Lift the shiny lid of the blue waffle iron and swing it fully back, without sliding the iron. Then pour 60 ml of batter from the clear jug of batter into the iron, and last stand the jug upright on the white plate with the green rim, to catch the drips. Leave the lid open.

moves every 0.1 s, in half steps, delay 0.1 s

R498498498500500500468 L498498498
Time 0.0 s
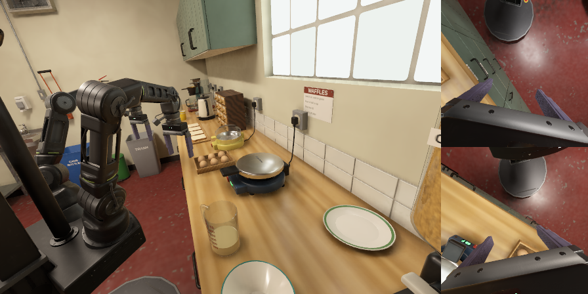C522 R444593465500600500414500550110e424513383 L373593540500600500414500550110e326518469

R507496493502504498500
R523494485505512497500
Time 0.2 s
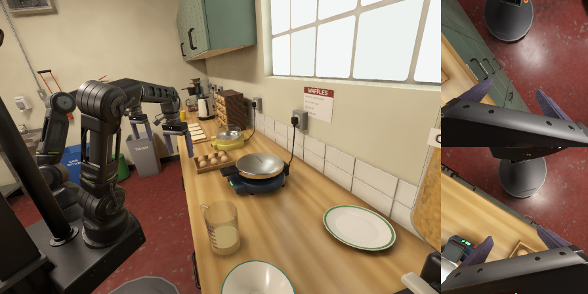C522 R444593465500600500414500551110e424513383 L373593540500600500414500550110e326518469

R543492472507522495500
R565488460509532491500
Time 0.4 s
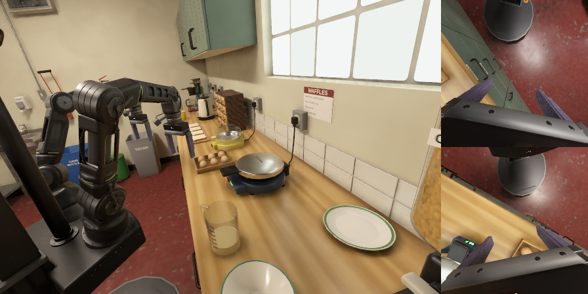C522 R449592462502600503418500558102e423513380 L373593540500600500414500550110e326518469

R581484450512542488500
R592482446514546486500
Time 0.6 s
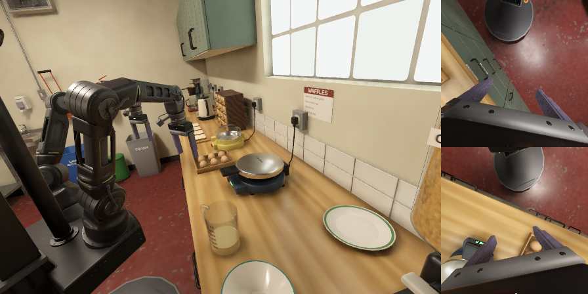C522 R455591458506600506425500567089e422513377 L373593540500600500414500550110e326518469

R596484442512548486500
R599486441511548483500
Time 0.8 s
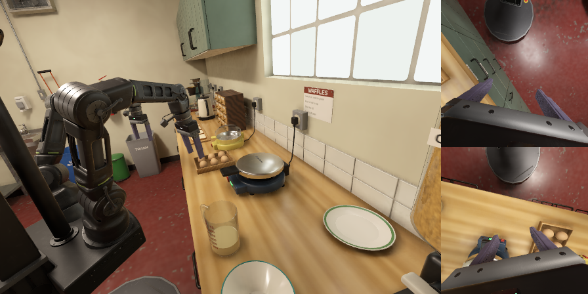C522 R466589452512599510439500579078e419513372 L373593540500600500414500550110e326518469

R596492444509546483500
R587496449507542483500
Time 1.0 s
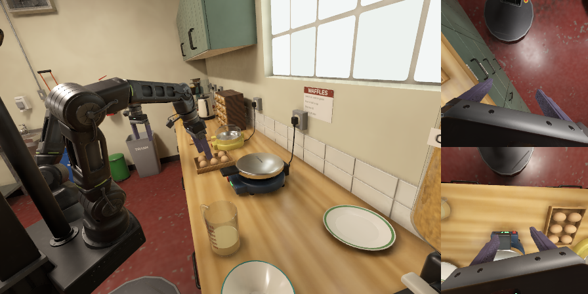C522 R477588446520597510454500589078e418513369 L373593540500600500414500550110e326518469

R569504460504532486500
R547512475502520490500
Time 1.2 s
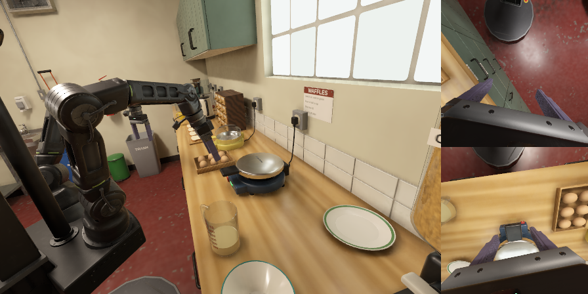C522 R486588441526596509468500595078e417513368 L373593540500600500414500550110e326518469

R524510488501510494500
hold
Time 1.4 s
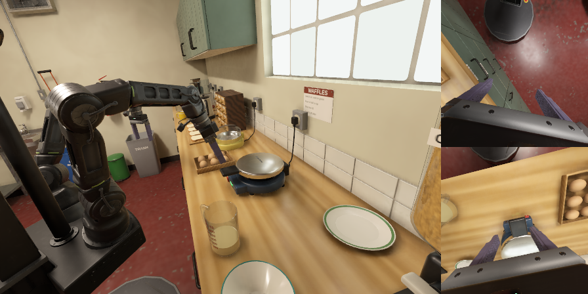C522 R491590439529595508474500597078e417513368 L373593540500600500414500550110e326518469

hold
hold
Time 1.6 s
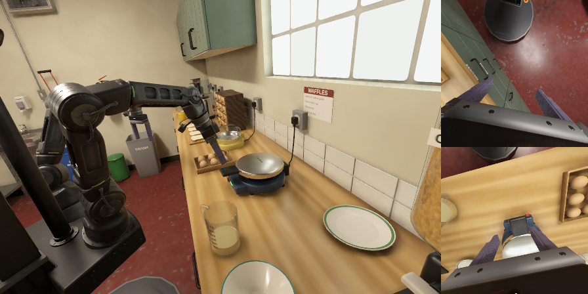C522 R491590438530595508475500597078e417513368 L373593540500600500414500550110e326518469

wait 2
R496498499
hold
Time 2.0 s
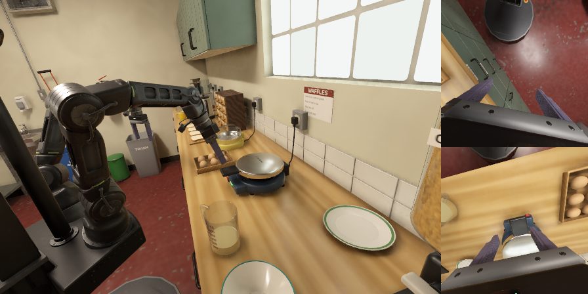C522 R491590438530595508475500597078e417513368 L373593540500600500414500550110e326518469

hold
hold
L498496500
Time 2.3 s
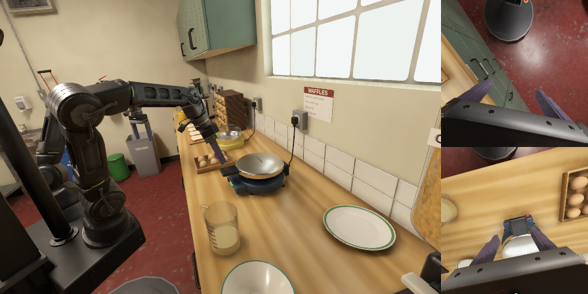C522 R491590438530595508475500597078e417513368 L373593540500600500414500550110e326518469

R498500498e502490502 L498488500e500490500
Re503478505 L498480498e500478500
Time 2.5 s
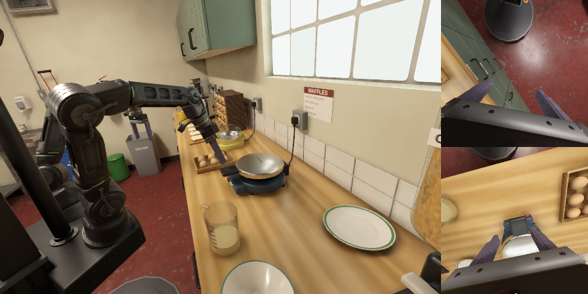C522 R491590438530595508475500597078e417512368 L373592540500600500414500550110e326517469

Re505470505 L498472498e500470500
Re507468505 L498468498e502468500
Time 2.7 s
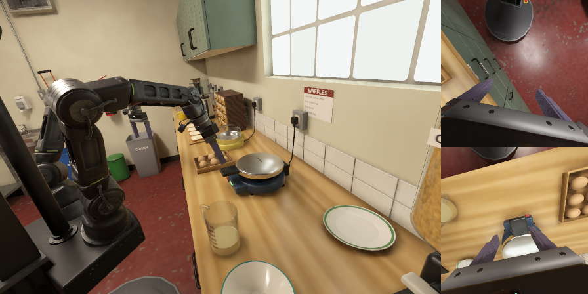C522 R491590438530595508475500597078e418509369 L373589540500600500414500550110e326514469

Re507466507 L498466500e502468500
R498498500e505468507 L498468500e500468500
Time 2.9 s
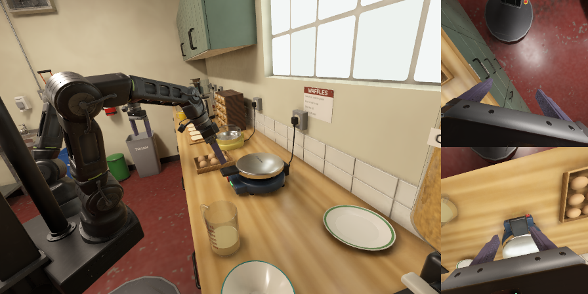C522 R491590438530595508475500597078e418507369 L373586540500600500414500550110e326512469

Re505472507 L498472500e500472500
Re505480505 L498478498e500480500
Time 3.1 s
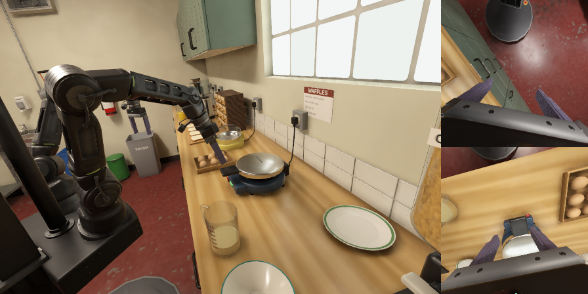C522 R491590438530595508475500597078e419503370 L373582540500600500414500550110e326509469

L498486498e500490500
R498496498
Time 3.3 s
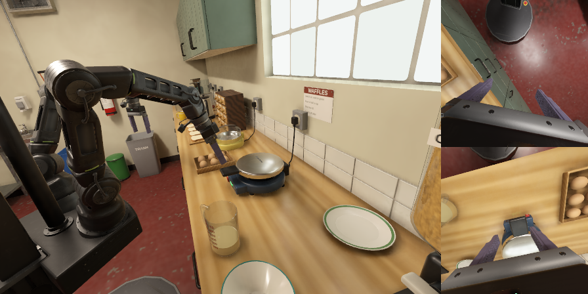C522 R491590438530595508475500597078e419501370 L373581540500600500414500550110e326506469

hold
hold
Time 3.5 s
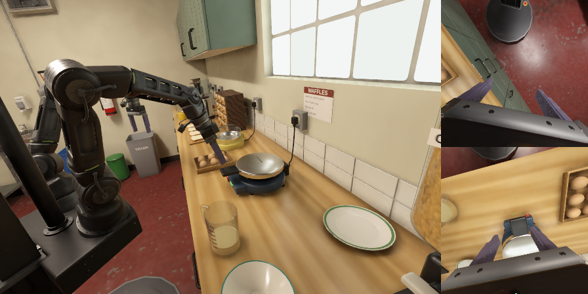C522 R491590438530595508475500597078e419500370 L373580540500600500414500550110e326506469

hold
R501516504
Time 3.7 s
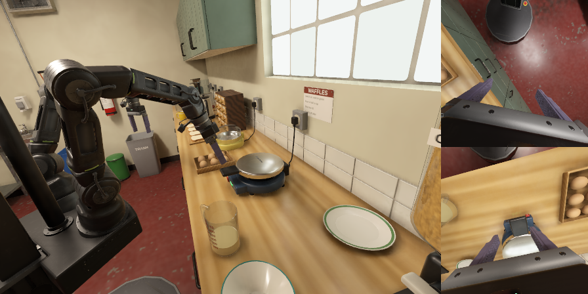C522 R491590438530595508475500597078e419500370 L373580540500600500414500550110e326506469

R506538511
R513560518
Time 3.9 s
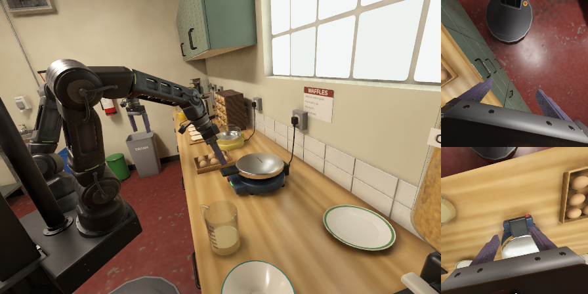C522 R491592439530595508475500597078e420500371 L373580540500600500414500550110e326506469

R517576523
R520578517
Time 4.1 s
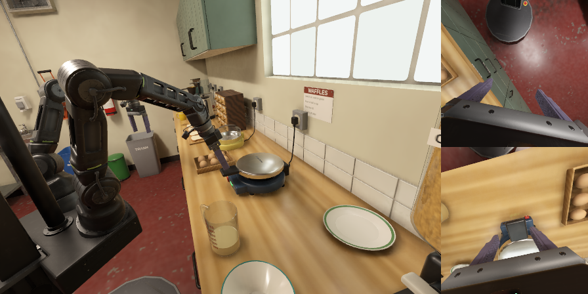C522 R493600442530595508475500597078e423501374 L373580540500600500414500550110e326506469

R518570511500498500500
R513552506
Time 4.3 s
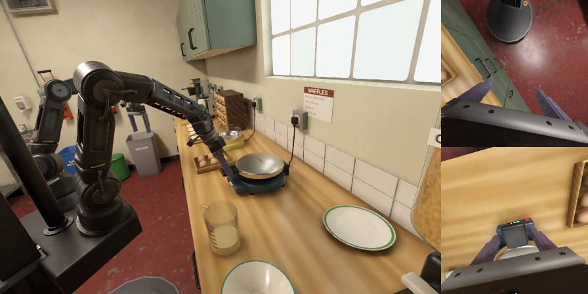C522 R496609443530595507475500597078e428502379 L373580540500600500414500550110e326506469

R508534501
R504516499
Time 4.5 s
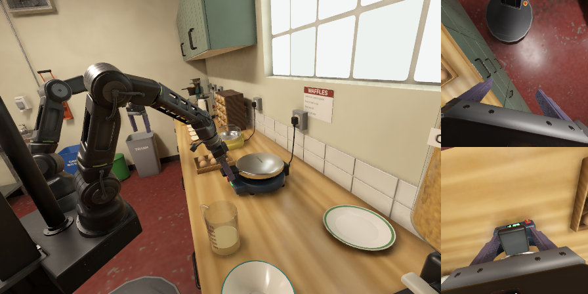C522 R497615444529595508474500597078e432504383 L373580540500600500414500550110e326506469

hold
hold
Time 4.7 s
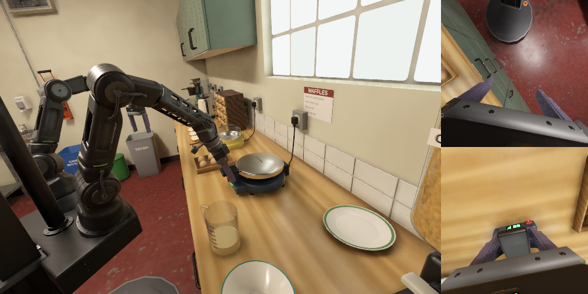C522 R498616444530595508474500597078e433504384 L373580540500600500414500550110e326506469

R498498500500500500492
R498498500
hold
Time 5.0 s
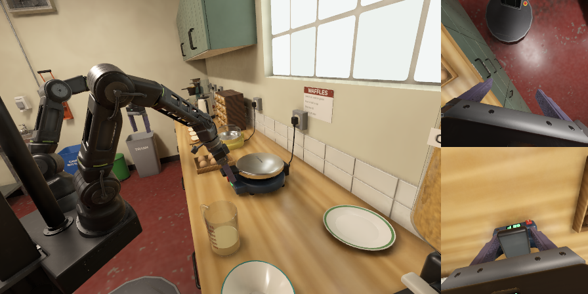C522 R498616444529595508474500597078e433505384 L373580540500600500414500550110e326506469

hold
R498498500500500498492
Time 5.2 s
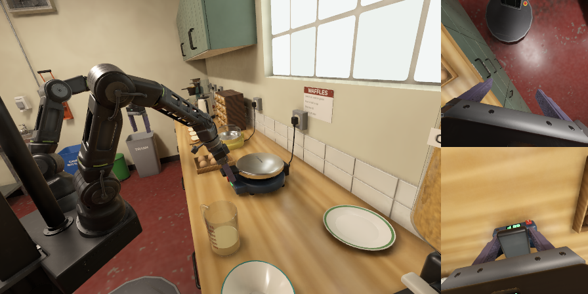C522 R498616444529595508474500597070e433504384 L373580540500600500414500550110e326506469

hold
R498498498500500500492
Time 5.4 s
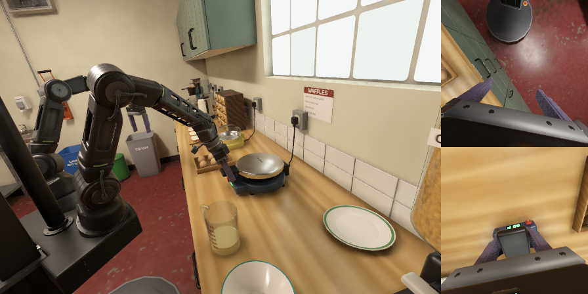C522 R498616444530595508474500597062e433504384 L373580540500600500414500550110e326506469

hold
hold
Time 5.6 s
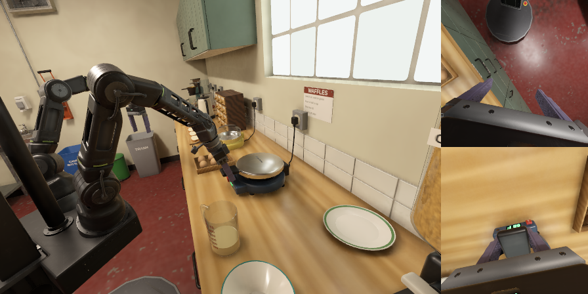C522 R498616444530595507474501597060e433504384 L373580540500600500414500550110e326506469

hold
R498498500500500500492
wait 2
R500484500503500496500
R502466500503500492500
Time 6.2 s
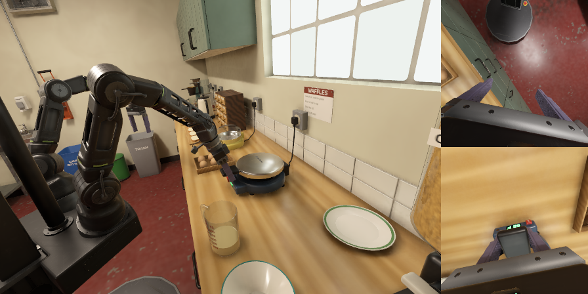C522 R498616444530595507474500597060e433504384 L373580540500600500414500550110e326506469

R506442501504500486500
R510424504505500483500
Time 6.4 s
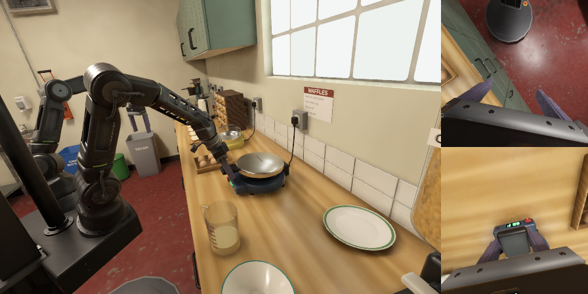C522 R498612444532594508474500597060e431504382 L373580540500600500414500550110e326506469

R519410505506500477500
R527402508506500475500
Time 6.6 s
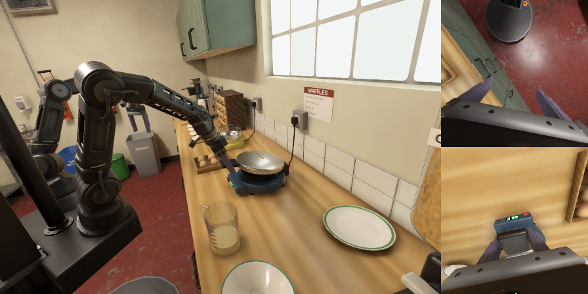C522 R500604445537592510474500597060e428503380 L373580540500600500414500550110e326506469

R535400510506500473500
R541402513509500471500
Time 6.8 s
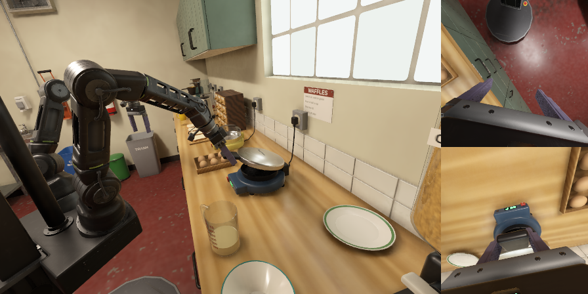C522 R503594446545589511474501597060e425502376 L373580540500600500414500550110e326506469

R546406513506500473500
R554408515506500473500
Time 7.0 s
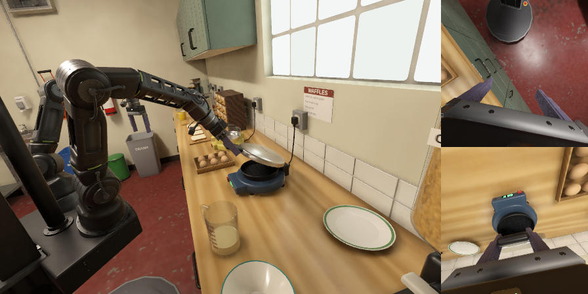C522 R507585447552584514474500597060e423501374 L373580540500600500414500550110e326506469

R562412516507500471500
R566418519507500471500
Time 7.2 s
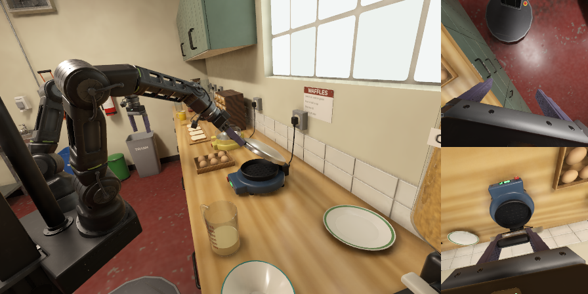C522 R513576448558580515474500597060e422501374 L373580540500600500414500550110e326506469

R572422518509500471500
R576426520509500471500
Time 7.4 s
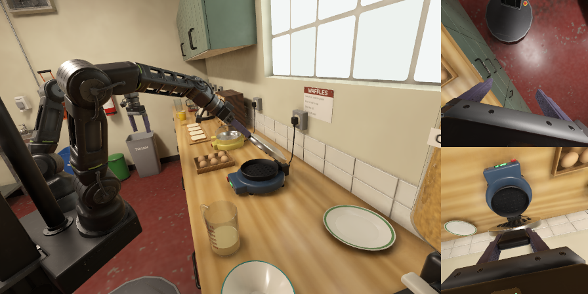C522 R521568450565574517475500597060e423501375 L373580540500600500414500550110e326506469

R580434521509498471500
R586440522507498469500
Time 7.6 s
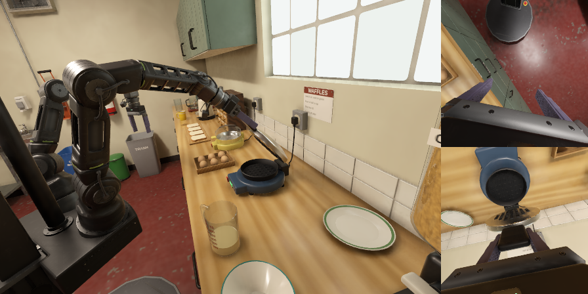C522 R529561452570569518475500597060e425501377 L373580540500600500414500550110e326506469

R589446524509500467500
R591454525509500469500
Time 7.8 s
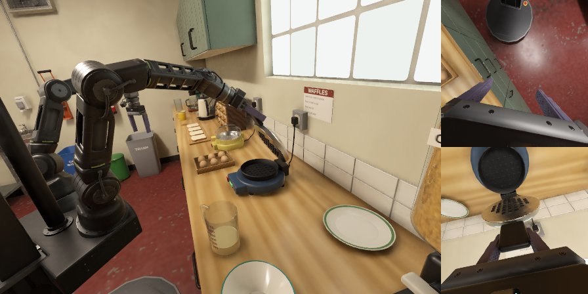C522 R538555455575563521474500596060e428502380 L373580540500600500414500550110e326506469

R593462525507498471500
R593472525507500471500
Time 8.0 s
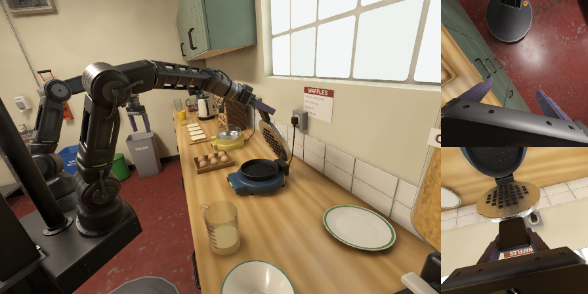C522 R548551457581554522474500597060e431504383 L373580540500600500414500550110e326506469

R593480525506502473500
R589488524506502475500
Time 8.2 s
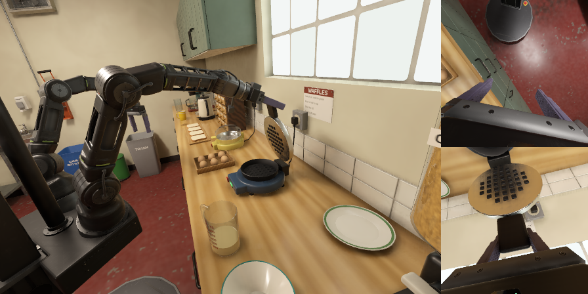C522 R558548460586545523474500597060e435506388 L373580540500600500414500550110e326506469

R581496523505500479500
R570502519505500483500
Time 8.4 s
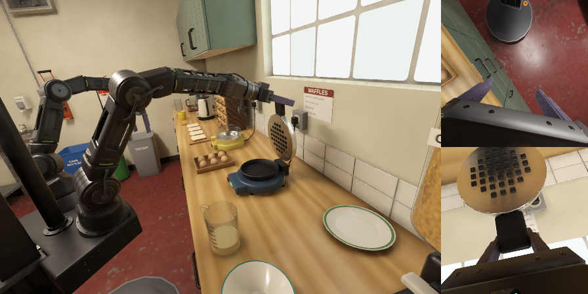C522 R570547463590537525474500596060e442511395 L373580540500600500414500550110e326506469

R554506515504502485500
R541508513504500488500
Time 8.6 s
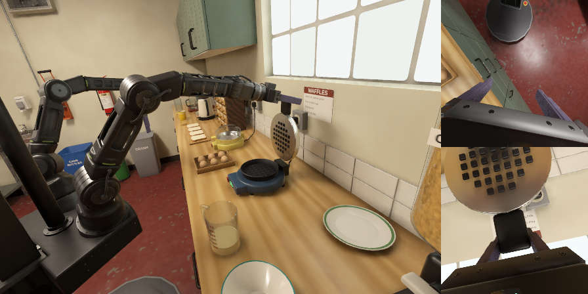C522 R575546465591533525474500597059e444513397 L373580540500600500414500550110e326506469

R533510509502500490500
R525512506501502492500
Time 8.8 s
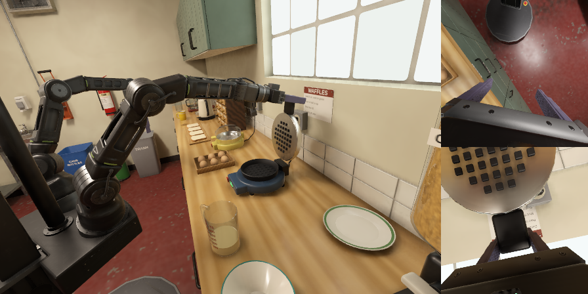C522 R579547466593528525474500596060e447517401 L373580540500600500414500550110e326506469

R514510502
R506510501
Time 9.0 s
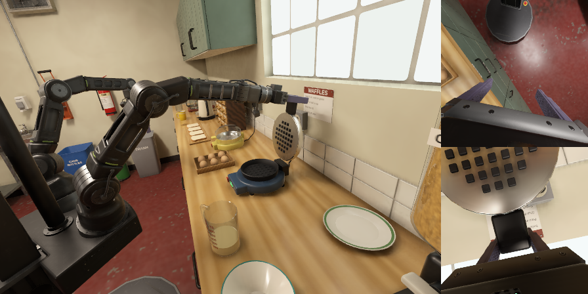C522 R581547466593527525474500597060e448518402 L373580540500600500414500550110e326506469

hold
hold
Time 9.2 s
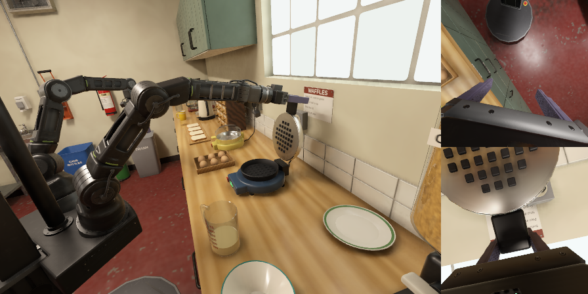C522 R581547466593526525474500597060e448518402 L373580540500600500414500550110e326506469

R502510500500502500518
hold
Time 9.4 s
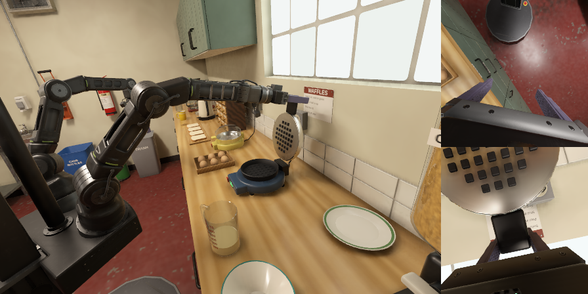C522 R581547466593526525474500597060e448518402 L373580540500600500414500550110e326506469

hold
hold
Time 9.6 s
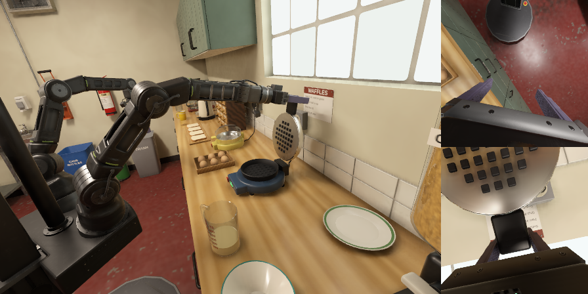C522 R582548467593527525474500597070e449519403 L373580540500600500414500550110e326506469

R497500495500500498500
hold
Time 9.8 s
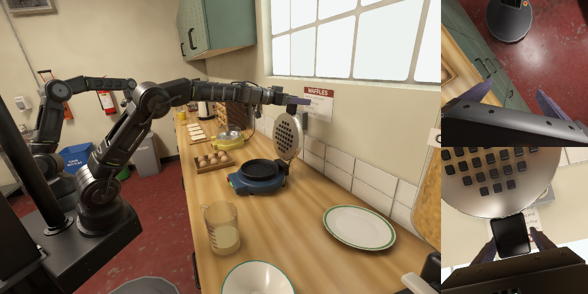C522 R582548467593526525474500597078e448518403 L373580540500600500414500550110e326506469

R496498497
R498498500
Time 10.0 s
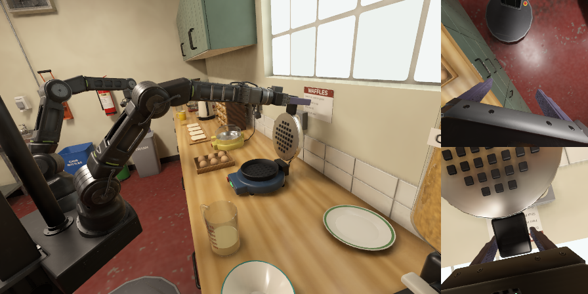C522 R582548467593526525474500597078e448518402 L373580540500600500414500550110e326506469

hold
hold
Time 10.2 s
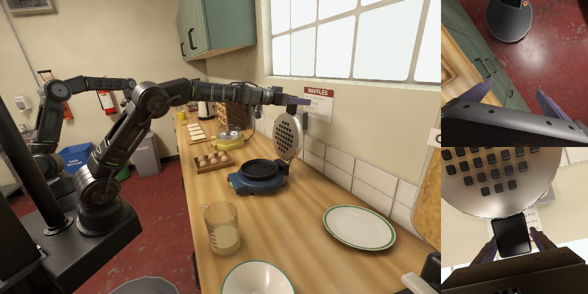C522 R582548467593526525474500597078e448518403 L373580540500600500414500550110e326506469

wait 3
R494496497
hold
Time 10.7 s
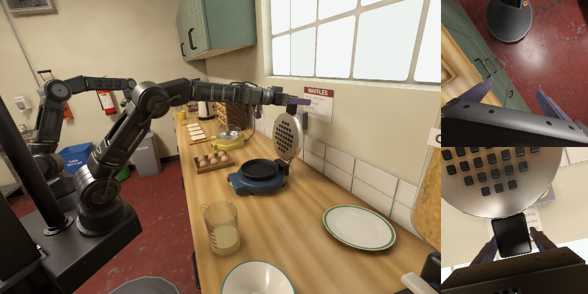C522 R582548467593526525474500597078e448518403 L373580540500600500414500550110e326506469

hold
hold
R481494495
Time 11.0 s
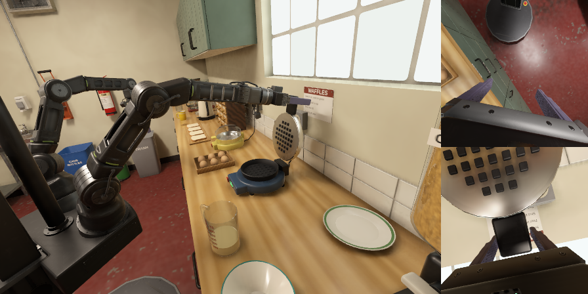C522 R581548466593526525474500597078e448518402 L373580540500600500414500550110e326506469

R457488489
R430476481
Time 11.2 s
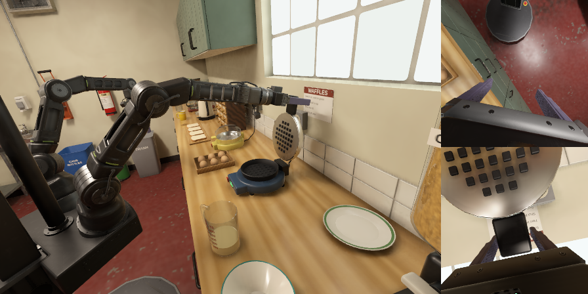C522 R579548466593526525474500597078e445515400 L373580540500600500414500550110e326506469

R409476471501502504500
R399500458511510520500
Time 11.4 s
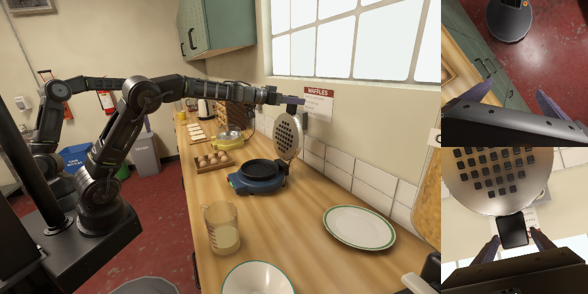C522 R573546464593526525474500597078e443512397 L373580540500600500414500550110e326506469

R398528443521518536500
R403546436527526545500
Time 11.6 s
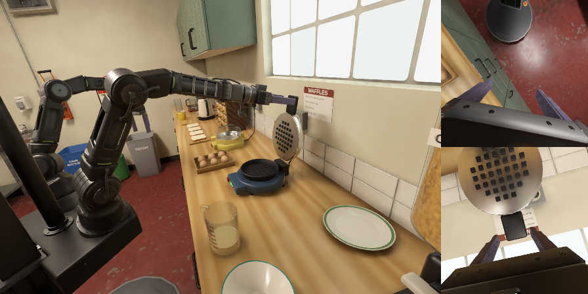C522 R560546458592533522479492597078e433505386 L373580540500600500414500550110e326506469

R411552437527530549500
R444536461515520533500
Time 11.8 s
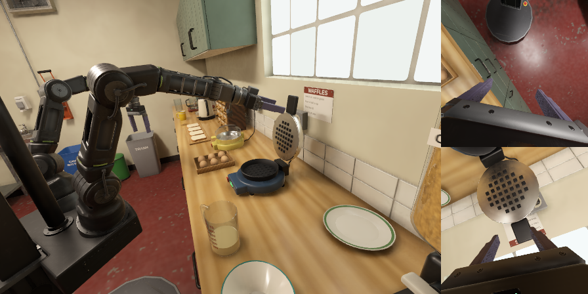C522 R549551451587546517492479597078e429503381 L373580540500600500414500550110e326506469

R478514486
R496502497501502504500
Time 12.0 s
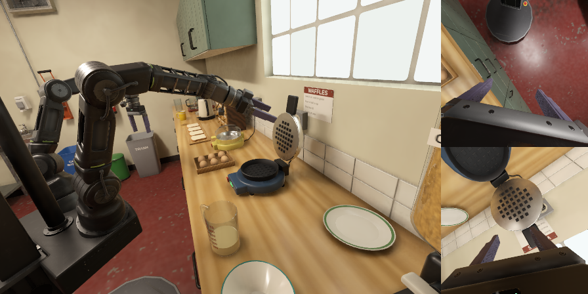C522 R545554448584552515499475597078e428503380 L373580540500600500414500550110e326506469

Re496498510
hold
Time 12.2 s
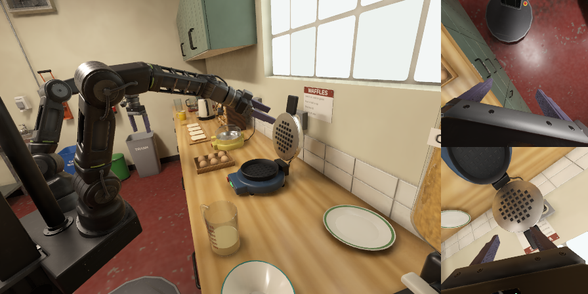C522 R545555448583554515500474597078e428503380 L373580540500600500414500550110e326506469

hold
Re494496509
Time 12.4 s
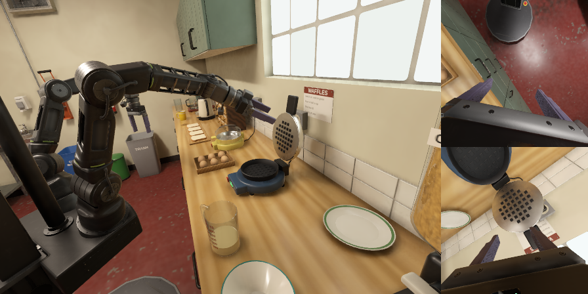C522 R545555448583554515500474597078e428502381 L373580540500600500414500550110e326506469

hold
hold
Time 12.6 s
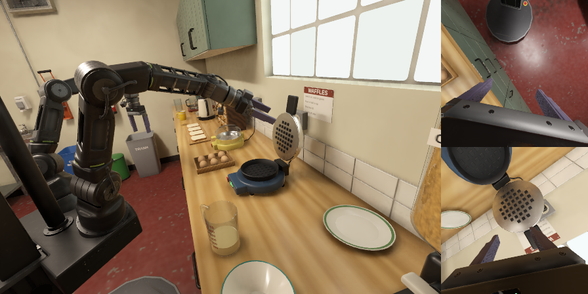C522 R545555447583554514500474597078e427502381 L373580540500600500414500550110e326506469

Re494498511
hold
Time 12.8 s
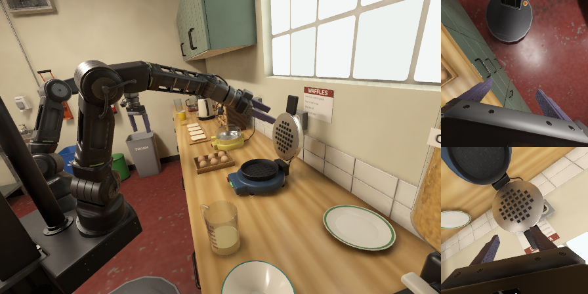C522 R545555448583554515500474597078e427502382 L373580540500600500414500550110e326506469

Re489496517
R497500495e486494522
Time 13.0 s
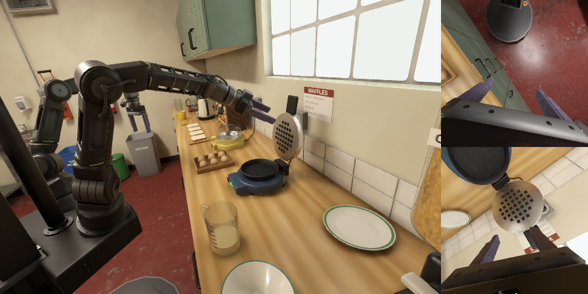C522 R545555448583554515500474597078e426501383 L373580540500600500414500550110e326506469

Re484494524
Re481494529
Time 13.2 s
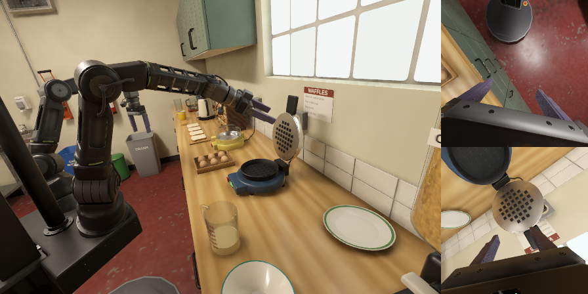C522 R545555448583554515500474597078e425501385 L373580540500600500414500550110e326506469

R498498498e478494535
Re475494541
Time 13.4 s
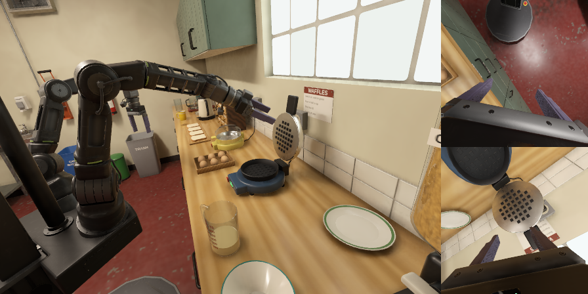C522 R545555448583554515500474597078e421500389 L373580540500600500414500550110e326506469

Re475496543
Re475498541
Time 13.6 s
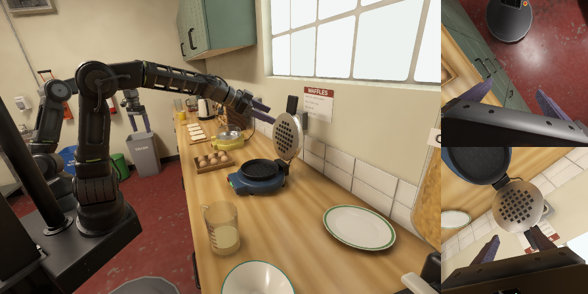C522 R545555448583554515500474597078e420499392 L373580540500600500414500550110e326506469

Re478502539
R487506490503506507492e479500527
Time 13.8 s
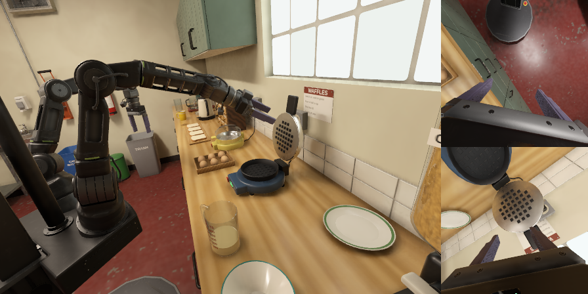C522 R545555448583554515500474597078e416499398 L373580540500600500414500550110e326506469

R455526462512522524500
R425548439518536537500
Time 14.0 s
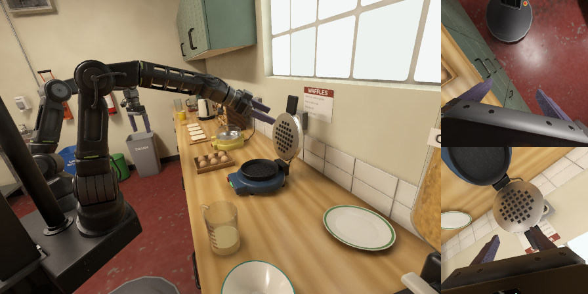C522 R544555447582555514502473596078e415499399 L373580540500600500414500550110e326506469

R414558432519546544492
R414560432517550543500
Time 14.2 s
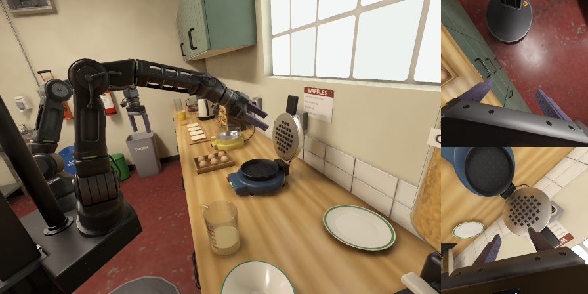C522 R536561441575565508519468593070e412498396 L373580540500600500414500550110e326506469

R414560430514554541492
R414558430510556538500e491500507
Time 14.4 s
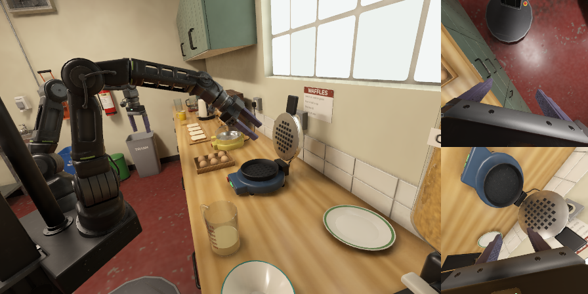C522 R525569432562579498546466582060e409497395 L373580540500600500414500550110e326506469

R414556430506558535492e498502510
R416554430503560533500
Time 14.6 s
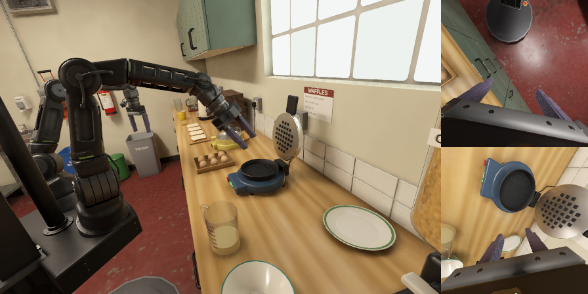C522 R518574426552585491562470572056e408497396 L373580540500600500414500550110e326506469

R416554430499562532492
R418552432493564529500
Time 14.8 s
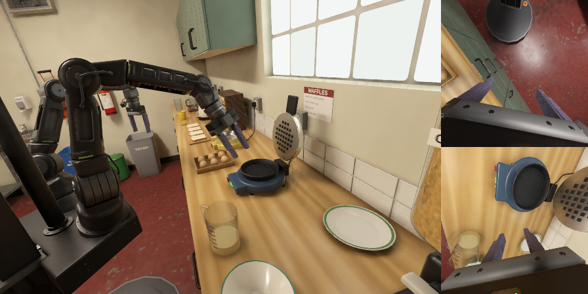C522 R509580419539591483580477556048e408498397 L373580540500600500414500550110e326506469

R419548434490564525492
R421546437487564520500e516514541
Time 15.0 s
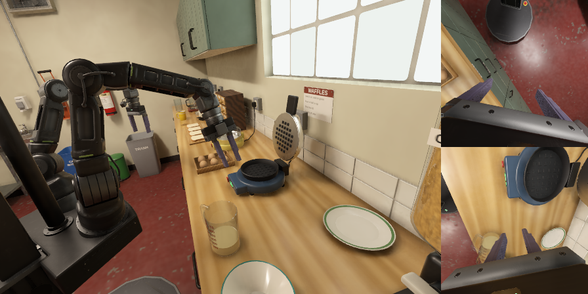C522 R500585412523594474593487536040e408498401 L373580540500600500414500550110e326506469

R425544439481564517496e521518548
R430542444477562515500
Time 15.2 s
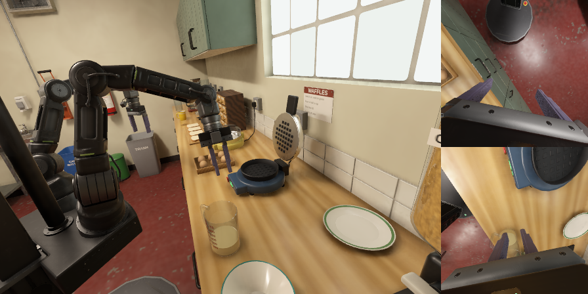C522 R490592404505593463600497506028e410501409 L373580540500600500414500550110e326506469

R439536452476558510500e521534572
R449528462477550506500
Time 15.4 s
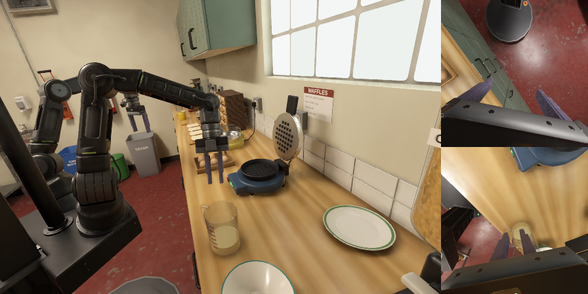C522 R483597398491589455599502483028e412504416 L373580540500600500414500550110e326506469

R465518476481536503500
R482510487488522500500
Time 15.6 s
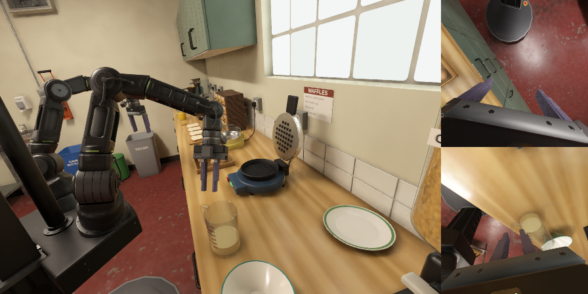C522 R479599395483586451595501469028e413506420 L373580540500600500414500550110e326506469

R493504493496510499500
R497500495500504500500
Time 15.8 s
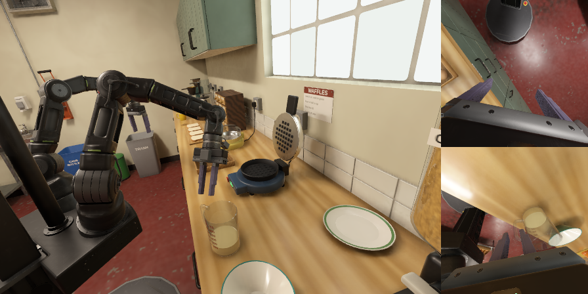C522 R477600394478583449592500460028e415509423 L373580540500600500414500550110e326506469

hold
R498498500
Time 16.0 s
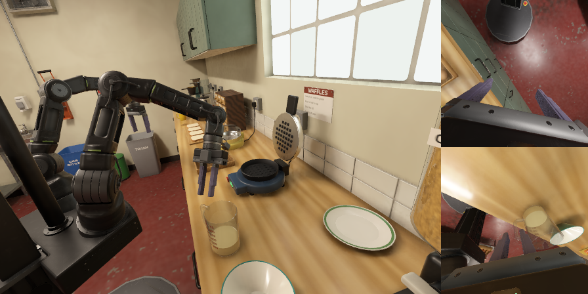C522 R476601393477583449591500459028e415509423 L373580540500600500414500550110e326506469

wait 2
R500498500
hold
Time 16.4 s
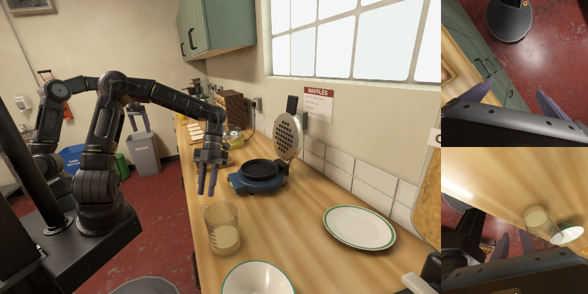C522 R476601393477583449591500459028e415509423 L373580540500600500414500550110e326506469

hold
R496512489500498500500
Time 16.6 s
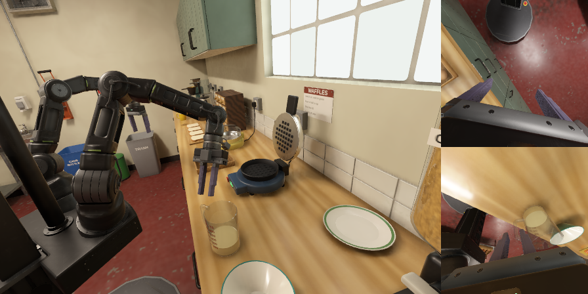C522 R477601394477583449591500459028e415509423 L373580540500600500414500550110e326506469

R491528478
R487544470500498500500
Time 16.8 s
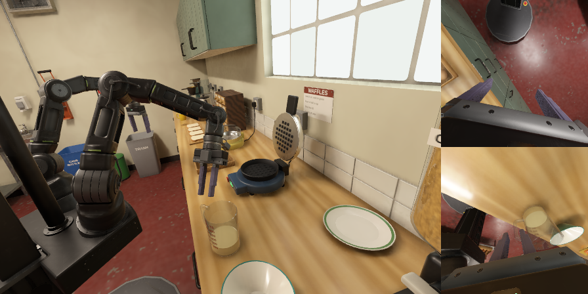C522 R476603392477583449591500460028e416509424 L373580540500600500414500550110e326506469

R484554463500498500500
R486552463
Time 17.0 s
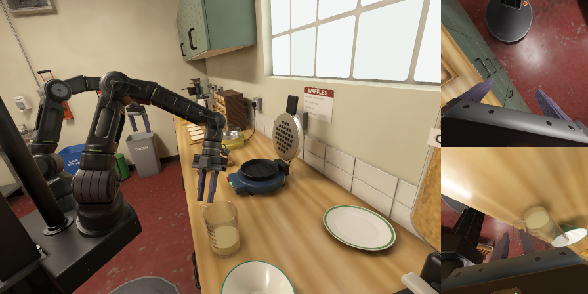C522 R475607390477583449592500460028e416509424 L373580540500600500414500550110e326506469

R487546470
R487536478
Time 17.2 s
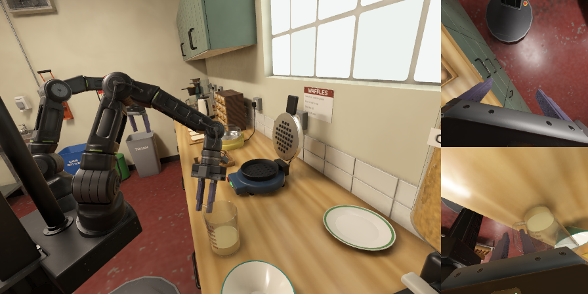C522 R474613386477583448592500460028e418510424 L373580540500600500414500550110e326506469

R491524482
R495512491
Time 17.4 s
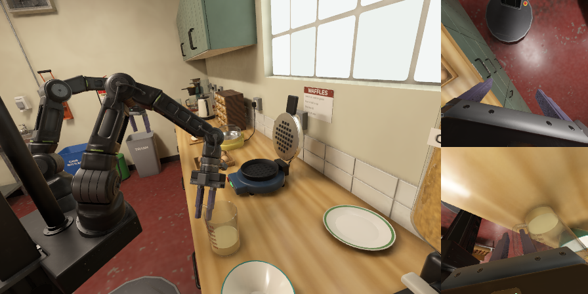C522 R472617383477583448592500460028e420511425 L373580540500600500414500550110e326506469

hold
hold
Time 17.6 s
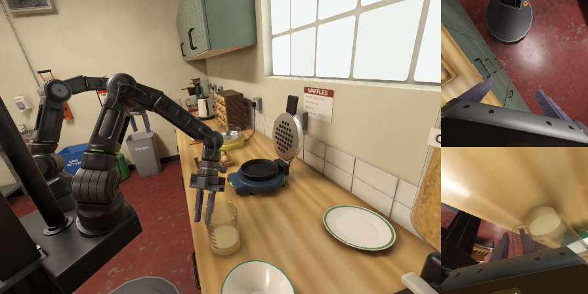C522 R472619382478583448592500460028e420511425 L373580540500600500414500550110e326506469

R498498498500500500472
hold
hold
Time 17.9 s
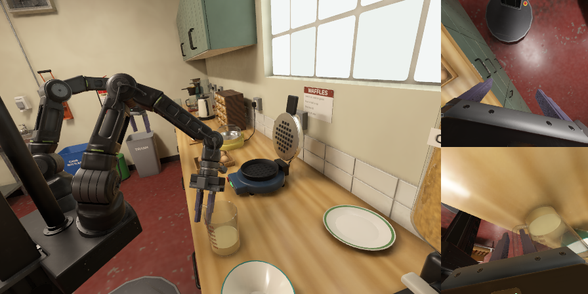C522 R472619382478583448592500460028e420511425 L373580540500600500414500550110e326506469

hold
hold
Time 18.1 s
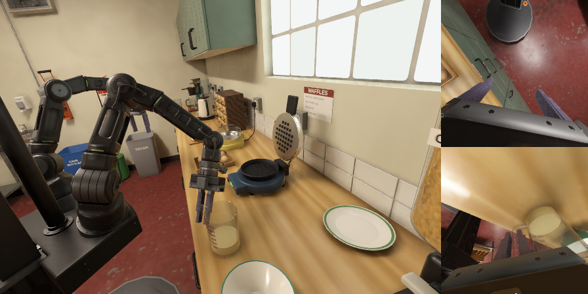C522 R472619382478583448592500460014e420511425 L373580540500600500414500550110e326506469

R498500500
hold
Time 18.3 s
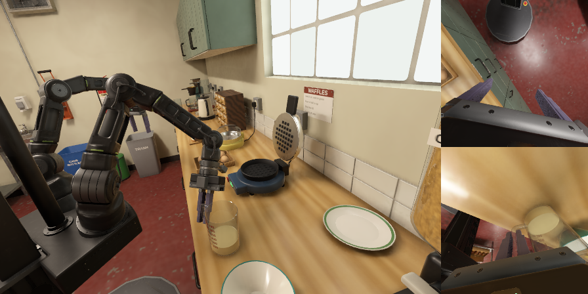C522 R472618382479583448592498460012e420511425 L373580540500600500414500550110e326506469

hold
R496488499503496505500
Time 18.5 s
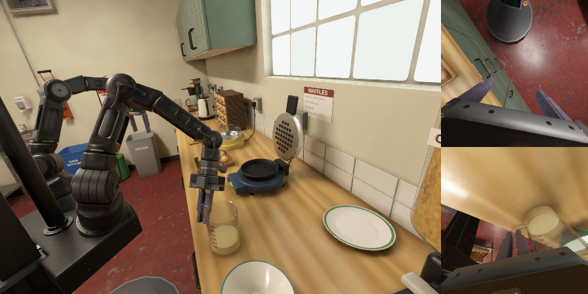C522 R472618382479582447592498460012e419512426 L373580540500600500414500550110e326506469

R496472499505492505500
R502458498505484505500
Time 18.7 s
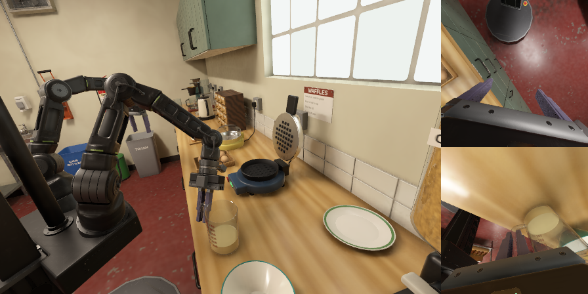C522 R472617382479583449593501462012e419511425 L373580540500600500414500550110e326506469

R505448497503474507500
R507448495503464507500e467474466
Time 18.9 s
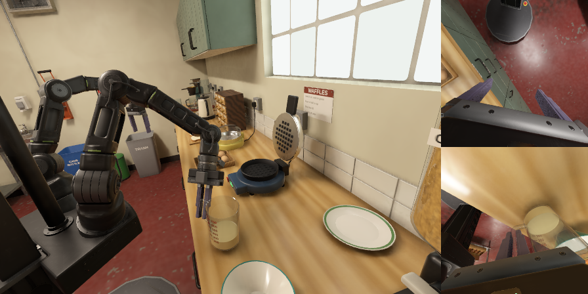C522 R473612382481584449595504470012e417508422 L373580540500600500414500550110e326506469

R509454495503460509500e469474463
R513460494502458511500
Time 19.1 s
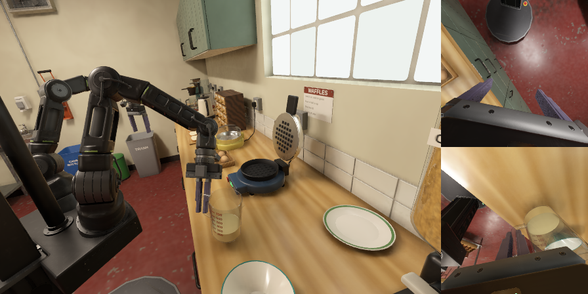C522 R474607381486584448599507484012e413505417 L373580540500600500414500550110e326506469

R519464493502456512500
R523466496502454512500
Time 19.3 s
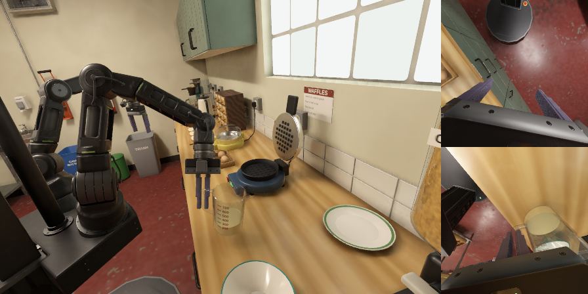C522 R475603381490585448599512501012e410502413 L373580540500600500414500550110e326506469

R524466500502454512500
R528466502500454512500
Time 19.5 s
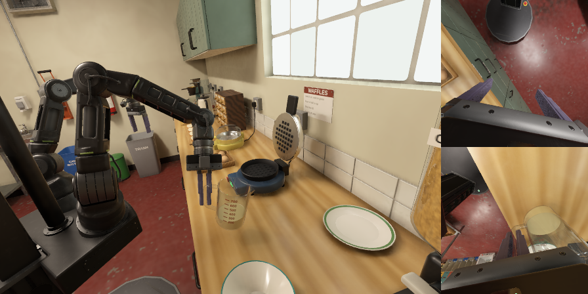C522 R478599381495585448597517519012e408501409 L373580540500600500414500550110e326506469

R534468503500454512500e499492469
R537468508498454512500e503494468
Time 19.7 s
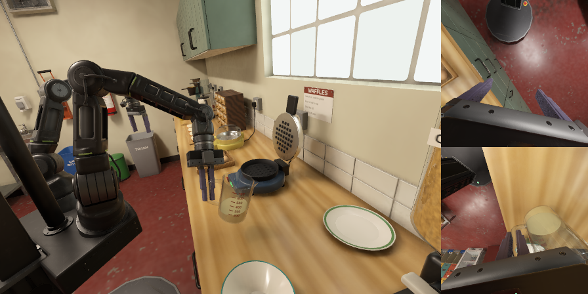C522 R482596381500585447590522536012e407499406 L373580540500600500414500550110e326506469

R539470510496454512500e506494473
R543470513496454512500
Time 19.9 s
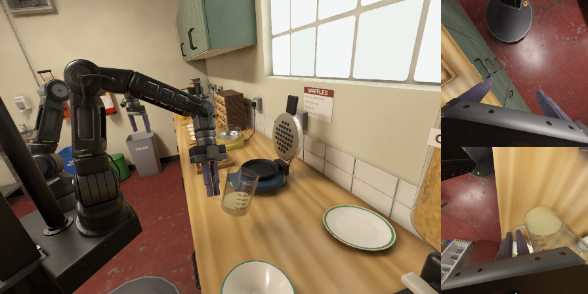C522 R486593382505585447581527552012e408499402 L373580540500600500414500550110e326506469

R546470515496454512500
R549472520494454509500
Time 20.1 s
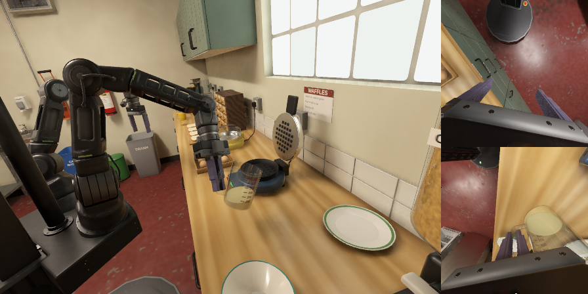C522 R491590384510584447569532565012e409498399 L373580540500600500414500550110e326506469

R551474522492454509500
R553476523492454509500e528504474
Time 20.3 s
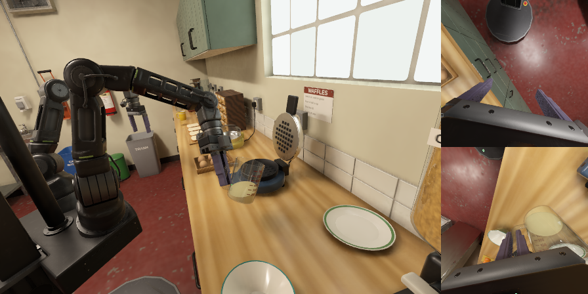C522 R499586387517583448551538577012e413498396 L373580540500600500414500550110e326506469

R555478523492454509500
R555482525491454509500
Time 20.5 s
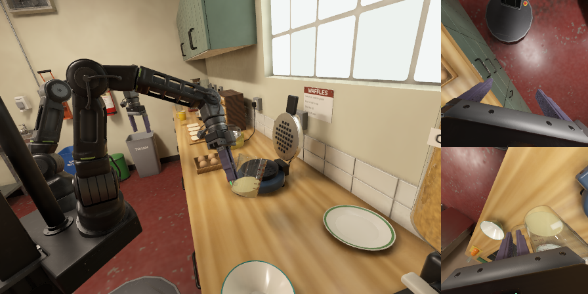C522 R503585389521583448539542582012e415498394 L373580540500600500414500550110e326506469

R556482527489454506500
R560484530489454506500
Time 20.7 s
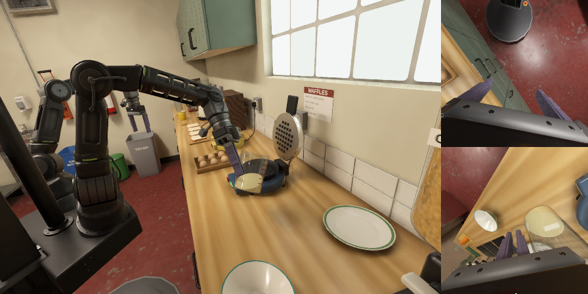C522 R511582392528581449518548586012e420500392 L373580540500600500414500550110e326506469

R560486532489454506500
R559486534487452504500
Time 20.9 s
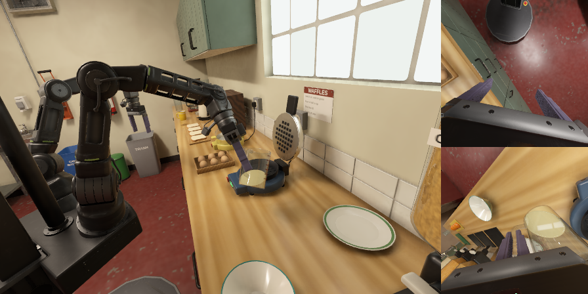C522 R516582395533580450505551586012e421500393 L373580540500600500414500550110e326506469

R557486537488452502500
R554488541488454500500
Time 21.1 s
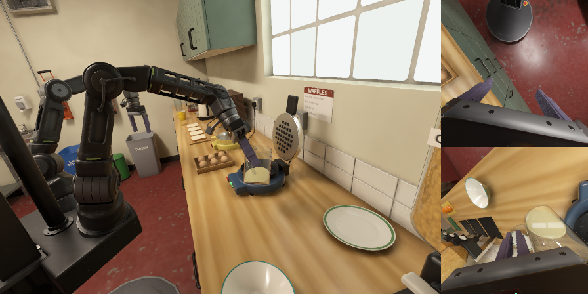C522 R523580399540578452488556582012e423501395 L373580540500600500414500550110e326506469

R556488541488454500500
R554490543486452500500
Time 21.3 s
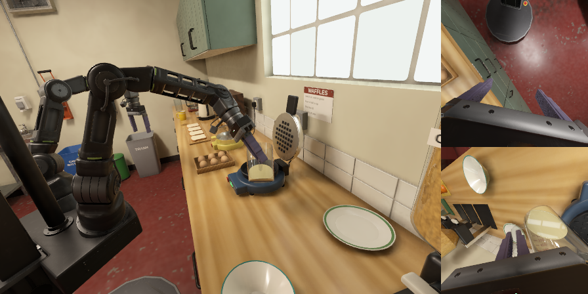C522 R530580403548576456474560576012e424502398 L373580540500600500414500550110e326506469

R551490547486452498500
R549492548486454496500
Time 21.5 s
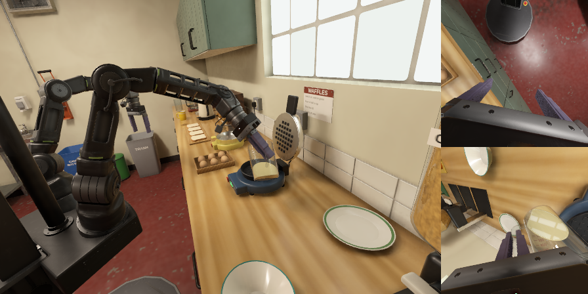C522 R536579408555574461461564566012e425503399 L373580540500600500414500550110e326506469

R547492548486454496500
R541494545488458496500
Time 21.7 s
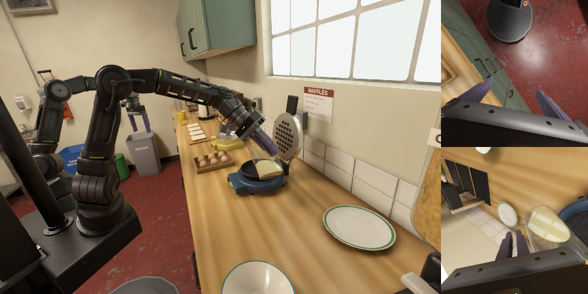C522 R543578415564570468449569551012e427504402 L373580540500600500414500550110e326506469

R534494542491462494500
R525494532495470495500
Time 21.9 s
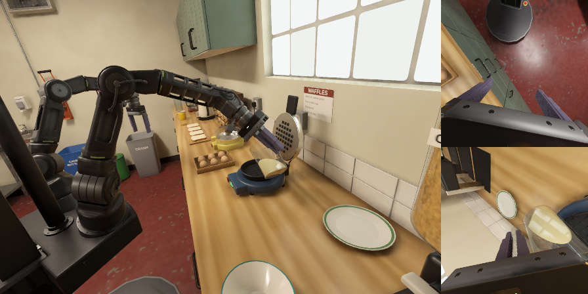C522 R547578418568569473445571543012e427504402 L373580540500600500414500550110e326506469

R513496520496482497500
R505496509498490500500
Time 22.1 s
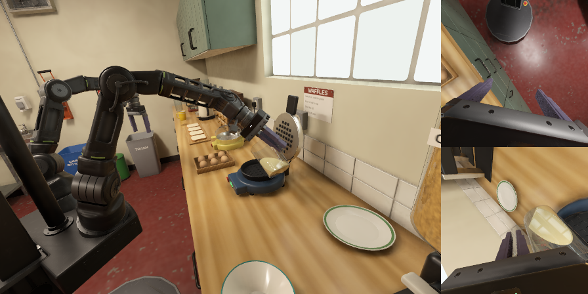C522 R549578421571567479442573535012e428504402 L373580540500600500414500550110e326506469

hold
hold
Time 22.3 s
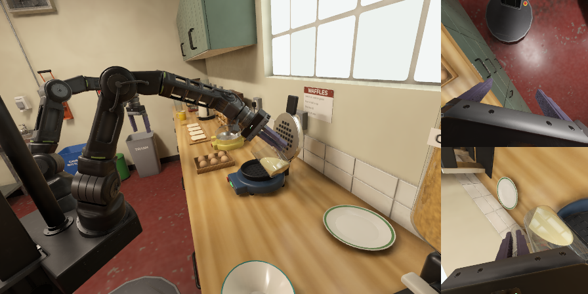C522 R550578423572567480441573533012e428505402 L373580540500600500414500550110e326506469

R496496499
R496496499500502498500
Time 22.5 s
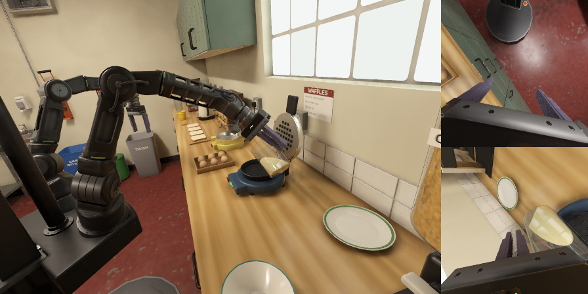C522 R550578422572567480441573533012e428505402 L373580540500600500414500550110e326506469

R496498501497502495500
R493500505491500494500
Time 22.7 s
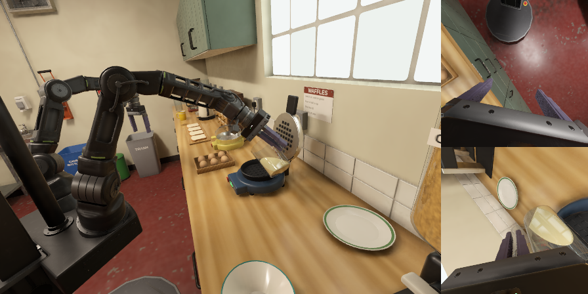C522 R550578422572566479442574533012e428505402 L373580540500600500414500550110e326506469

R490494511485500492500
R488490512482500489500
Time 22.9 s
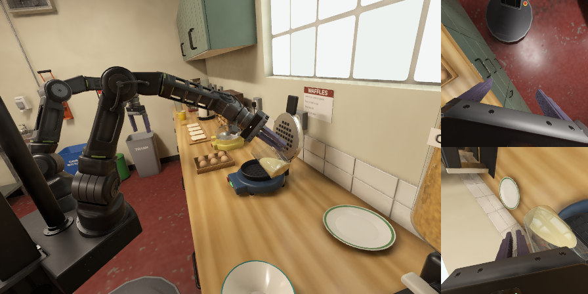C522 R550578423574563476444577529012e427505405 L373580540500600500414500550110e326506469

R488488514482500489500
R488488510483500491500
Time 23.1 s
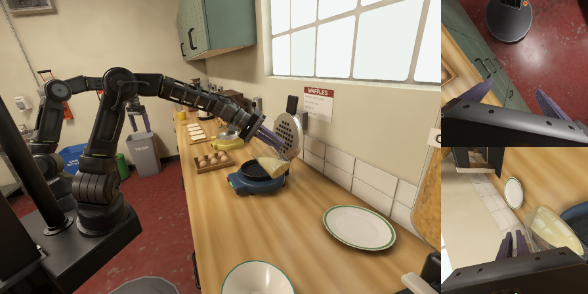C522 R549578425577558472447582523012e426506409 L373580540500600500414500550110e326506469

R491490509485500492500
R493492507489500492500
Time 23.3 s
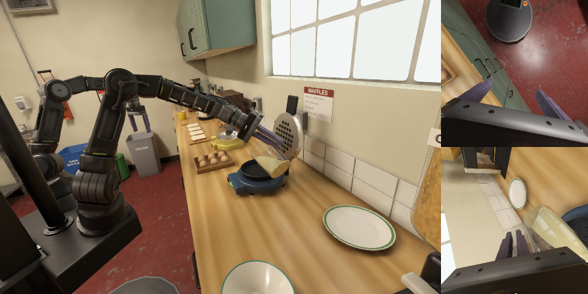C522 R548577426579553468450585518012e424507414 L373580540500600500414500550110e326506469

R493496505494500497500
R494496501496500499500
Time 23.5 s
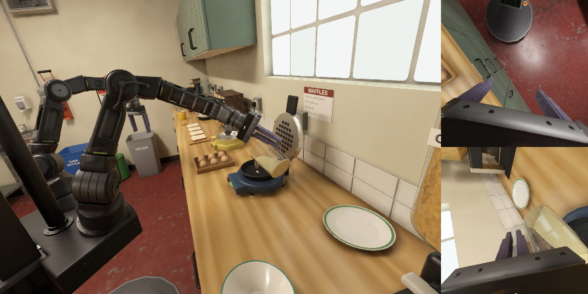C522 R547576427580550466452587514012e422508417 L373580540500600500414500550110e326506469

R496496499
hold
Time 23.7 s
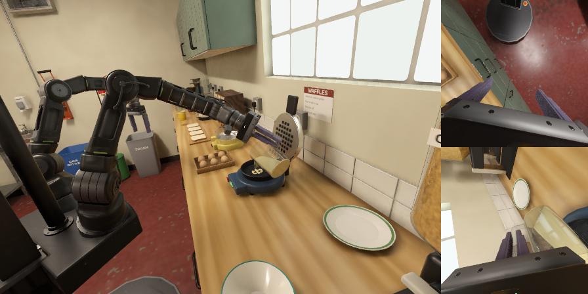C522 R547576427580549466452587513012e422508418 L373580540500600500414500550110e326506469

hold
hold
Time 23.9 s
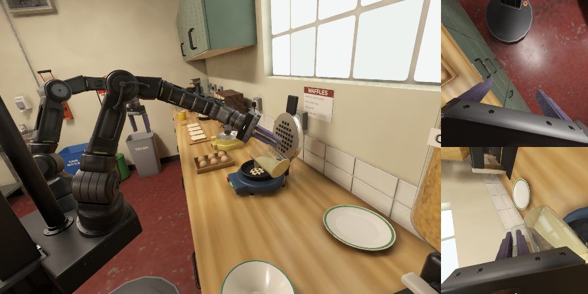C522 R547576427580549466452587514012e422508418 L373580540500600500414500550110e326506469

R498496500500500498500
hold
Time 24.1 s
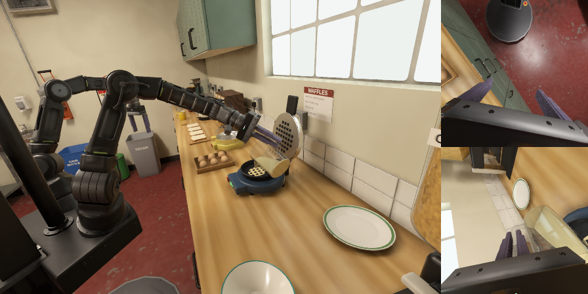C522 R547576427580549466452587514012e422508418 L373580540500600500414500550110e326506469

R496498497
hold
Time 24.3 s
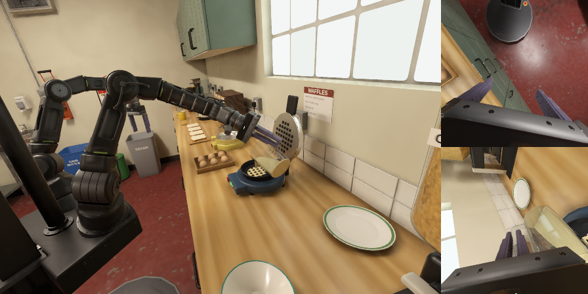C522 R547576428580549466453587514012e422508418 L373580540500600500414500550110e326506469

hold
hold
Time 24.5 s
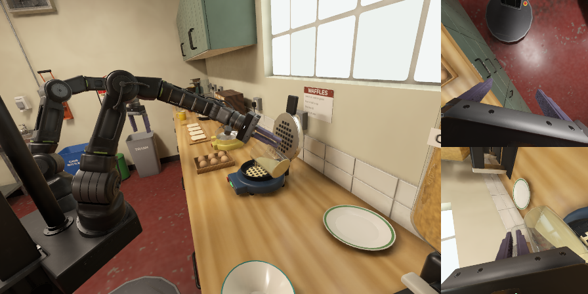C522 R547576427580549466453587514012e422508418 L373580540500600500414500550110e326506469

hold
hold
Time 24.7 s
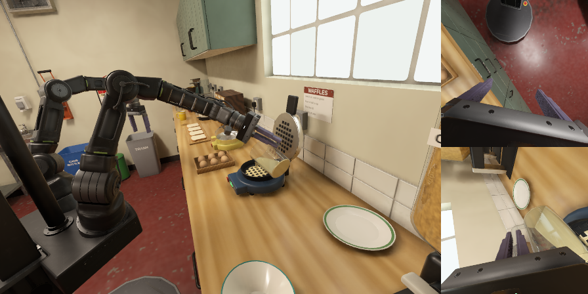C522 R547576427580549466453587514012e422508418 L373580540500600500414500550110e326506469

hold
hold
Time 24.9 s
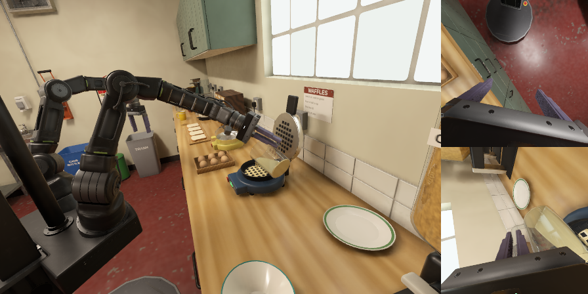C522 R547576427580549466453587514012e422508418 L373580540500600500414500550110e326506469

hold
hold
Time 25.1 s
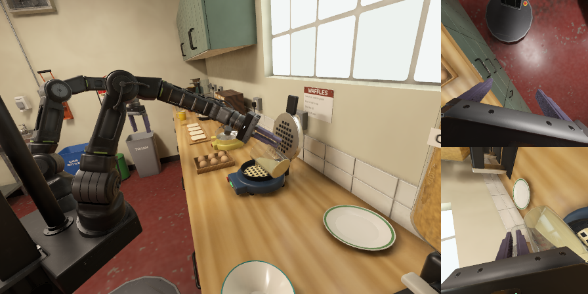C522 R547576427580549466453587514012e422508418 L373580540500600500414500550110e326506469

hold
hold
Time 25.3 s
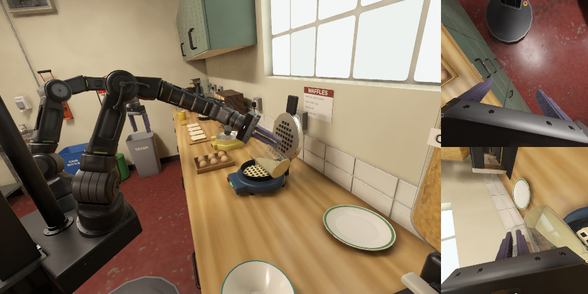C522 R547576427580549466453587514012e422508418 L373580540500600500414500550110e326506469

hold
hold
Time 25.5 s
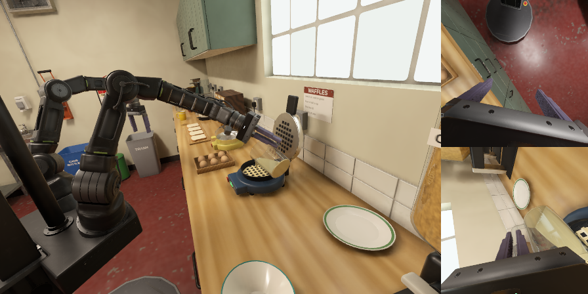C522 R547576427580549466453587514012e422508418 L373580540500600500414500550110e326506469

hold
hold
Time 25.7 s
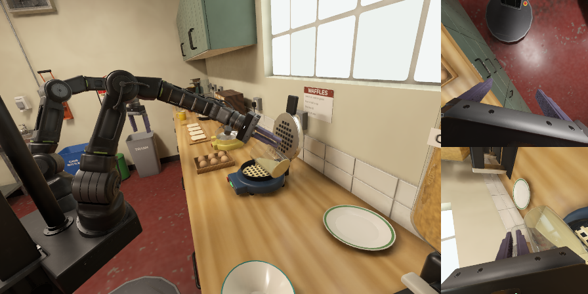C522 R547576427580549466453587514012e422508418 L373580540500600500414500550110e326506469

hold
hold
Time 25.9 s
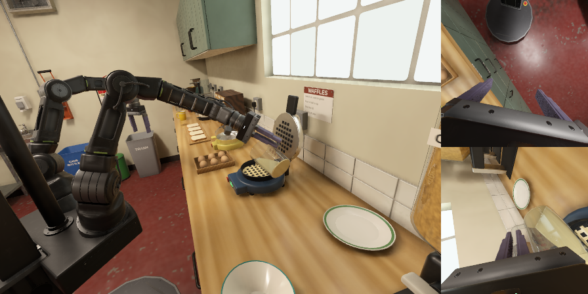C522 R547576427580549466453587514012e422508418 L373580540500600500414500550110e326506469

hold
hold
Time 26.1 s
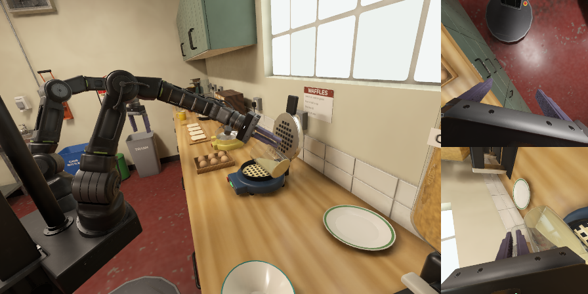C522 R547576427580549466453587514012e422508418 L373580540500600500414500550110e326506469

hold
R501498494506500503500
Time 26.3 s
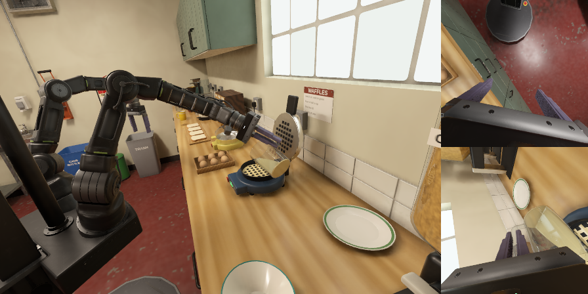C522 R547576427580549466453587514012e422508418 L373580540500600500414500550110e326506469

R504500488513500508500
R505504483520500511500
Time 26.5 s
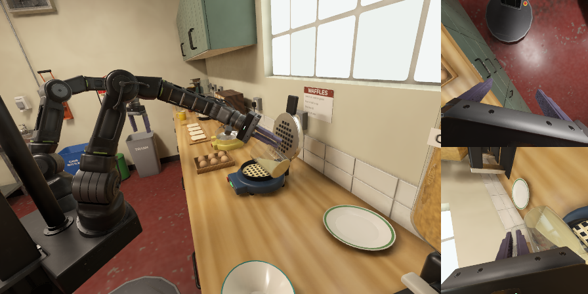C522 R547577427579551467451586516012e422508417 L373580540500600500414500550110e326506469

R507506481524500512500
R506502485522500512500
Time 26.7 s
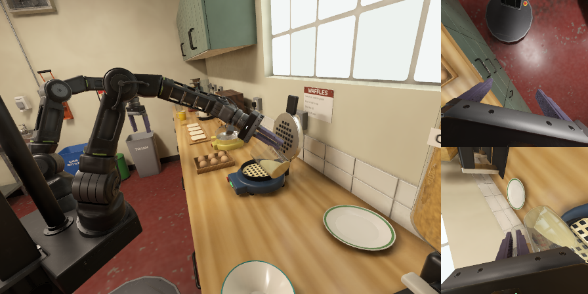C522 R548578425577558472447582523012e424506412 L373580540500600500414500550110e326506469

R504500488518500511500
R501498492
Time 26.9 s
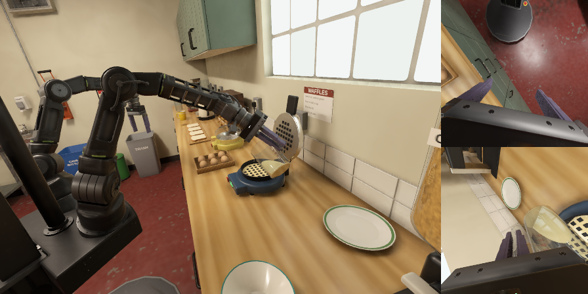C522 R549578423574563476444577530012e427505406 L373580540500600500414500550110e326506469

hold
hold
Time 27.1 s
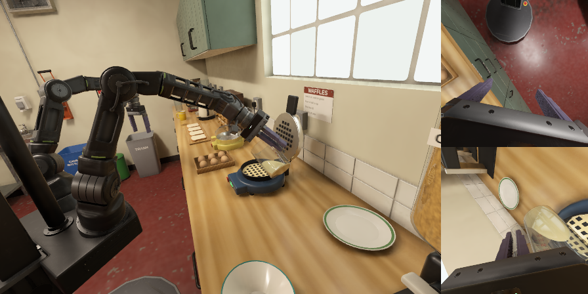C522 R550578423573565478442575532012e428505404 L373580540500600500414500550110e326506469

R496496499502500500500
hold
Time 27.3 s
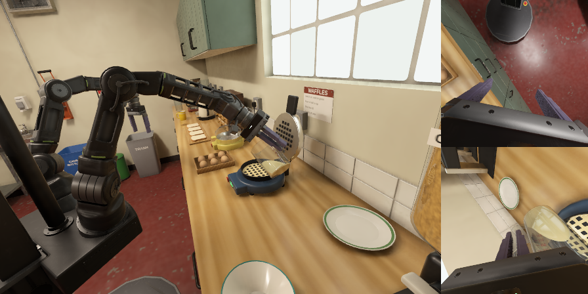C522 R550578423573565478442575532012e428505404 L373580540500600500414500550110e326506469

hold
hold
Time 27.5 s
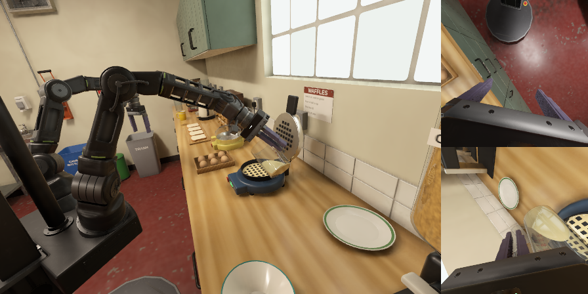C522 R550578423573565479442575532012e428505403 L373580540500600500414500550110e326506469

hold
hold
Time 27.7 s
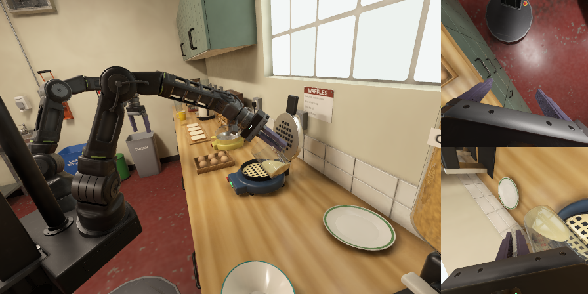C522 R550578423573565479442575532012e428505403 L373580540500600500414500550110e326506469

hold
hold
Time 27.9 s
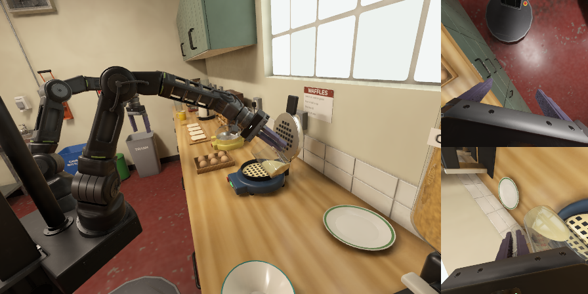C522 R550578423573565479442575532012e428505403 L373580540500600500414500550110e326506469

hold
R502492490506502503500
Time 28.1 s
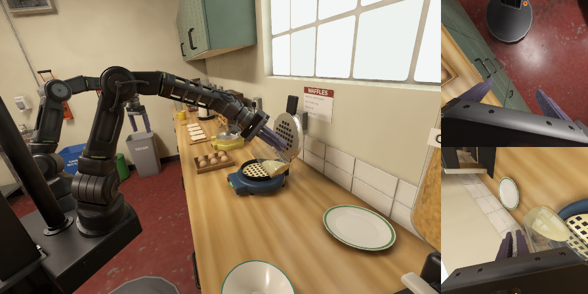C522 R550578423573565479442575532012e428505403 L373580540500600500414500550110e326506469

R508490477511506506500
R513494456519514509500
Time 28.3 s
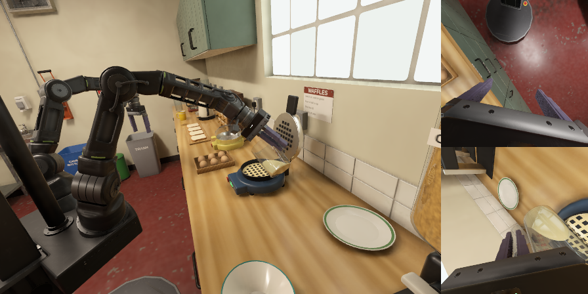C522 R550578422571567479442573535012e428505402 L373580540500600500414500550110e326506469

R518498436525522510500
R521506420527528510500
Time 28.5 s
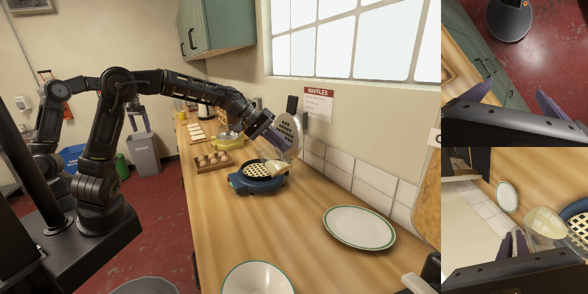C522 R552578416567571480441568544012e430505399 L373580540500600500414500550110e326506469

R520512410529532511500
R523516408531534509500
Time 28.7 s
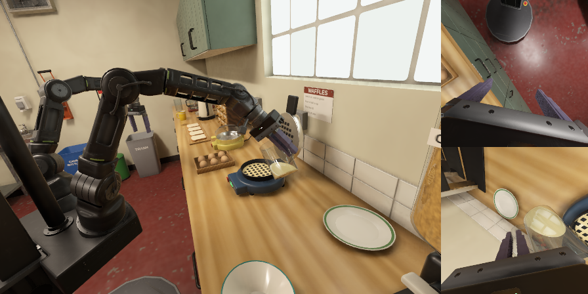C522 R555579407562576480445560558012e433506396 L373580540500600500414500550110e326506469

R526516413532536505500
R530520416530536503500
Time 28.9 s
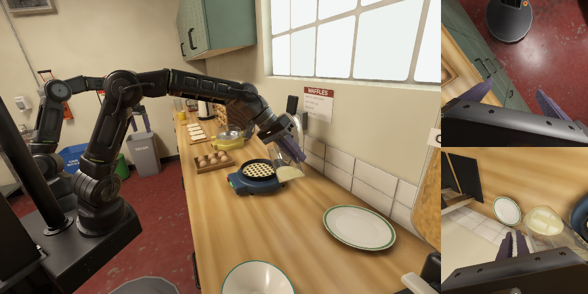C522 R558581397557580482452550572012e437508394 L373580540500600500414500550110e326506469

R535522419530536503500
R541524421530536501500
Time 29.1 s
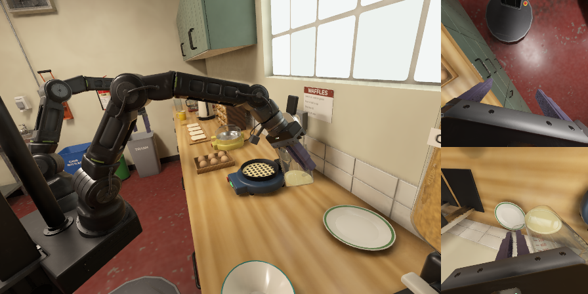C522 R562584387553583483462541583012e441510393 L373580540500600500414500550110e326506469

R544526426531534497500
R546528428532534493500
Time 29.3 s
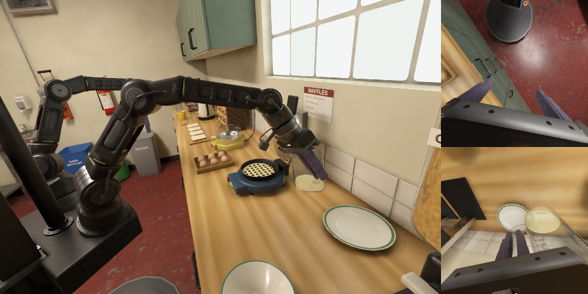C522 R567587379551585486474531592012e447515392 L373580540500600500414500550110e326506469

R546530430530536493500
R541538436528538490500
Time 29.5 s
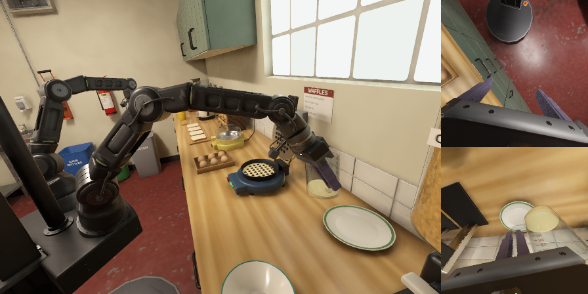C522 R573591371551585489488520597012e453520390 L373580540500600500414500550110e326506469

R538546441526538488500
R529548448522534489500
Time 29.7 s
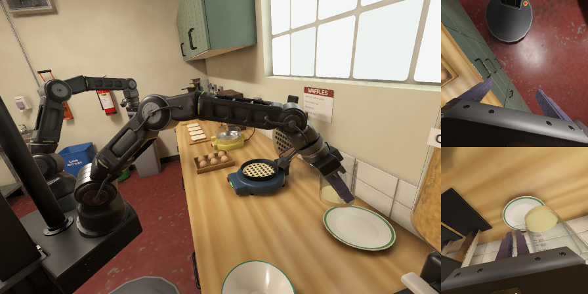C522 R577596364553584490503510599012e458526387 L373580540500600500414500550110e326506469

R519546456518530491500
R511538469513524492500
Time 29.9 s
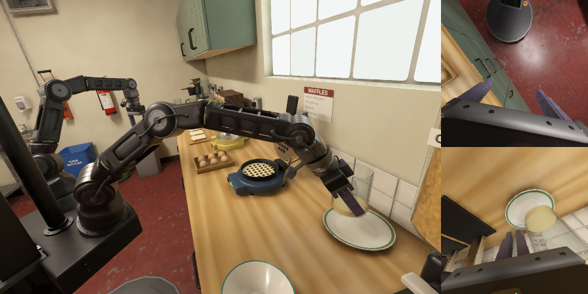C522 R581602358554583490515502599012e462531385 L373580540500600500414500550110e326506469

R505526481509516493500
R499512492505508497500
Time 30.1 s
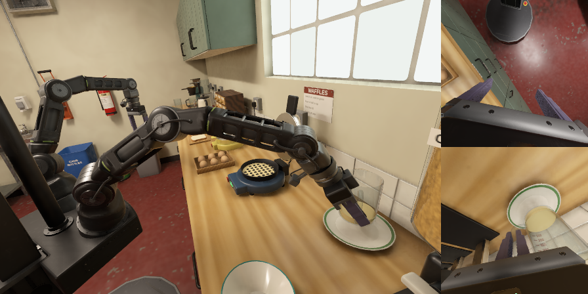C522 R582606355555582489524497597012e463534384 L373580540500600500414500550110e326506469

R496500497
hold
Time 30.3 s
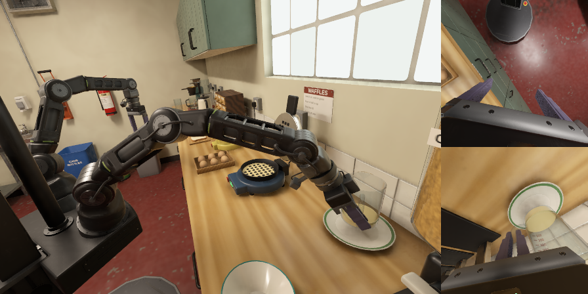C522 R582608355556582488526496596012e464534384 L373580540500600500414500550110e326506469

hold
hold
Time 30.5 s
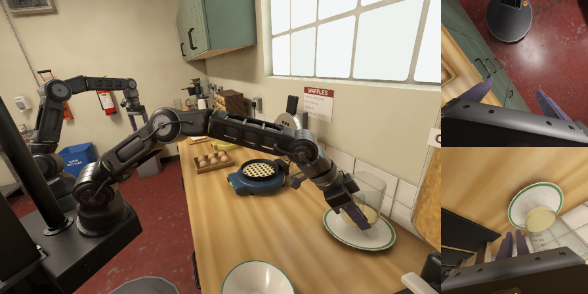C522 R582608355556582488526496597012e464534384 L373580540500600500414500550110e326506469

hold
hold
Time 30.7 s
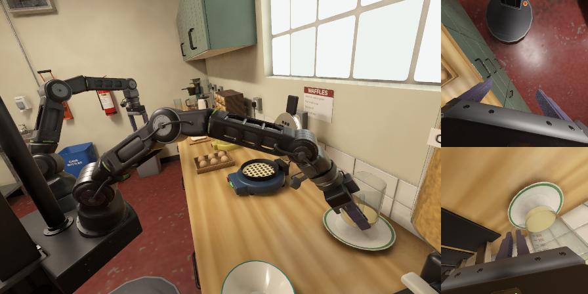C522 R582608355556582488526496597012e464534384 L373580540500600500414500550110e326506469

R496494501
hold
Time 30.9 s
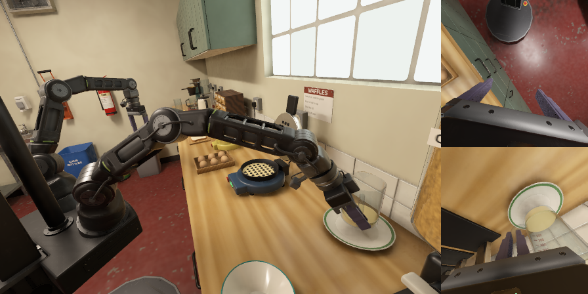C522 R582608355556582488526496597012e464534384 L373580540500600500414500550110e326506469

hold
hold
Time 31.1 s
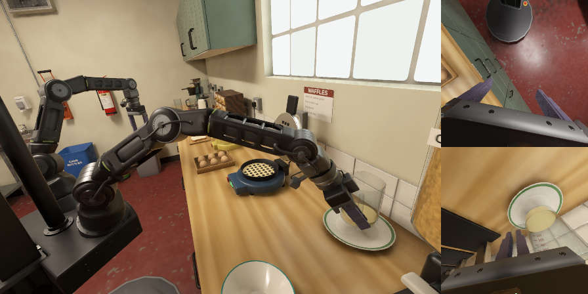C522 R582608355556582488526496597012e464534384 L373580540500600500414500550110e326506469

hold
hold
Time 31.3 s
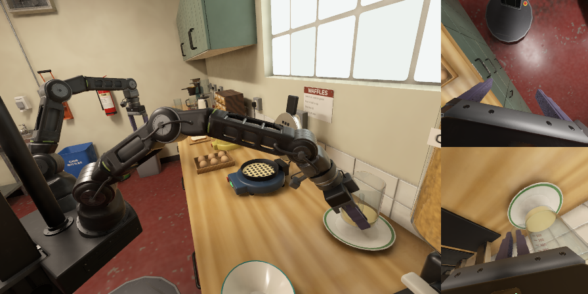C522 R582608355556582488526496597012e464534384 L373580540500600500414500550110e326506469

hold
hold
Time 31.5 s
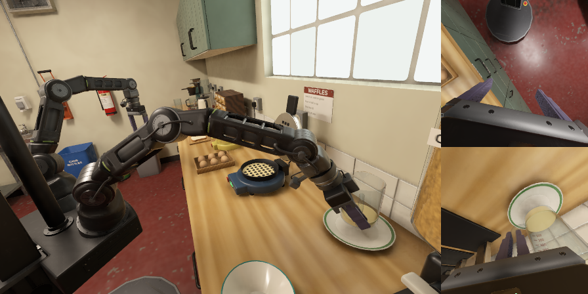C522 R582608355556582488526496597012e464534384 L373580540500600500414500550110e326506469

hold
R496508499
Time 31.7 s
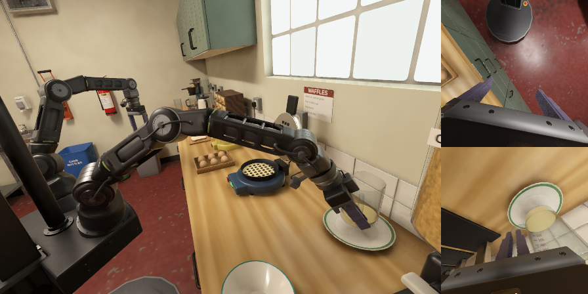C522 R582608355556582488526496597012e464534384 L373580540500600500414500550110e326506469

R496522499
R498532500
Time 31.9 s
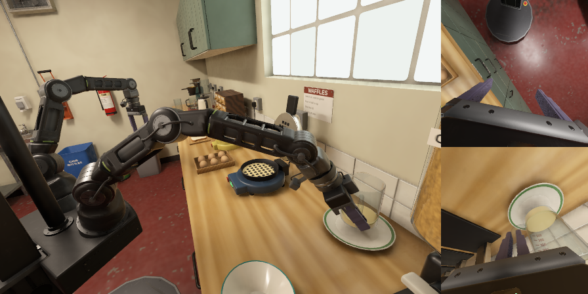C522 R582610355556582488526496597012e464535384 L373580540500600500414500550110e326506469

R498532500
R496524501502500498500
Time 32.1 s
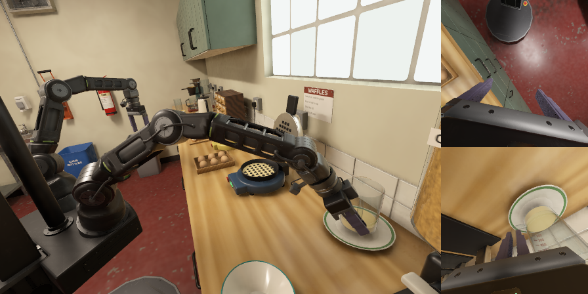C522 R582615355555582488526496597012e465536384 L373580540500600500414500550110e326506469

R496514501
R496504499
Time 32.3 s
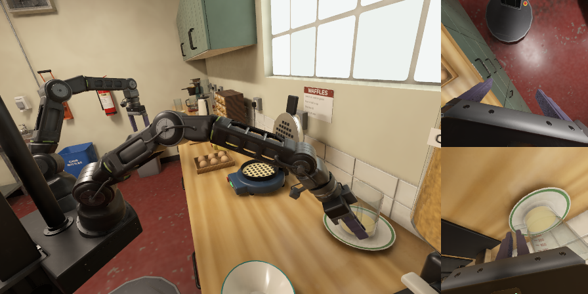C522 R582616355556582489526496596012e465537384 L373580540500600500414500550110e326506469

hold
hold
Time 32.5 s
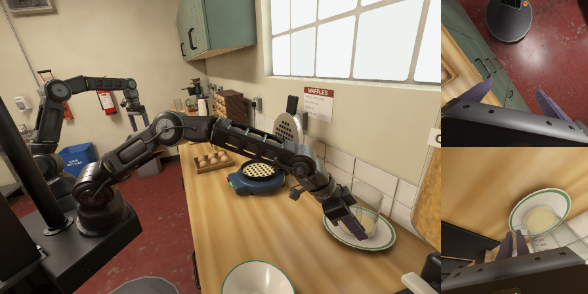C522 R582617355556582489526495596012e465537384 L373580540500600500414500550110e326506469

hold
hold
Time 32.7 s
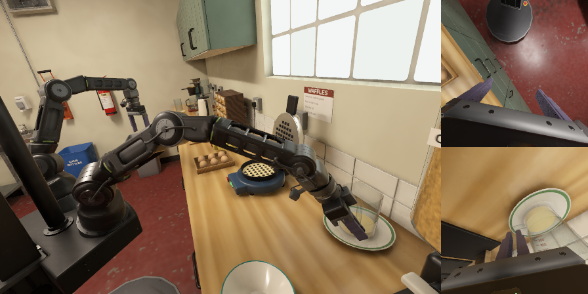C522 R582617355556582489526495596012e465537384 L373580540500600500414500550110e326506469

hold
hold
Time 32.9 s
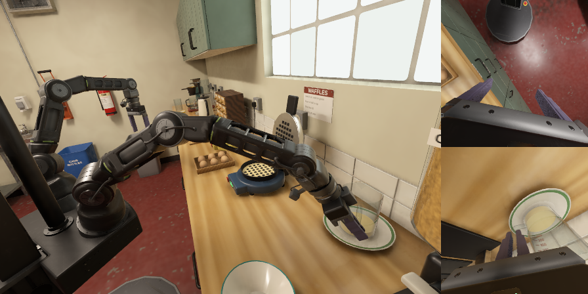C522 R582617355556582489526495596012e465537384 L373580540500600500414500550110e326506469

hold
R498500498498500500516
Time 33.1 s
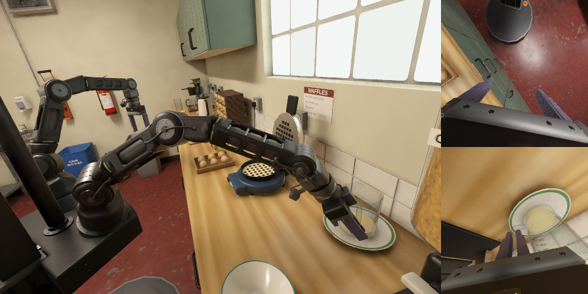C522 R582617355556582489526495596012e465537384 L373580540500600500414500550110e326506469

hold
hold
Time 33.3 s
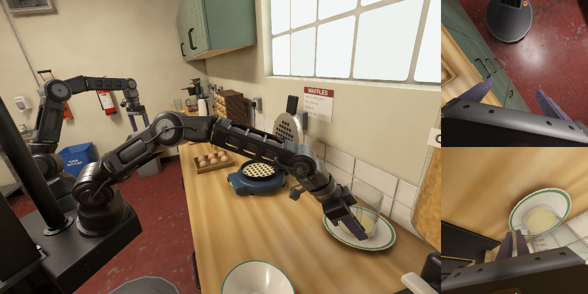C522 R582617355556582489526496597012e465537384 L373580540500600500414500550110e326506469

hold
hold
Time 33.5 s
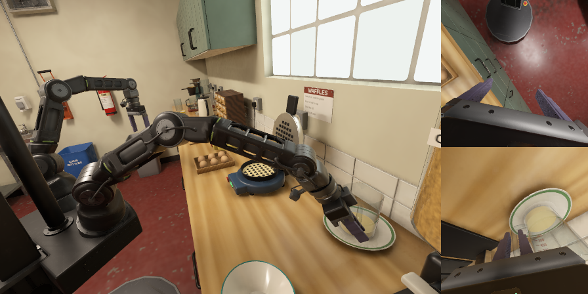C522 R582617355556582489526496596024e465537384 L373580540500600500414500550110e326506469

R496496501
R492490501
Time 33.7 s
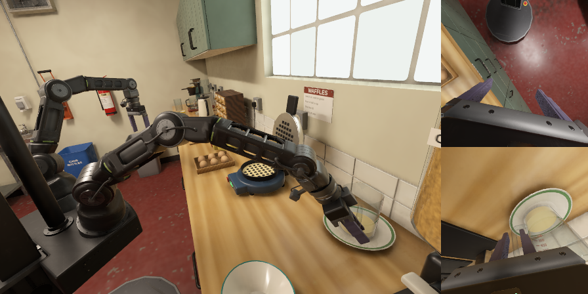C522 R582617355556582488526496596028e465537384 L373580540500600500414500550110e326506469

R486480502
R477466504
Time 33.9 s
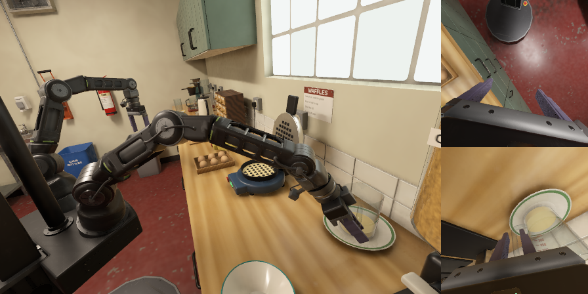C522 R581616355556582488526496596028e465536384 L373580540500600500414500550110e326506469

R467450507
R458442508
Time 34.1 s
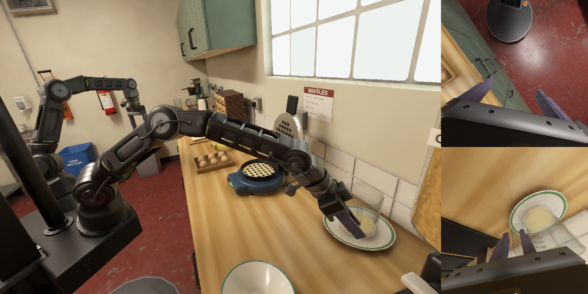C522 R578611356556582488526496597028e461530385 L373580540500600500414500550110e326506469

R456440507
R463448506
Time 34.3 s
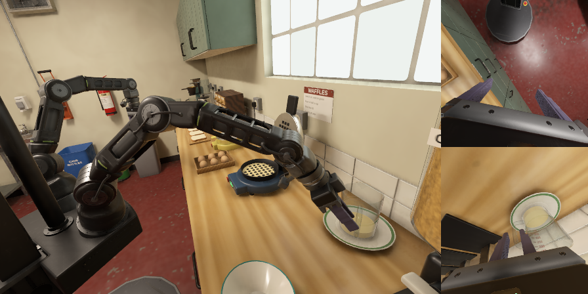C522 R574606357556582488526496597028e458526385 L373580540500600500414500550110e326506469

R473462504
R484476501
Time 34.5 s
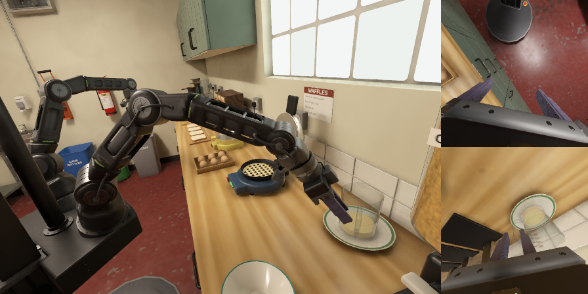C522 R571601357556582488526496597028e454521385 L373580540500600500414500550110e326506469

hold
R496496499
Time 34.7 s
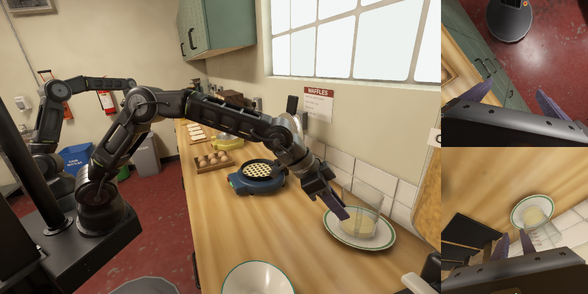C522 R569599358556582488526496597028e452519385 L373580540500600500414500550110e326506469

hold
R496496499
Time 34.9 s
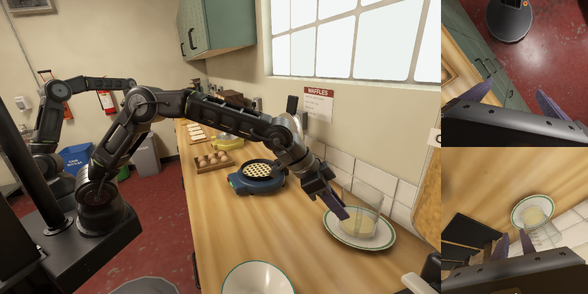C522 R569599358556582488526496597028e452519385 L373580540500600500414500550110e326506469

hold
hold
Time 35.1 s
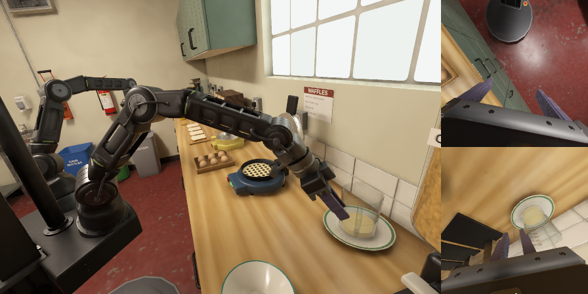C522 R569599357556582488526496596028e452519385 L373580540500600500414500550110e326506469

hold
hold
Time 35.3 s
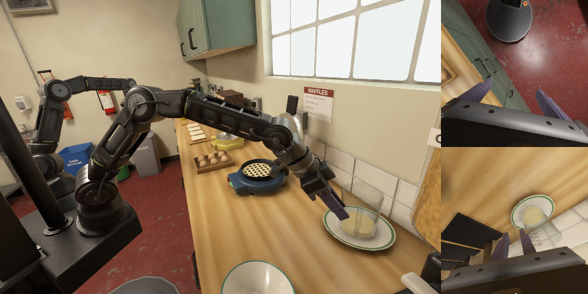C522 R569599357556582488526496596028e452519385 L373580540500600500414500550110e326506469

hold
hold
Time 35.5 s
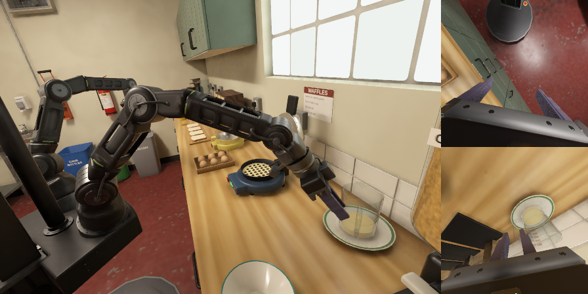C522 R569599358556582488526496596028e452519385 L373580540500600500414500550110e326506469

hold
hold
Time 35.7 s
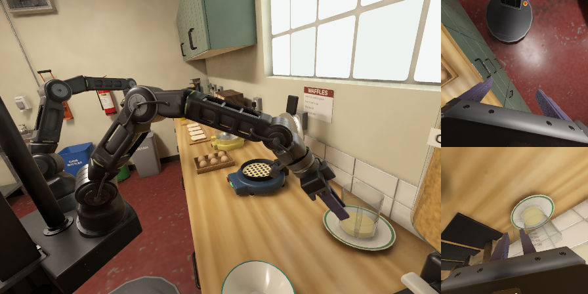C522 R569599358556582488526496596028e452519385 L373580540500600500414500550110e326506469

hold
hold
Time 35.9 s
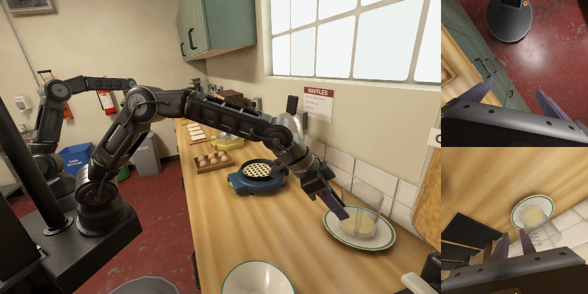C522 R569599358556582488526496596028e452519385 L373580540500600500414500550110e326506469

hold
hold
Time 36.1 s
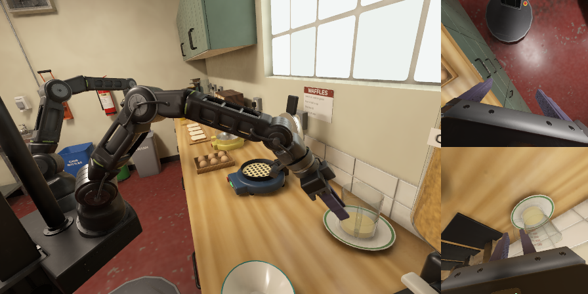C522 R569599358556582488526496596028e452519385 L373580540500600500414500550110e326506469

done
